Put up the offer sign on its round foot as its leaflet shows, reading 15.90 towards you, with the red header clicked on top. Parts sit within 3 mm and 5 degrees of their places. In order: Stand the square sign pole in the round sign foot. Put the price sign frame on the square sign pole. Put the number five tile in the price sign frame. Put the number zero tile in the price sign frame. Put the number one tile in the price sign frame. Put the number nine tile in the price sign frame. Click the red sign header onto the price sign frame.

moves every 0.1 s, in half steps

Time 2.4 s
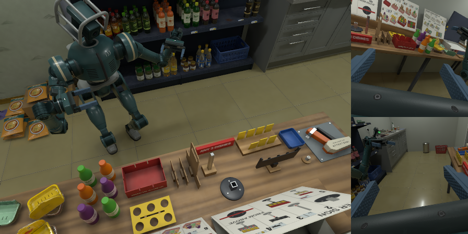C550 R403669429586507550551488415110e334731431 L491680520484507401402484514110e470742597

hold
R500498500 L500496500
R500488500e500488500 L500488500e500488500
R500478500e500476500 L500478500e498478499
R500466500e499466502 L500468500e498466499
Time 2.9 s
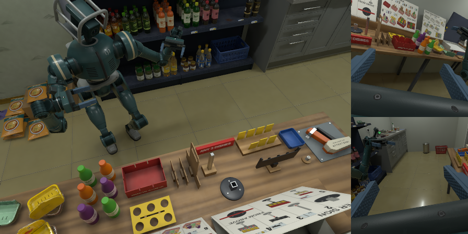C550 R403666429586507550551488415110e334729431 L491676520484507401402484514110e470739597

R500458500e500458500 L500458500e500458500
R500448500e502450497 L500448500e504450501
R500448500e501450496 L500448500e506450502
R500454500e499456497 L500454500e503454502
R500458500e500458500 L500458500e502458501
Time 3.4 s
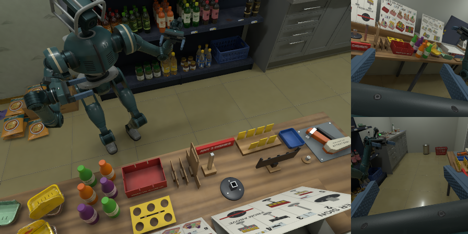C550 R403653429586507550551488415110e335716431 L491663520484507401402484514110e471726597

R500458500e500460500 L500458500e500460500
R500460500e500460500 L500460500e498460499
R500460500e500460500 L500460500e498460499
R500458500e500458500 L500458500e500458500
R500458500e500460500 L500460500e500460500
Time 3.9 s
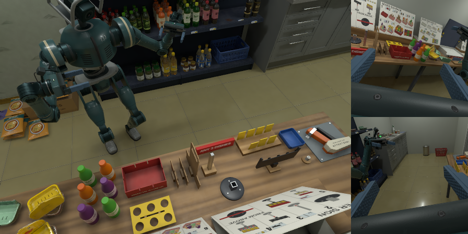C550 R403642429586507550551488415110e335705431 L491652520484507401402484514110e471715597

R500460500e500460500 L500460500e500460500
R500462500e499462502 L500462500e498462499
R500458500e500458500 L500458500e500458500
R500460500e500458500 L500458500e500458500
R500460500e500460500 L500458500e500458500
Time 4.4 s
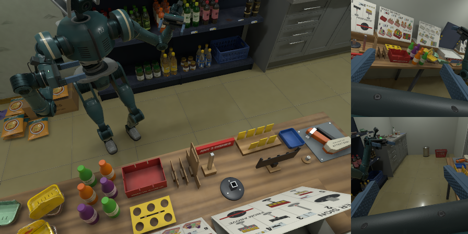C550 R403631429586507550551488415110e335694431 L491641520484507401402484514110e471704597

R500462500e499460502 L500462500e498462499
R500458500e500458500 L500460500e498460499
R500460500e500460500 L500460500e498460499
R500466500e501464503 L500466500e496464499
R500476500e498474506 L500476500e491472499
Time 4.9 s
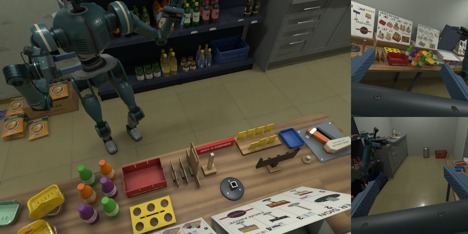C550 R403621429586507550551488415110e335684431 L491631520484507401402484514110e471694597

R500488500 L500488500
L500496500
hold
hold
hold
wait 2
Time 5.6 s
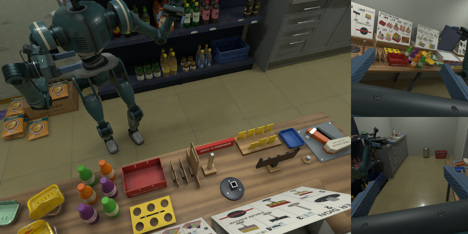C550 R403620429586507550551488415110e334682431 L491630520484507401402484514110e470692597

B501502499
B502504497
B503507496
B504508495
R500498500 B505510494
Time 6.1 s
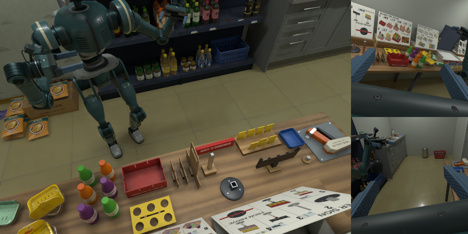C550 R405620429587507549550488414110e336682432 L494630519483507402402484516110e474692596

B506512492
B507515491
B508516490
B509518489
B510520488
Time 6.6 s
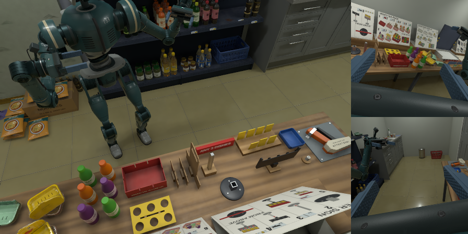C550 R410620430589507546547488412110e341682435 L502630516480507402403484519110e484692594

B511522486
B512523485
B513525484
B514527484
B515528483
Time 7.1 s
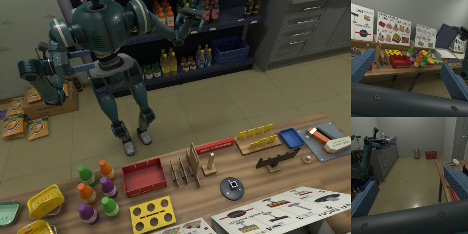C550 R418620429591507541541488410110e349682438 L516630511474507404404484525110e501692589

B515529482
B515531480
B516532480
B517533479
B518534479
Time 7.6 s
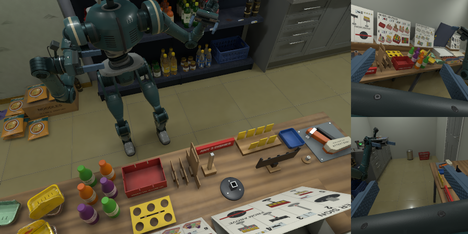C550 R429620429594507534534488407110e360682443 L532630502467507406407484532110e523692582

B519536477
B519537477
B519537477
B520538476
B520539475
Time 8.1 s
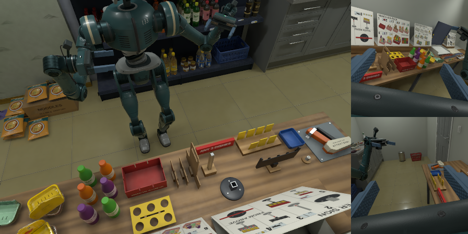C550 R441620427596507525526488404110e374682446 L550630491459507409410484540110e548692571

B520540475
B521540475
B521540475
B521541475
B521541474
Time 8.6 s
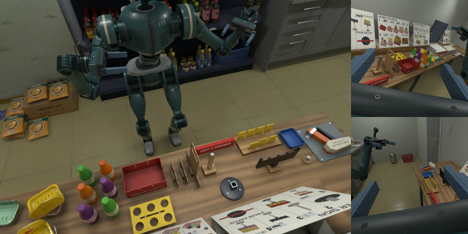C550 R454620423598507516517488402110e389682449 L569630477450507414414484548110e574692557

B521541474
B522541474
B521540475
B521540475
B521540475
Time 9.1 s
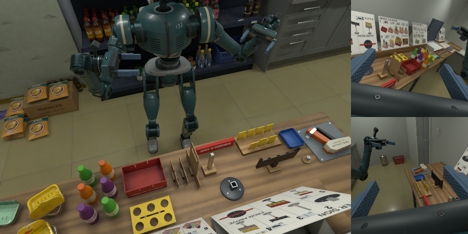C550 R467620419600507507508488401110e405682451 L586630461442507419419484556110e599692541

B521540475
B520539476
B520539476
B519538476
B519537477
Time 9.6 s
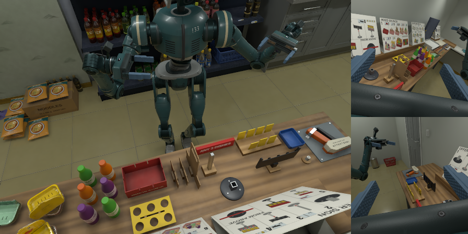C550 R479620413600507498499488401110e420682451 L601630445435507424424484564110e622692522

B519536477
B518535478
B517534479
B517533480
B517531480
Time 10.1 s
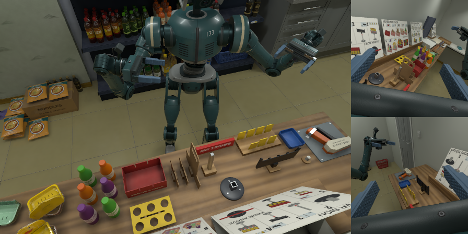C550 R489620407599507490491488401110e433682450 L613630429429507430430484569110e640692505

B516530481
B515529482
B513528483
B513526483
B512524485
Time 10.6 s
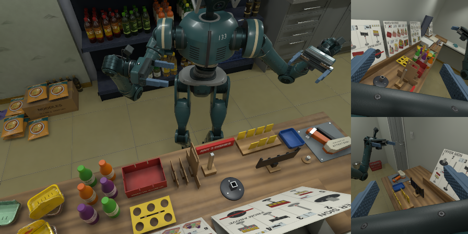C550 R496620402598507483484488402110e444682448 L622630415425507435434484574110e654692489

B512522486
B510521487
B509519488
B509517489
B508515491
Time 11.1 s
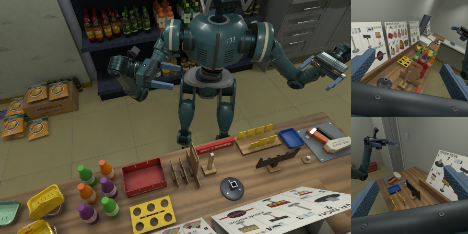C550 R501620398598507479480488403110e451682446 L628630406422507438438484577110e663692477

B507513492
B505511493
B504509494
B504508496
B503506497
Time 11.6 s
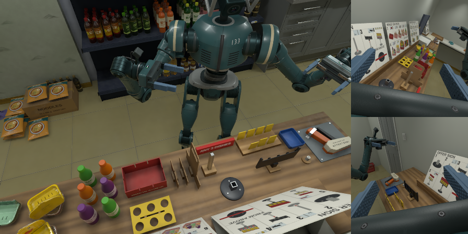C550 R504620396597507477478488403110e455682445 L630630401421507440439484578110e668692471

hold
hold
hold
hold
hold
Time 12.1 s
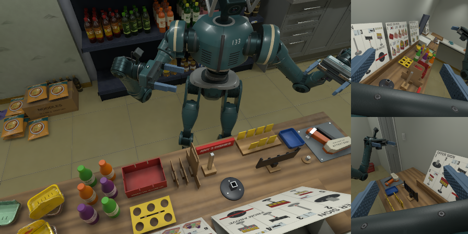C550 R504620396597507477478488403110e456682445 L630630401420507440440484578110e668692470

hold
hold
L477514494501502496460
L452532485501506491460
L428546478503508488460
L414556474504510486460
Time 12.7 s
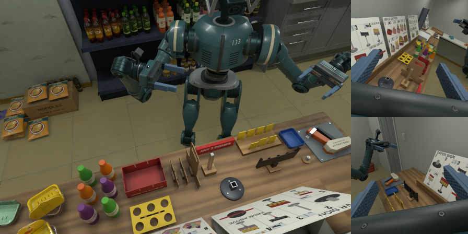C550 R504620396597507477477488403110e456682445 L621636398419512443442487580092e668693470

L410560473504512483460
L408560472504512483460
L408560472504510483464
L407560474504510483500
L409560475504512483500
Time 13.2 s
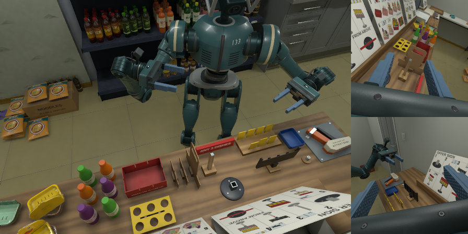C550 R504620396597507477477488403110e456682445 L597652390416527452448492585047e670689464

L410560473503512485500e489488442
L411560471503510485500e471500435
L409560470504510483500e459506429
L409560470504510483500e447512428
L410560473504512483500
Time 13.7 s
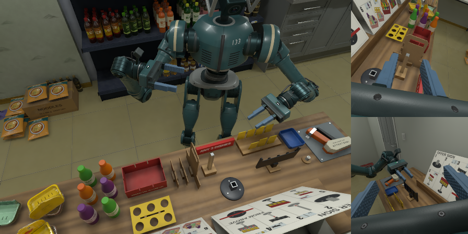C550 R504620396597507477477488403110e456682445 L572668382417540462457496590038e662689447

L408560472504512483500
L409558470502510482500
L409560470502510482500
L411560471504510483500
L412564472504510483500
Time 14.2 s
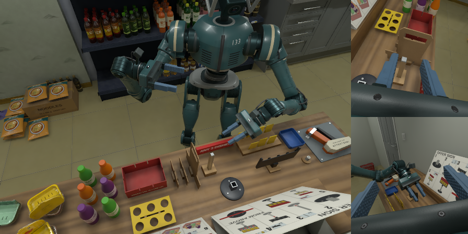C550 R504620396597507477477488403110e456682445 L548684375421554472466499594038e643692432

L420566472503510485500
L441562480502508489500
L460552488502504494500
L483530493501500496500
L494510498
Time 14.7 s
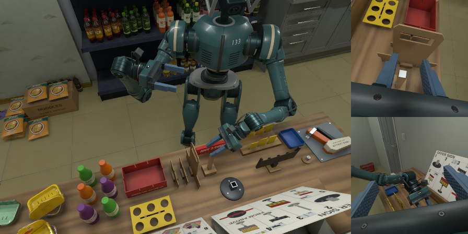C550 R504620396597507477477488403110e456682445 L534698370424562478471499596038e630693426

L500500500500500500500
hold
hold
hold
Le515482488
Le532460478
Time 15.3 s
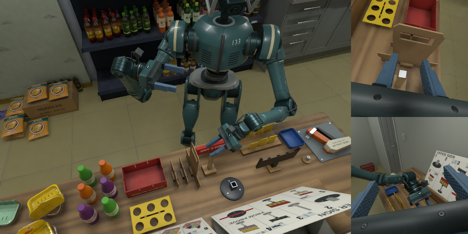C550 R504620396597507477478488403110e456682445 L534698370424562478472499596038e631691426

Le539446474
Le537444474
Le531444475
Le526442476
Le523438477
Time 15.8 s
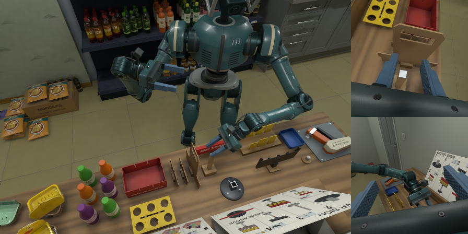C550 R504620396597507477477488403110e456682445 L534698370424562478471500596038e640677419

Le519440479
L502502501e515440481
Le510440482
Le504442483
L501500498e503452488
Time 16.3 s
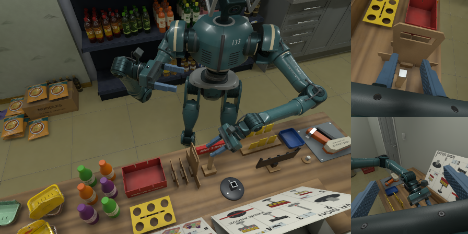C550 R504620396597507477478488403110e456682445 L534698370424561478471500596038e644660414

Le503476495
hold
hold
L501516498
L503534495501500498500
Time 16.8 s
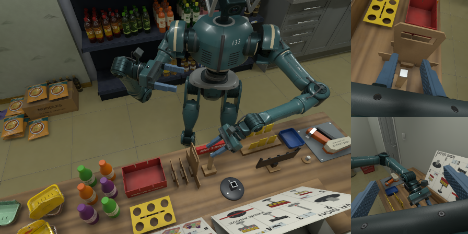C550 R504620396597507477478488403110e456682445 L534699370424561478471500596038e644658413

L502548497
L499550497500498500500
L500548500
L501538498
L500522500
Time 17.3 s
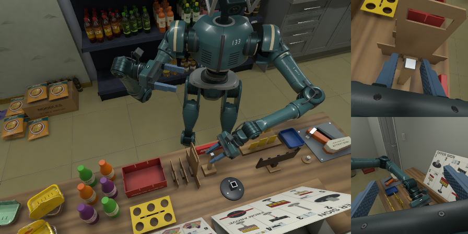C550 R504620396597507477477488403110e456682445 L534711369425562477471499596038e642664414

hold
L500500500
L500498500500500500462
hold
hold
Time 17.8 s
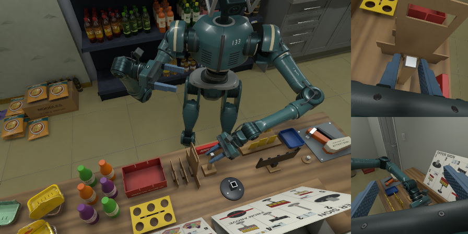C550 R504620396597507477477488403110e456682445 L534712369425562477471499596027e642664414

hold
hold
L500500500
hold
hold
L500480500
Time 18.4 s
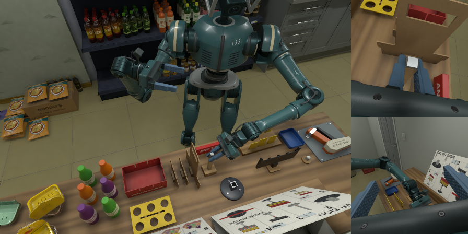C550 R504620396597507477478488403110e456682445 L534712369425562477470499596015e642664414

L501456498
L506430494
L514418486
L536430464
L557454444
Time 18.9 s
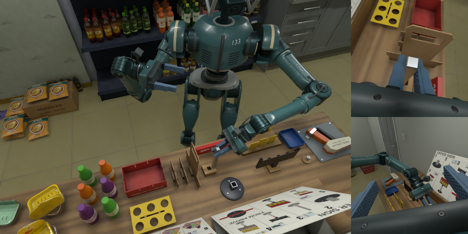C550 R504620396597507477478488403110e456682445 L540695364425562477471499596015e645657414

L572478433
L575494432
L572504433
L565508440
L544514460
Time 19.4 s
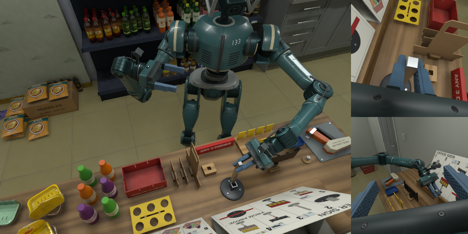C550 R504620396597507477477488403110e456682445 L558694347424561478471499596015e649659416

L521516480
L506512494
hold
hold
hold
L499514502501500498504
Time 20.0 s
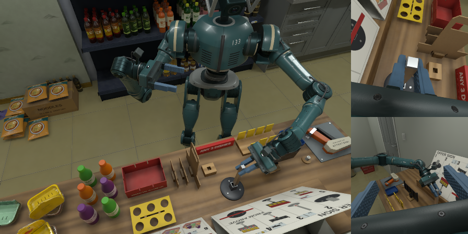C550 R504620396597507477478488403110e456682445 L560696346424562478471499596015e649660416

L497528505
L497530505
L499524502
L499528502
L500536500
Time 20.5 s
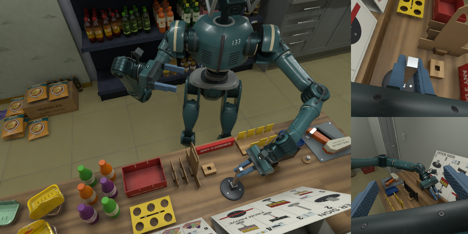C550 R504620396597507477478488403110e456682445 L559703346425562478471499596015e648663417

L502540501
L502534501
L500522500
L500512500499500497500
hold
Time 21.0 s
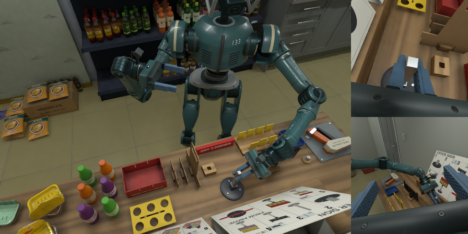C550 R504620396597507477478488403110e456682445 L559710346425562478471499596015e646667417

hold
hold
L502502501501500498490
L500500500501500498523
hold
L500498500500500500500
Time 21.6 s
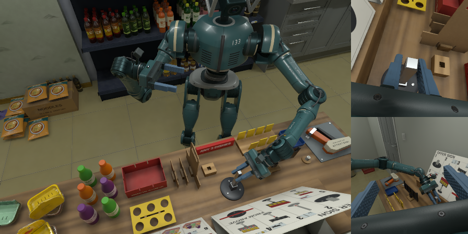C550 R504620396597507477478488403110e456682445 L559710346425563478471499596029e646666417

hold
hold
hold
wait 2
L518486505500500500494
L538472511
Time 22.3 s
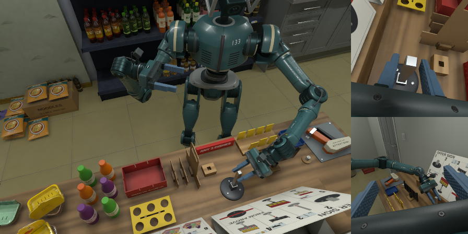C550 R504620396597507477477488403110e456682445 L562708347425563478471499596032e648666418

L562466522e558472529
L578472535501500498500
L587486542502500497500
L589498548503500495500
L587506549503500495500
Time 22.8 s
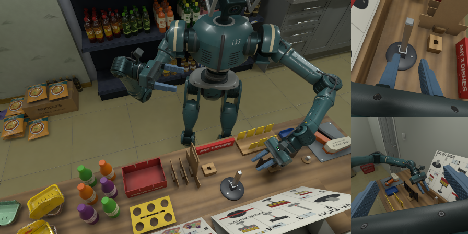C550 R504620396597507477478488403110e456682445 L583704357427565478470499595032e665660429

L587508549
L587510549502502497500
L587510549502502494500
L587512549502500494500
L584516547503500495500
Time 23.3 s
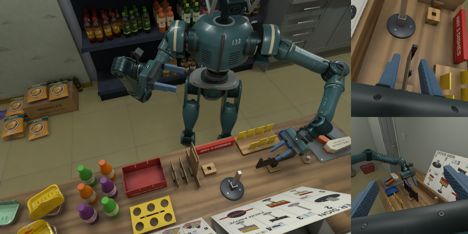C550 R504620396597507477478488403110e456682445 L607706371430568479470499595032e678655446

L565518536502500497500
L544520525
L523516513
L508506503501500498500
hold
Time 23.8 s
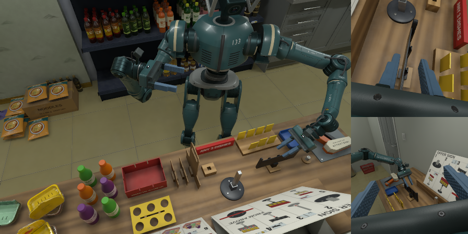C550 R504620396597507477478488403110e456682445 L615710375431570479470499595032e682652453

hold
L499524502
L499546502
L498556499498502499500
L498550499
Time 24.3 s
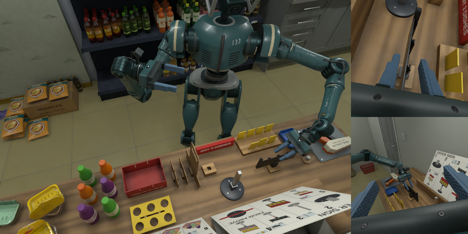C550 R504620396597507477478488403110e456682445 L615719375431570480471500596032e681655452

L500530500
L500510500
hold
L500500500500500500468
hold
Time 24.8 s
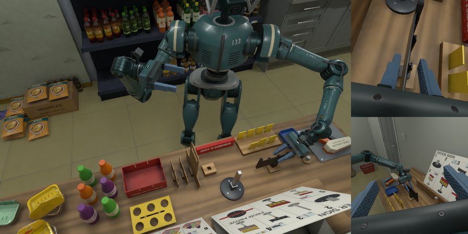C550 R504620396597507477477488403110e456682445 L615721375431570479471500596025e680657451

hold
hold
hold
hold
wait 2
L500478500
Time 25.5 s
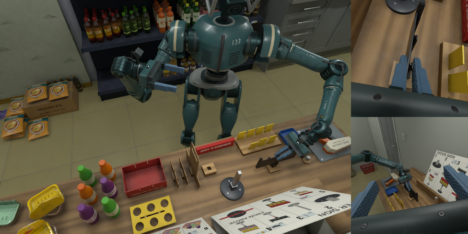C550 R504620396597507477477488403110e456682445 L615721375431570479471500596010e680657451

L500452500
L497422498
L493404493
L478398485
L465400477501500503500
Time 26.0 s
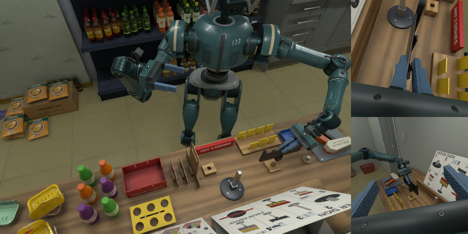C550 R504620396597507477478488403110e456682445 L613701374432570479471500596010e682651452

L445414468e484490460
L431428459e471498442
L421442452e460502430
L416454449
L410458447
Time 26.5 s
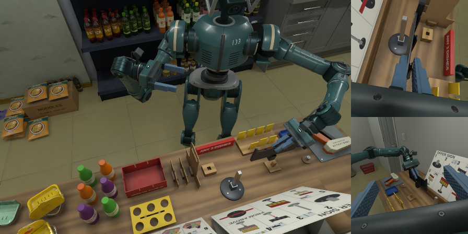C550 R504620396597507477477488403110e456682445 L594683363431569480471499596010e673651436

L409462449
L406466449
L405472451
L408484457
L413496468
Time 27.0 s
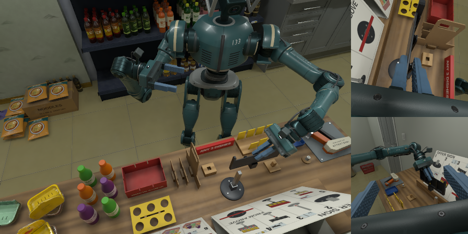C550 R504620396597507477477488403110e456682445 L569675350431569480471499596010e654650418

L439510480
L468518490
L491514496
hold
hold
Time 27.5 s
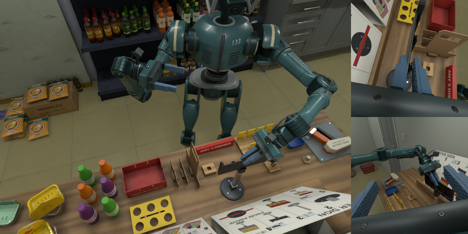C550 R504620396597507477478488403110e456682445 L560677347431569480471499596010e648651414

hold
L502516501501500498504
L502532501
L499532502
L500526500
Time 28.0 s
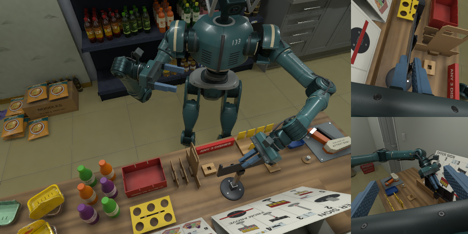C550 R504620396597507477478488403110e456682445 L560683347431570480471499596010e648653414

L499528502
L501534503501498498500
L500530500
L500522500500500500500
L500512500
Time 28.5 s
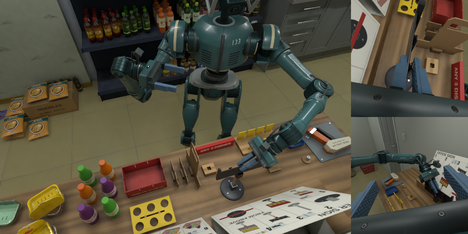C550 R504620396597507477478488403110e456682445 L560690347432570480471499596010e647656415

hold
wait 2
L502502501500500500490
L500502500500500500522
L500500500
hold
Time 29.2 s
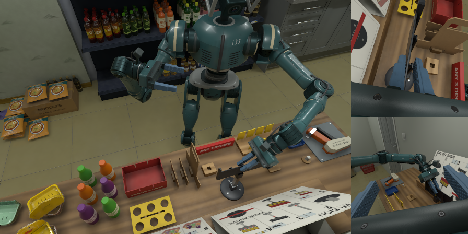C550 R504620396597507477478488403110e456682445 L560690347431570480471499596019e648656415

hold
hold
hold
hold
hold
L500476500500500500492
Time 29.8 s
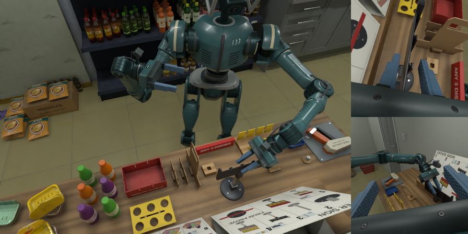C550 R504620396597507477478488403110e456682445 L561689347432570480471499596031e648656415

L502452504
L509444530499500502500
L517454560499500504500e551476527
L526472583498500506500
L530492595497500508500
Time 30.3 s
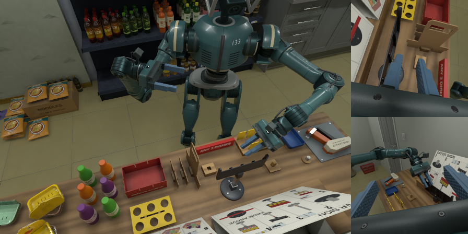C550 R504620396597507477478488403110e456682445 L565678361430568478470499595024e658651420

L536514594500500507500
L542530588500502507500
L546546579499502504500
L549558571
L550566562
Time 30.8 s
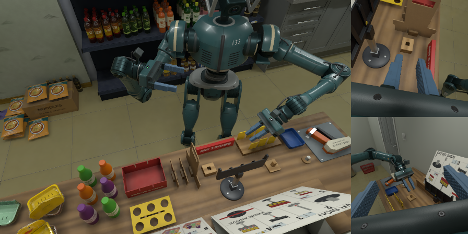C550 R504620396597507477478488403110e456682445 L577689382427565478470500595024e675652439

L551570556
L552574552
L551576549
L549580545
L544578542
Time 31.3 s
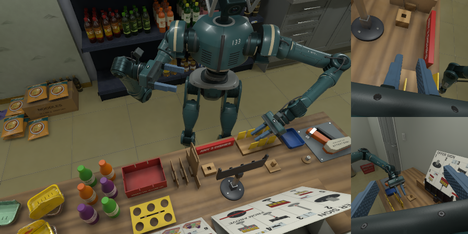C550 R504620396597507477478488403110e456682445 L590710395427565478471499596024e683652455

L534570532
L521554519
L509530508
hold
L500500500500500500500
L500500500
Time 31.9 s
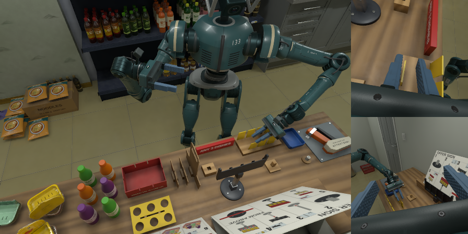C550 R504620396597507477478488403110e456682445 L594719399427564478471499596024e684652458

hold
L500502500
L500516500
L500532500
L501538498
L503534499
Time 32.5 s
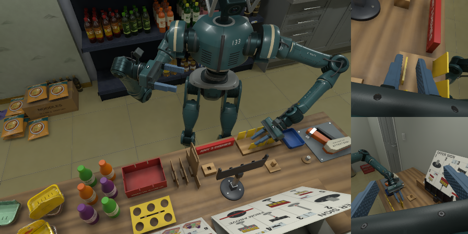C550 R504620396597507477477488403110e456682445 L594724398427564478471499596024e683655457

L502522501
hold
hold
L500498500499500502476
hold
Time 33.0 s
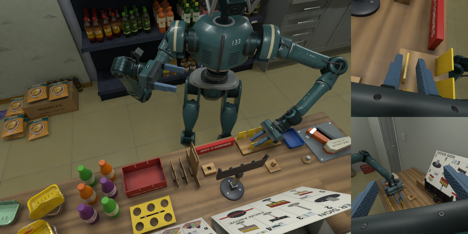C550 R504620396597507477477488403110e456682445 L594727399426564478471499596024e683656456

L501500498500500500500
hold
hold
hold
hold
hold
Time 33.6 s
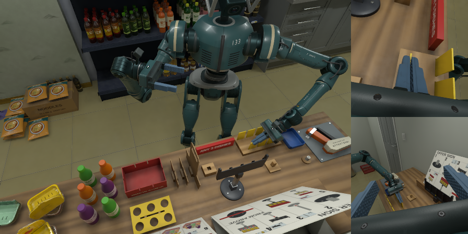C550 R504620396597507477478488403110e456682445 L594727398426564478471499596002e683656456

L500478500
L498454499
L496426495
L492410490
L486404478
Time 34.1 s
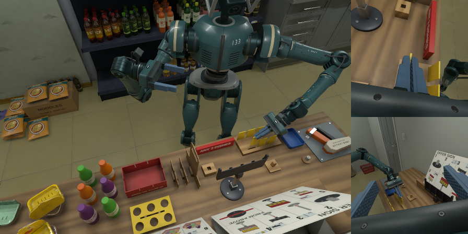C550 R504620396597507477478488403110e456682445 L593710397427564478471499596002e684651459

L476404464
L467410452e489496463
L462414445e481496449
L461420443e474502442
L458422440
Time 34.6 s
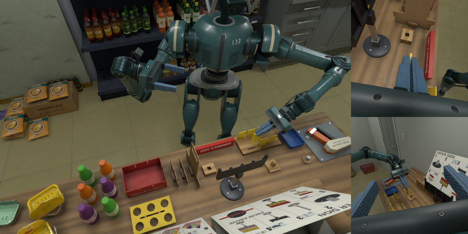C550 R504620396597507477477488403110e456682445 L584687384427564478471499596002e681650449

L458422438
L458422438
L459424436
L460426434
L459430432
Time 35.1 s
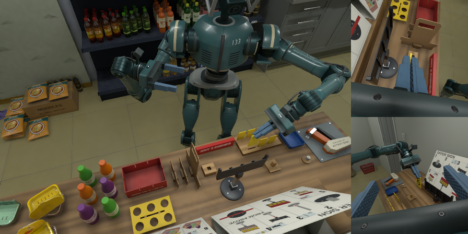C550 R504620396597507477477488403110e456682445 L573666367426564479471499596002e669649430

L461438426
L467462420498498499500
L476488421e444488455
L486512445e465496474
L495522475
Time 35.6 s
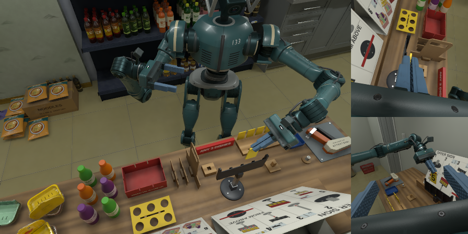C550 R504620396597507477477488403110e456682445 L566661349427564478471499596002e654645417

L501516496
hold
hold
L500502500
hold
hold
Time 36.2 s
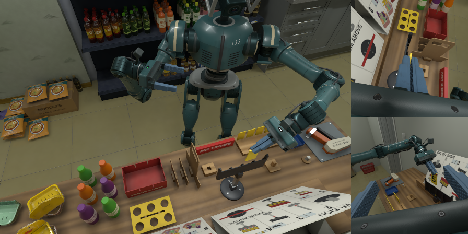C550 R504620396597507477478488403110e456682445 L566662349427564478470499595002e654646417

L500512500500500500504
L502522501
L503528499
L501532498
L500538500
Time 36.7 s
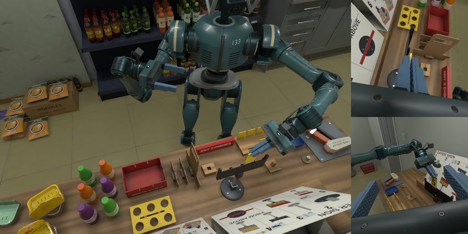C550 R504620396597507477478488403110e456682445 L567669349427564478470499595002e654649418

L500546500
L500550500
L500552500
L500540500500502500500
L500524500
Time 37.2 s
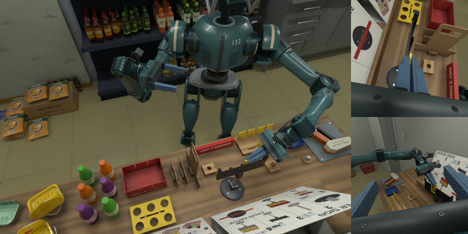C550 R504620396597507477478488403110e456682445 L567681349426564478471499596002e655654419

L500512500
hold
hold
L500502500500500500522
hold
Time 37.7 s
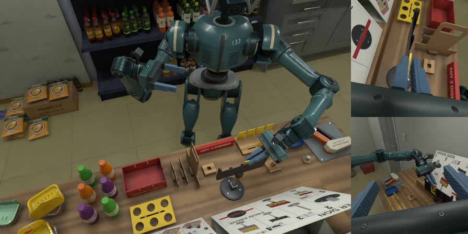C550 R504620396597507477478488403110e456682445 L567682349426564478471499596012e655655419

hold
hold
hold
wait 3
L501474503
L505452511
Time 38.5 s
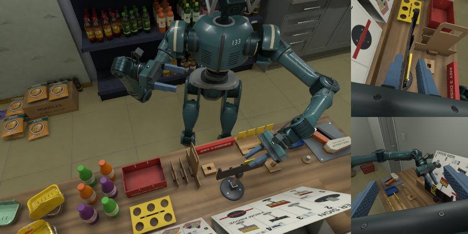C550 R504620396597507477478488403110e456682445 L566680349426564478471499596024e655654419

L521460541501500498500
L536486575502498497500
L544504592503498495500
L546516596503500495500
L546528593
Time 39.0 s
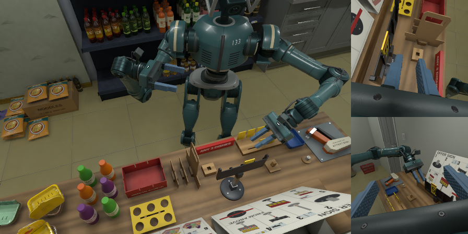C550 R504620396597507477478488403110e456682445 L576676368429567478470499595024e669651431

L547536592501502498500
L547544587501502498500
L550550584
L549554581
L548558578501500498500
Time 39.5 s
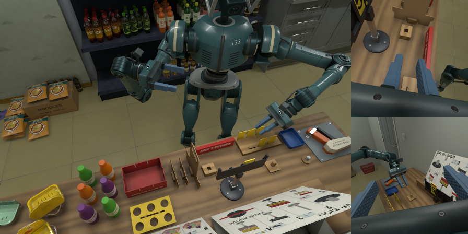C550 R504620396597507477478488403110e456682445 L588688391430568478470499595024e683648453

L549560574
L549562574
L547560573
L547562573
L547566570
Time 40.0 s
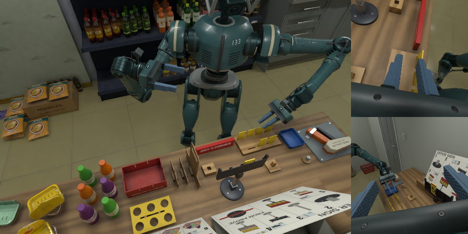C550 R504620396597507477478488403110e456682445 L601705410430568478470500595024e688639473

L543568565
L533562548
L522550529
L510530514
hold
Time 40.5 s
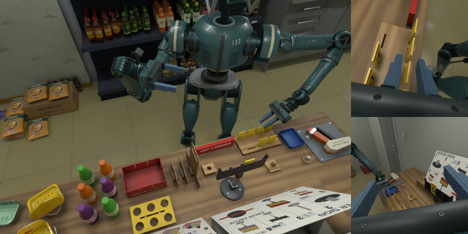C550 R504620396597507477478488403110e456682445 L609719421430568479470499595024e688636477

hold
hold
L500516500
L498534499
L498540499
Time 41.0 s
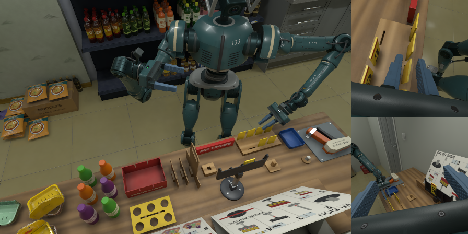C550 R504620396597507477477488403110e456682445 L608724421430568479471499596024e688638475

L500536500
L502522501
hold
hold
L500500500502500501476
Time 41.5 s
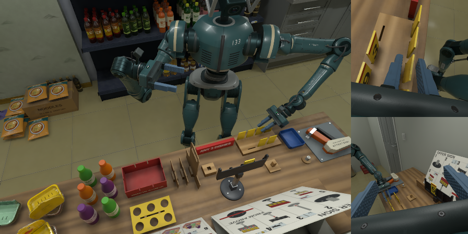C550 R504620396597507477477488403110e456682445 L608727421430568479470499596023e688641472

hold
hold
hold
hold
hold
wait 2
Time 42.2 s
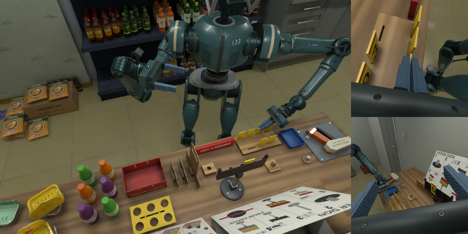C550 R504620396597507477478488403110e456682445 L608727421430568479470499596002e688641472

L500478500
L498452499
L496424495e502470537
L489410488e500476539
L474410470
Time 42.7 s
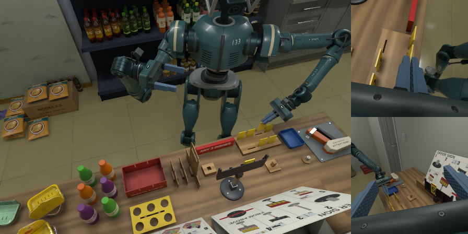C550 R504620396597507477478488403110e456682445 L607711419430568479470499595002e688636479

L459418453
L448426441
L442434432
L439442430
L437446429
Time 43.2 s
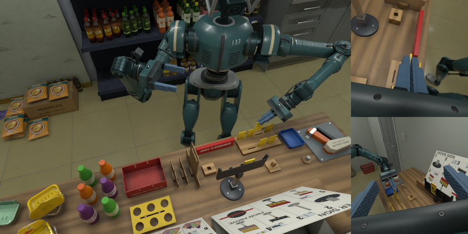C550 R504620396597507477477488403110e456682445 L592692403430568480471498596002e687643466

L439446430
L437446429498500499500e466530407
L438446427e457520406
L439448430e450510409
L437448429
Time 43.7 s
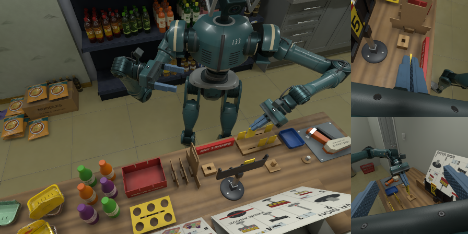C550 R504620396597507477477488403110e456682445 L576678384430569480471499596002e676650441

L437448429
L440446428
L440448428
L438450427
L438452427497500501500
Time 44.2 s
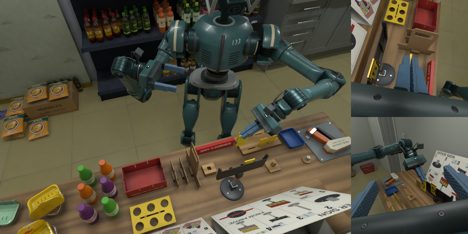C550 R504620396597507477477488403110e456682445 L559664365430569480471499596002e658649420

L437456422
L439464418
L442484418498498499500
L450502423
L468518447
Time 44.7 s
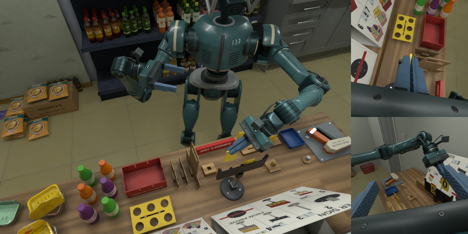C550 R504620396597507477477488403110e456682445 L544658344430569480471499596002e634644407

L487524472
L499520490
hold
hold
hold
L500516500500500500504
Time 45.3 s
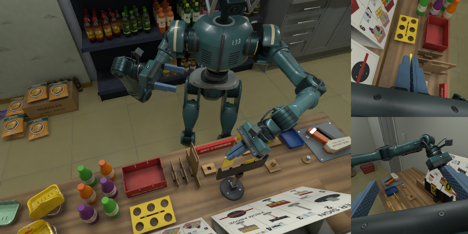C550 R504620396597507477477488403110e456682445 L543662342430568479471500596002e631645407

L500530500501500503500
L500536500
L501532498
L500538500
L500546500
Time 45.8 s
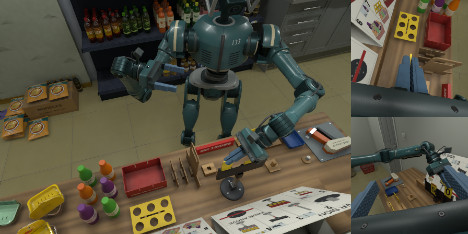C550 R504620396597507477478488403110e456682445 L543670342429568479471499596002e632650407

L499552502
L500552500
L500540500
L500524500
hold
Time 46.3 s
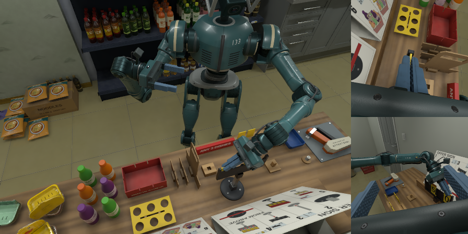C550 R504620396597507477478488403110e456682445 L543682342429568479471499596002e632656408

L500504500
hold
L500500500
hold
L500500500500500500522
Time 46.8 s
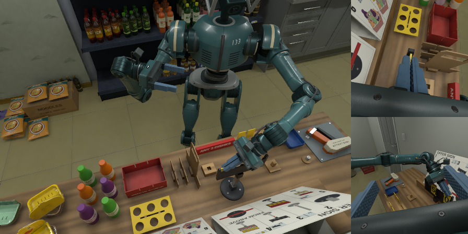C550 R504620396597507477478488403110e456682445 L543682342429568479471499596002e632656408

hold
hold
hold
hold
hold
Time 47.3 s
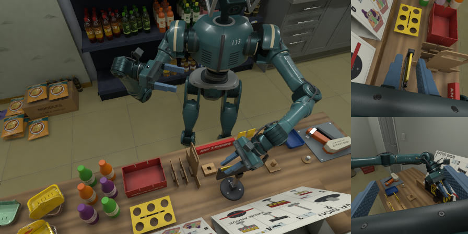C550 R504620396597507477478488403110e456682445 L543682342429568479470499596024e632656408

hold
hold
L502474501
L503454509
L516460540e542474509
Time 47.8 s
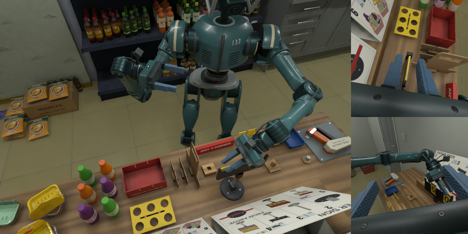C550 R504620396597507477478488403110e456682445 L544677343429568479471499596024e633654408

L532482574e574486526
L541500593501502498500e585500538
L543514597
L545530595
L545536591
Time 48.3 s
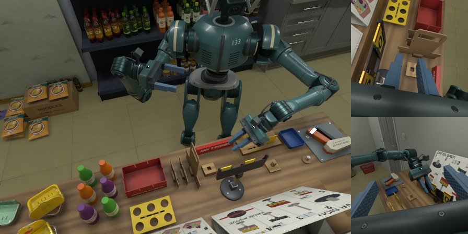C550 R504620396597507477478488403110e456682445 L554678365430568479471500596024e654653418

L545544588
L545550583
L545554581
L544558578
L545560576
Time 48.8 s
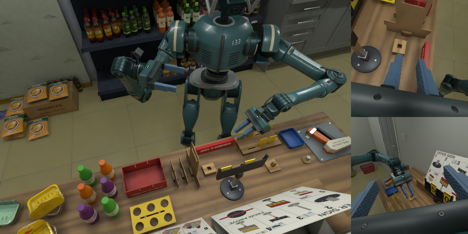C550 R504620396597507477478488403110e456682445 L566691387430568479471500596024e670656434

L546562575
L545562573
L543562572
L542564570
L540566563
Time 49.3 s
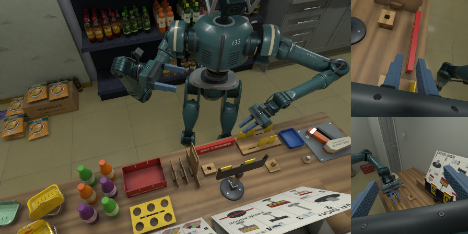C550 R504620396597507477478488403110e456682445 L578708406430569479471500596024e681655452

L529560546
L517550528
L508530513
hold
hold
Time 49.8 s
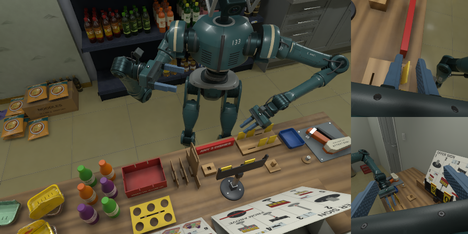C550 R504620396597507477478488403110e456682445 L582719413430569479471500596024e683654457

hold
L500518500501500503500
L500536500
L501542498
L501538498500498500500
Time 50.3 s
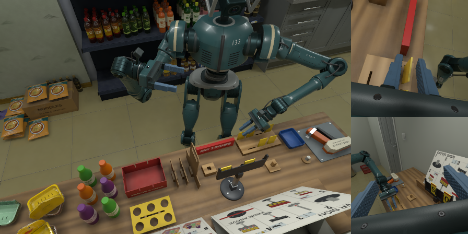C550 R504620396597507477478488403110e456682445 L582726413430568479471499596024e682657456

L502524501
hold
L500500500
L500500500500500500476
hold
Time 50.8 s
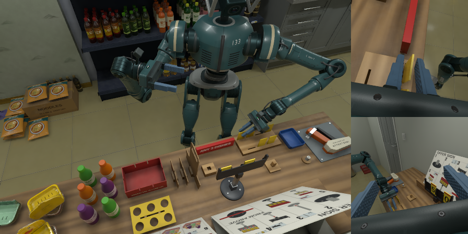C550 R504620396597507477477488403110e456682445 L582728413430568479470499595015e682658455

hold
hold
hold
hold
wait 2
L500478500
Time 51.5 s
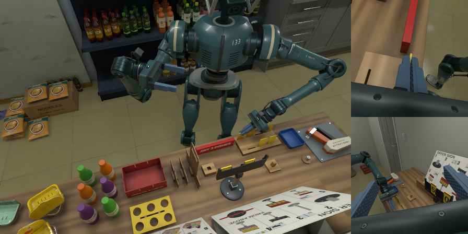C550 R504620396597507477478488403110e456682445 L583727413430568479470499595002e682658455

L499452497
L500424493
L497406486
L496402471
L494406452e500476486
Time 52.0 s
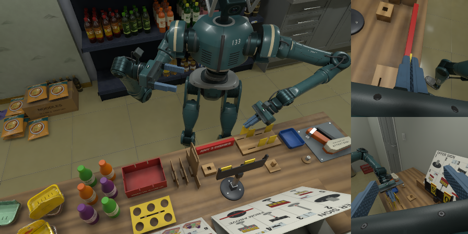C550 R504620396597507477478488403110e456682445 L582705409430568479470499595002e684651458

L494410438
L492416430
L493420425
L492422422
L492424422498500499500
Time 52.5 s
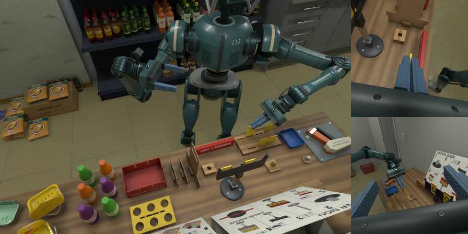C550 R504620396597507477477488403110e456682445 L580683390429568479471499596002e680649447

L492426422
L491424420
L493426418
L492430415
L493436413
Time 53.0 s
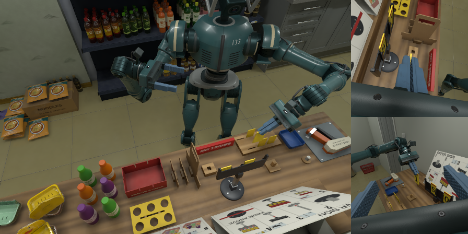C550 R504620396597507477477488403110e456682445 L578663368429568480471499596002e670648431

L495456410
L499482412
L500508440
L500522471
L500518493
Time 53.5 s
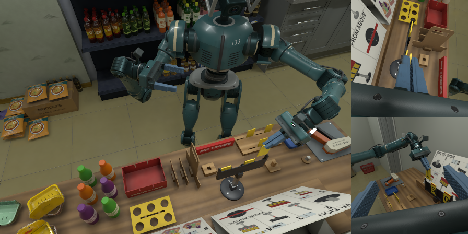C550 R504620396597507477477488403110e456682445 L577661353429568479471499596002e659647421

hold
L502502501
L502502501501500498500
hold
hold
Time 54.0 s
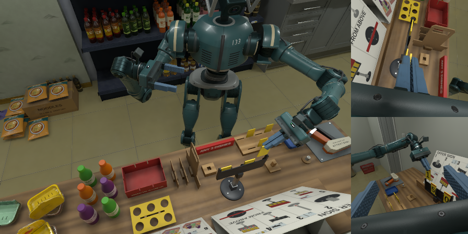C550 R504620396597507477478488403110e456682445 L578662353430568479471499596002e659647421

L500516500499500502504e505498503
L501530498e509506508
L501532498
L500532500
L500538500498500499500
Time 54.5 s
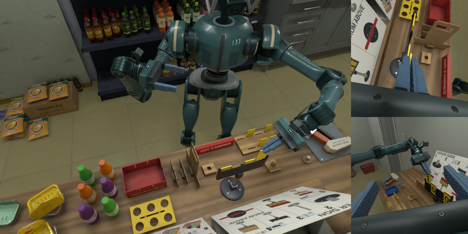C550 R504620396597507477478488403110e456682445 L578669352429568479471499596002e660649422

L500546500
L502550501
L502552501
L500540500
L500526500
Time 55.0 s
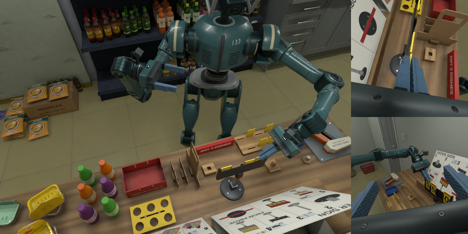C550 R504620396597507477478488403110e456682445 L578681352430568479471500596002e661654424

hold
hold
L500500500
hold
L500500500500500500522
hold
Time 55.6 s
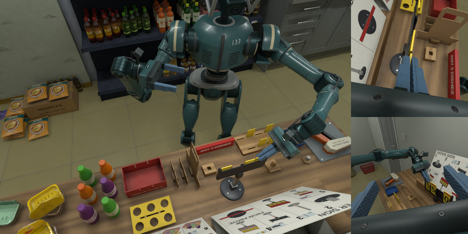C550 R504620396597507477478488403110e456682445 L578682352430568479471500596002e661655424

hold
hold
hold
hold
hold
hold
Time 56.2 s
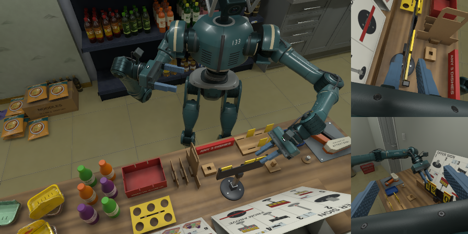C550 R504620396597507477478488403110e456682445 L578682353430568479471500596024e661655424

L501474503
L503454509
L517460543501500503500
L532486577501500506500
L543504594
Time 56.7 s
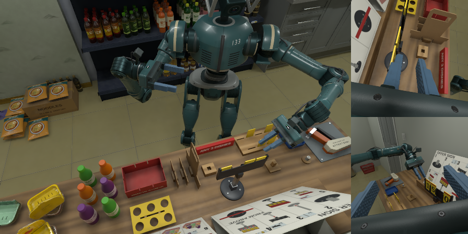C550 R504620396597507477478488403110e456682445 L583675364428566478470499596024e668652430

L545520598499500504500
L547534592
L552544583501502503500
L558554575501502503500
L561562567
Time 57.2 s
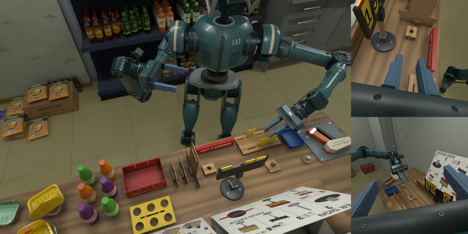C550 R504620396597507477478488403110e456682445 L597686386427564478471500596024e683648454

L561568560502500501500
L560570555
L561574553
L562574551
L561578549
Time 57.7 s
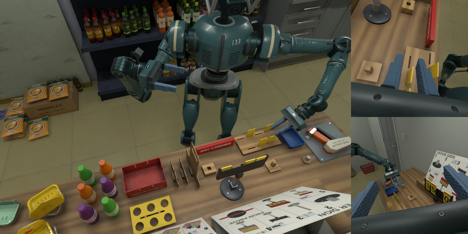C550 R504620396597507477478488403110e456682445 L613705400426564478470499595024e688640471

L556578545
L541570535
L524554521
L510530509
L502512504
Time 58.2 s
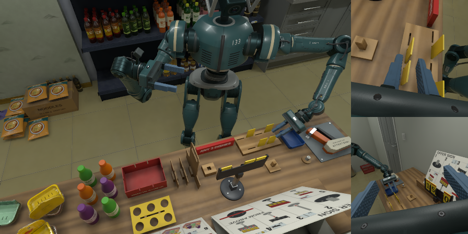C550 R504620396597507477478488403110e456682445 L621719406426564478470499596024e688639472

hold
hold
hold
hold
L500514500
L498530499
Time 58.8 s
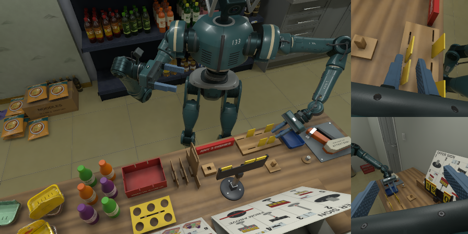C550 R504620396597507477477488403110e456682445 L620721407426564478471499596024e688640472

L498538499
L501534498499500497500
L500520500
hold
hold
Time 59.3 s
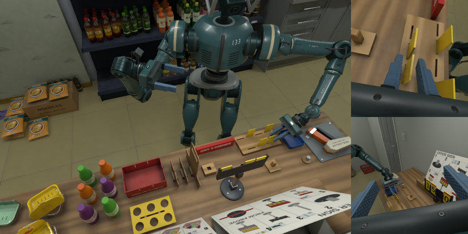C550 R504620396597507477478488403110e456682445 L620727406427564478471499596024e687643469

L500500500500500500476
hold
hold
hold
hold
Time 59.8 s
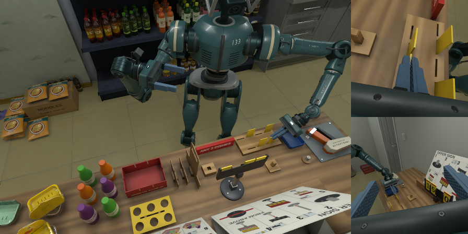C550 R504620396597507477478488403110e456682445 L620727406427564478471499596002e687643469

hold
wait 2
L500478500
L501452498
L496426495
L488408489499500502500
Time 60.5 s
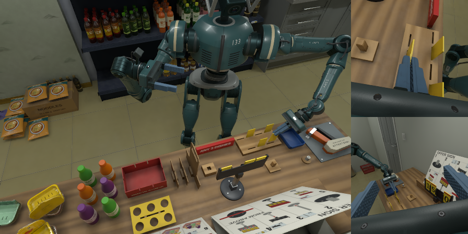C550 R504620396597507477478488403110e456682445 L620715406427565478471499596002e688639473

L471404475
L455414463
L441422451
L435430446
L430436443
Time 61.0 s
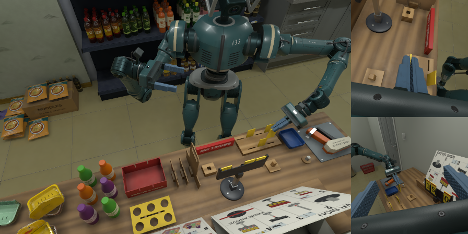C550 R504620396597507477478488403110e456682445 L606694395427565478471500596002e687640469

L429440440e484546427
L429440440e474538417
L428440442
L430442443
L428440442
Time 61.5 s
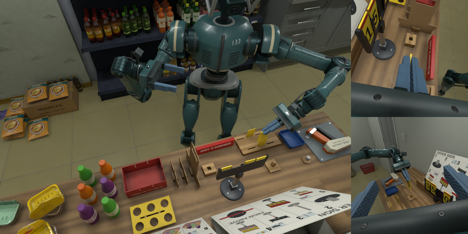C550 R504620396597507477477488403110e456682445 L587678379427565478471499596002e680650448

L428440442500500500500
L428442442
L429444440
L430446436
L432452433
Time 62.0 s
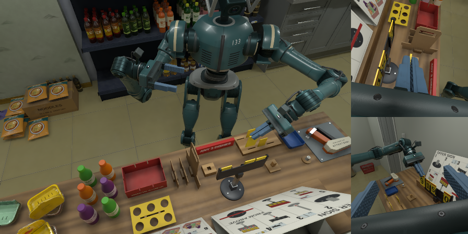C550 R504620396597507477477488403110e456682445 L568662363427565479471499596002e663651425

L433460428
L439480423
L449500425
L470518448
L488524475
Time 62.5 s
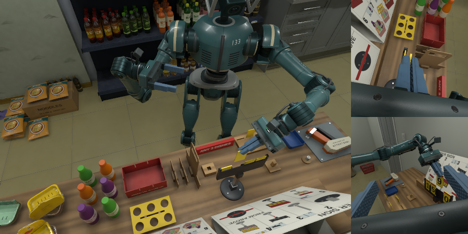C550 R504620396597507477477488403110e456682445 L555661346427565479471498596002e643648411

L500518493
hold
hold
hold
L500514500498500499504
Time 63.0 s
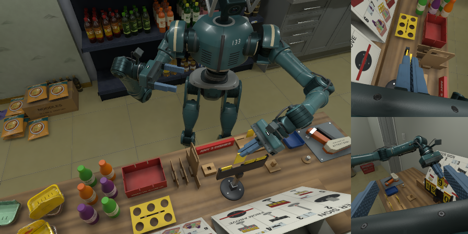C550 R504620396597507477477488403110e456682445 L555662346427564478471499596002e643649411

L500526500
L500532500
L501532498
L500538500
L500544500501500498500
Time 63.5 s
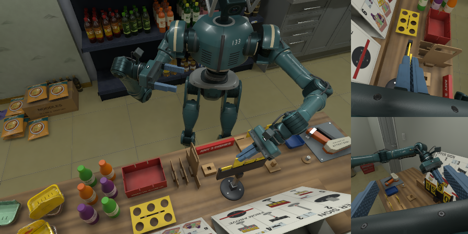C550 R504620396597507477478488403110e456682445 L555672346427565478471500596002e644653412

L498552499
L498552499
L499540502
L500524500
L500512500
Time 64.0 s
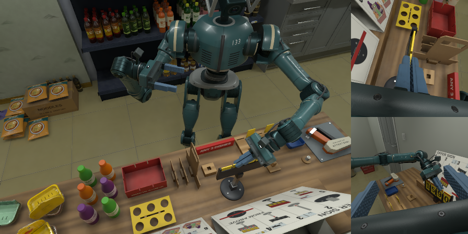C550 R504620396597507477478488403110e456682445 L555682345427565478471499596002e644658413

L500504500
hold
hold
hold
L500502500500500500522
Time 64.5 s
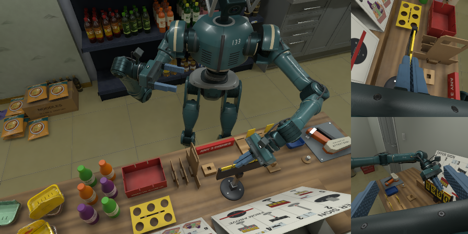C550 R504620396597507477478488403110e456682445 L555682346427565478471499596002e644658413

hold
hold
hold
L500498500
hold
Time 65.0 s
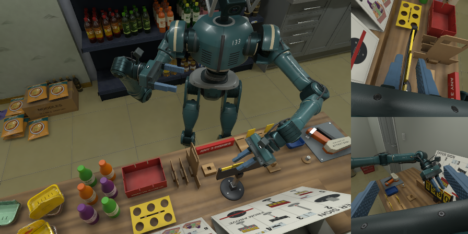C550 R504620396597507477478488403110e456682445 L555682346427565478471499596024e644659413

hold
hold
L499474502500500500516
L498452511e507472497
L489464548
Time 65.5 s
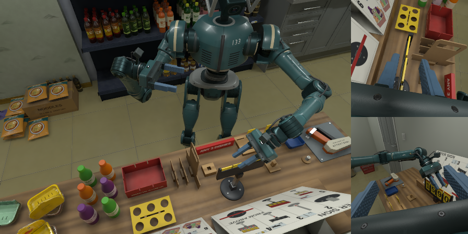C550 R504620396597507477478488403110e456682445 L554676348427565478471500596039e644656413

L484494585
L483522600
L485540598
L484558593
L486568585
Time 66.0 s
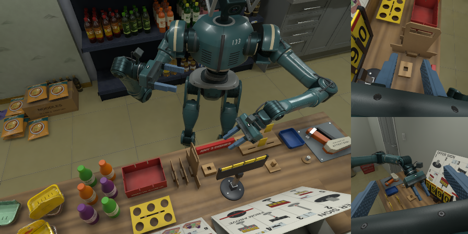C550 R504620396597507477478488403110e456682445 L550685373428565477470500595040e655658420

L488578579
L490582573
L489582570502502501500
L490586568e505536521
L491588564
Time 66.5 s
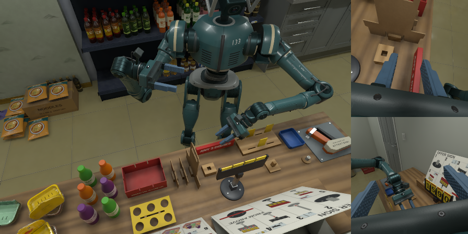C550 R504620396597507477478488403110e456682445 L547708391428565478471500596040e658668426

L491588557
L493576543
L497558527
L499532512
L499512504
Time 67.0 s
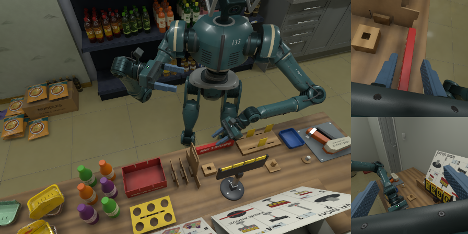C550 R504620396597507477478488403110e456682445 L546723399428565478471499596040e658677431

hold
hold
L500522500
L500546500503500499500
L500558500503498499500
L501550498e492516504
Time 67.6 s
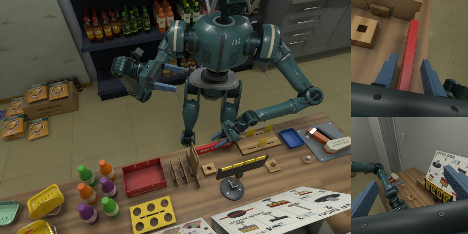C550 R504620396597507477477488403110e456682445 L546731399428566479470498595040e656681432

L502532501
hold
hold
L500500500500500500460
L500500500
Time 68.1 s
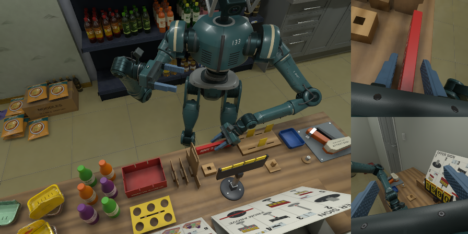C550 R504620396597507477478488403110e456682445 L546735399428566478470499595039e656682433

hold
hold
hold
hold
hold
hold
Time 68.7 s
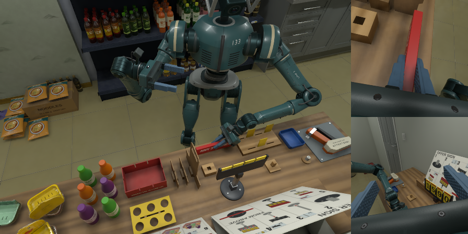C550 R504620396597507477478488403110e456682445 L546735399428566478470498595016e656682433

L500478500
L499452497
L500426493
L503410488
L507402476e513446477
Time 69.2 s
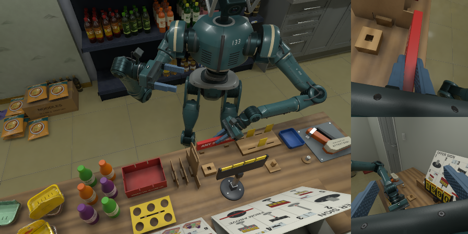C550 R504620396597507477478488403110e456682445 L547718397428566478470498595016e658676430

L509402465
L512406453
L512410446
L514414440
L516416436
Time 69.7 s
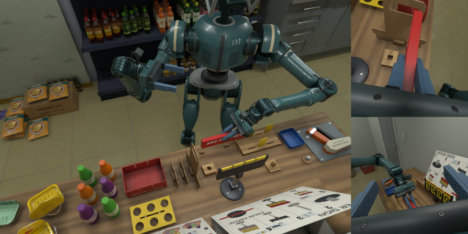C550 R504620396597507477477488403110e456682445 L550693384428566479470498595016e659662425

L519416433498500499500
L517418432
L517422432
L518424430
L520426427
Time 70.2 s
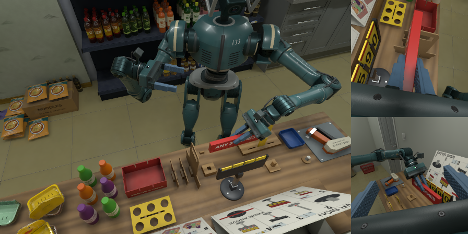C550 R504620396597507477477488403110e456682445 L555672366428566479471499596016e656654419

L521434422
L523458416
L524484417
L518504445
L509514472
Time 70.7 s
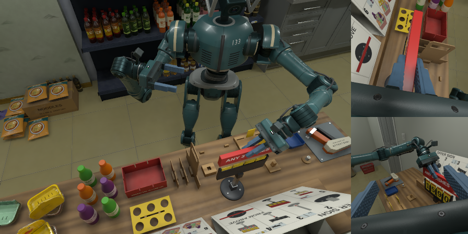C550 R504620396597507477477488403110e456682445 L560665348427566479471498596016e648650414

L504514491
L501508498498500499500
L500502500
hold
L500502500
L502516501
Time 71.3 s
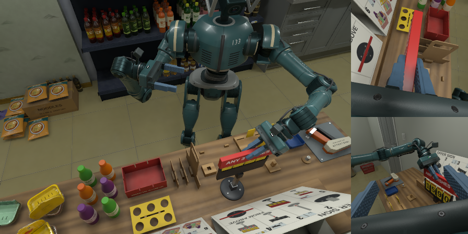C550 R504620396597507477477488403110e456682445 L560666347428566479471499596016e647651414

L502530501502500501500
L502530501
L500522500
L500520500
L500520500
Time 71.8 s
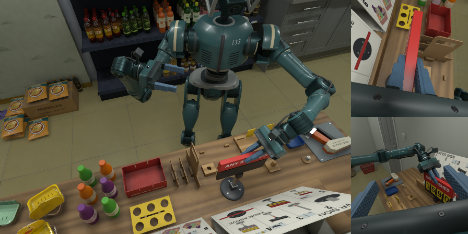C550 R504620396597507477478488403110e456682445 L560673347427566479471499596016e648654415

L498522499
L498528499
L498530499
L500526500
L500516500
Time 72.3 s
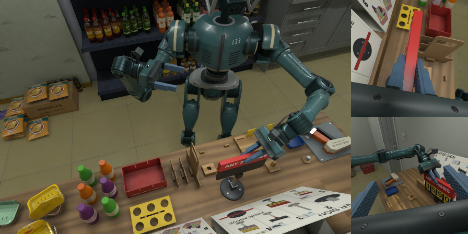C550 R504620396597507477477488403110e456682445 L560673347427565478471499596016e648655415

L500504500
L498496499
L498492499
L500490500
L500492500499498502500
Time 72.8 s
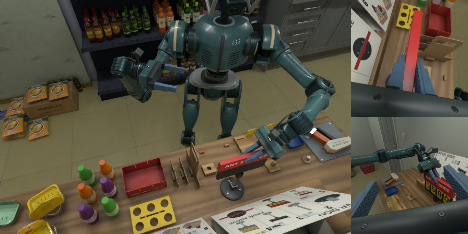C550 R504620396597507477478488403110e456682445 L560672347428566479471498596016e648654414

hold
hold
hold
hold
hold
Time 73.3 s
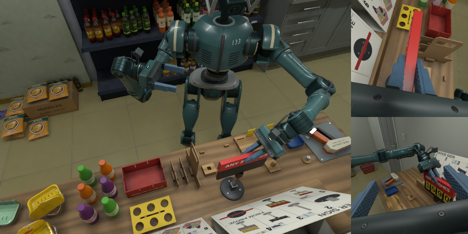C550 R504620396597507477478488403110e456682445 L560672347427565478470499595016e648654415

L502504501500502500500
L502508501
hold
L500502500500500500534
hold
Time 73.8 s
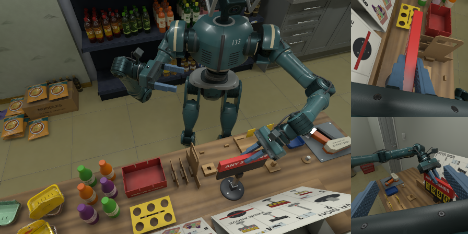C550 R504620396597507477478488403110e456682445 L561673347427565479471499596018e648654415

hold
hold
hold
hold
hold
hold
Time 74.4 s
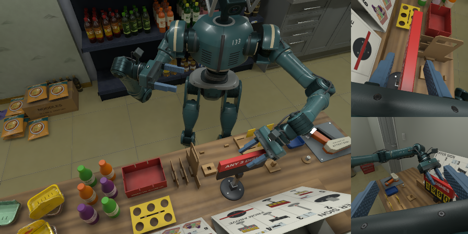C550 R504620396597507477478488403110e456682445 L561673347427565479471499596050e648654415

L506478502500500500540
L514456504500500500540
L529438515500500500540e523468508
L545436526500500500540
L564450538500500500540
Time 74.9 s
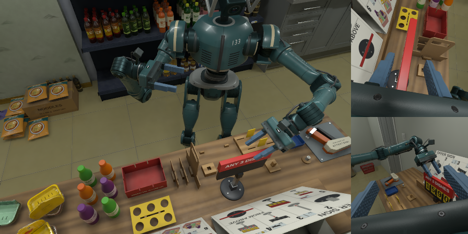C550 R504620396597507477478488403110e456682445 L567662350427565479471499596050e653649417

L574470547500500500540
L580482554500500500540
L580486556502500501540
L579488555502502501536
L575488553
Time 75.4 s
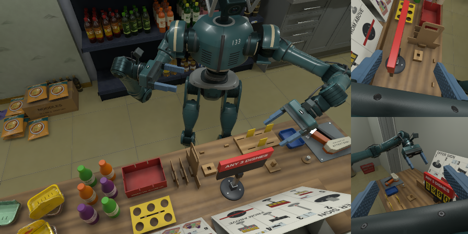C550 R504620396597507477478488403110e456682445 L587656364427565478471499596092e670647432

L562490544
L545494533
L525498517
hold
hold
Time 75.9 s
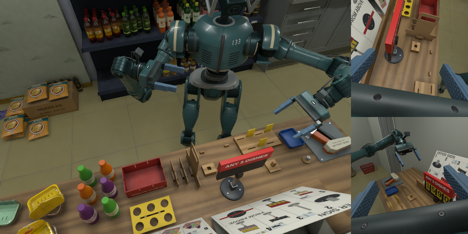C550 R504620396597507477478488403110e456682445 L598654372427565479471499596110e677646441

hold
hold
hold
hold
hold
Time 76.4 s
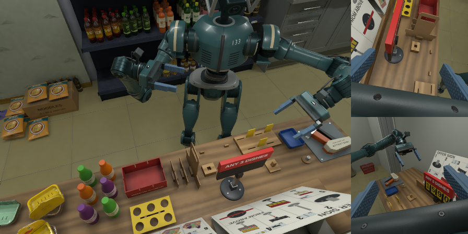C550 R504620396597507477478488403110e456682445 L598654371427565479471499596110e677646441

hold
hold
hold
hold
hold
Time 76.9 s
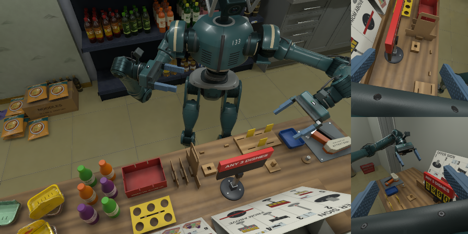C550 R504620396597507477478488403110e456682445 L598654371427565479471499596110e677646441

done
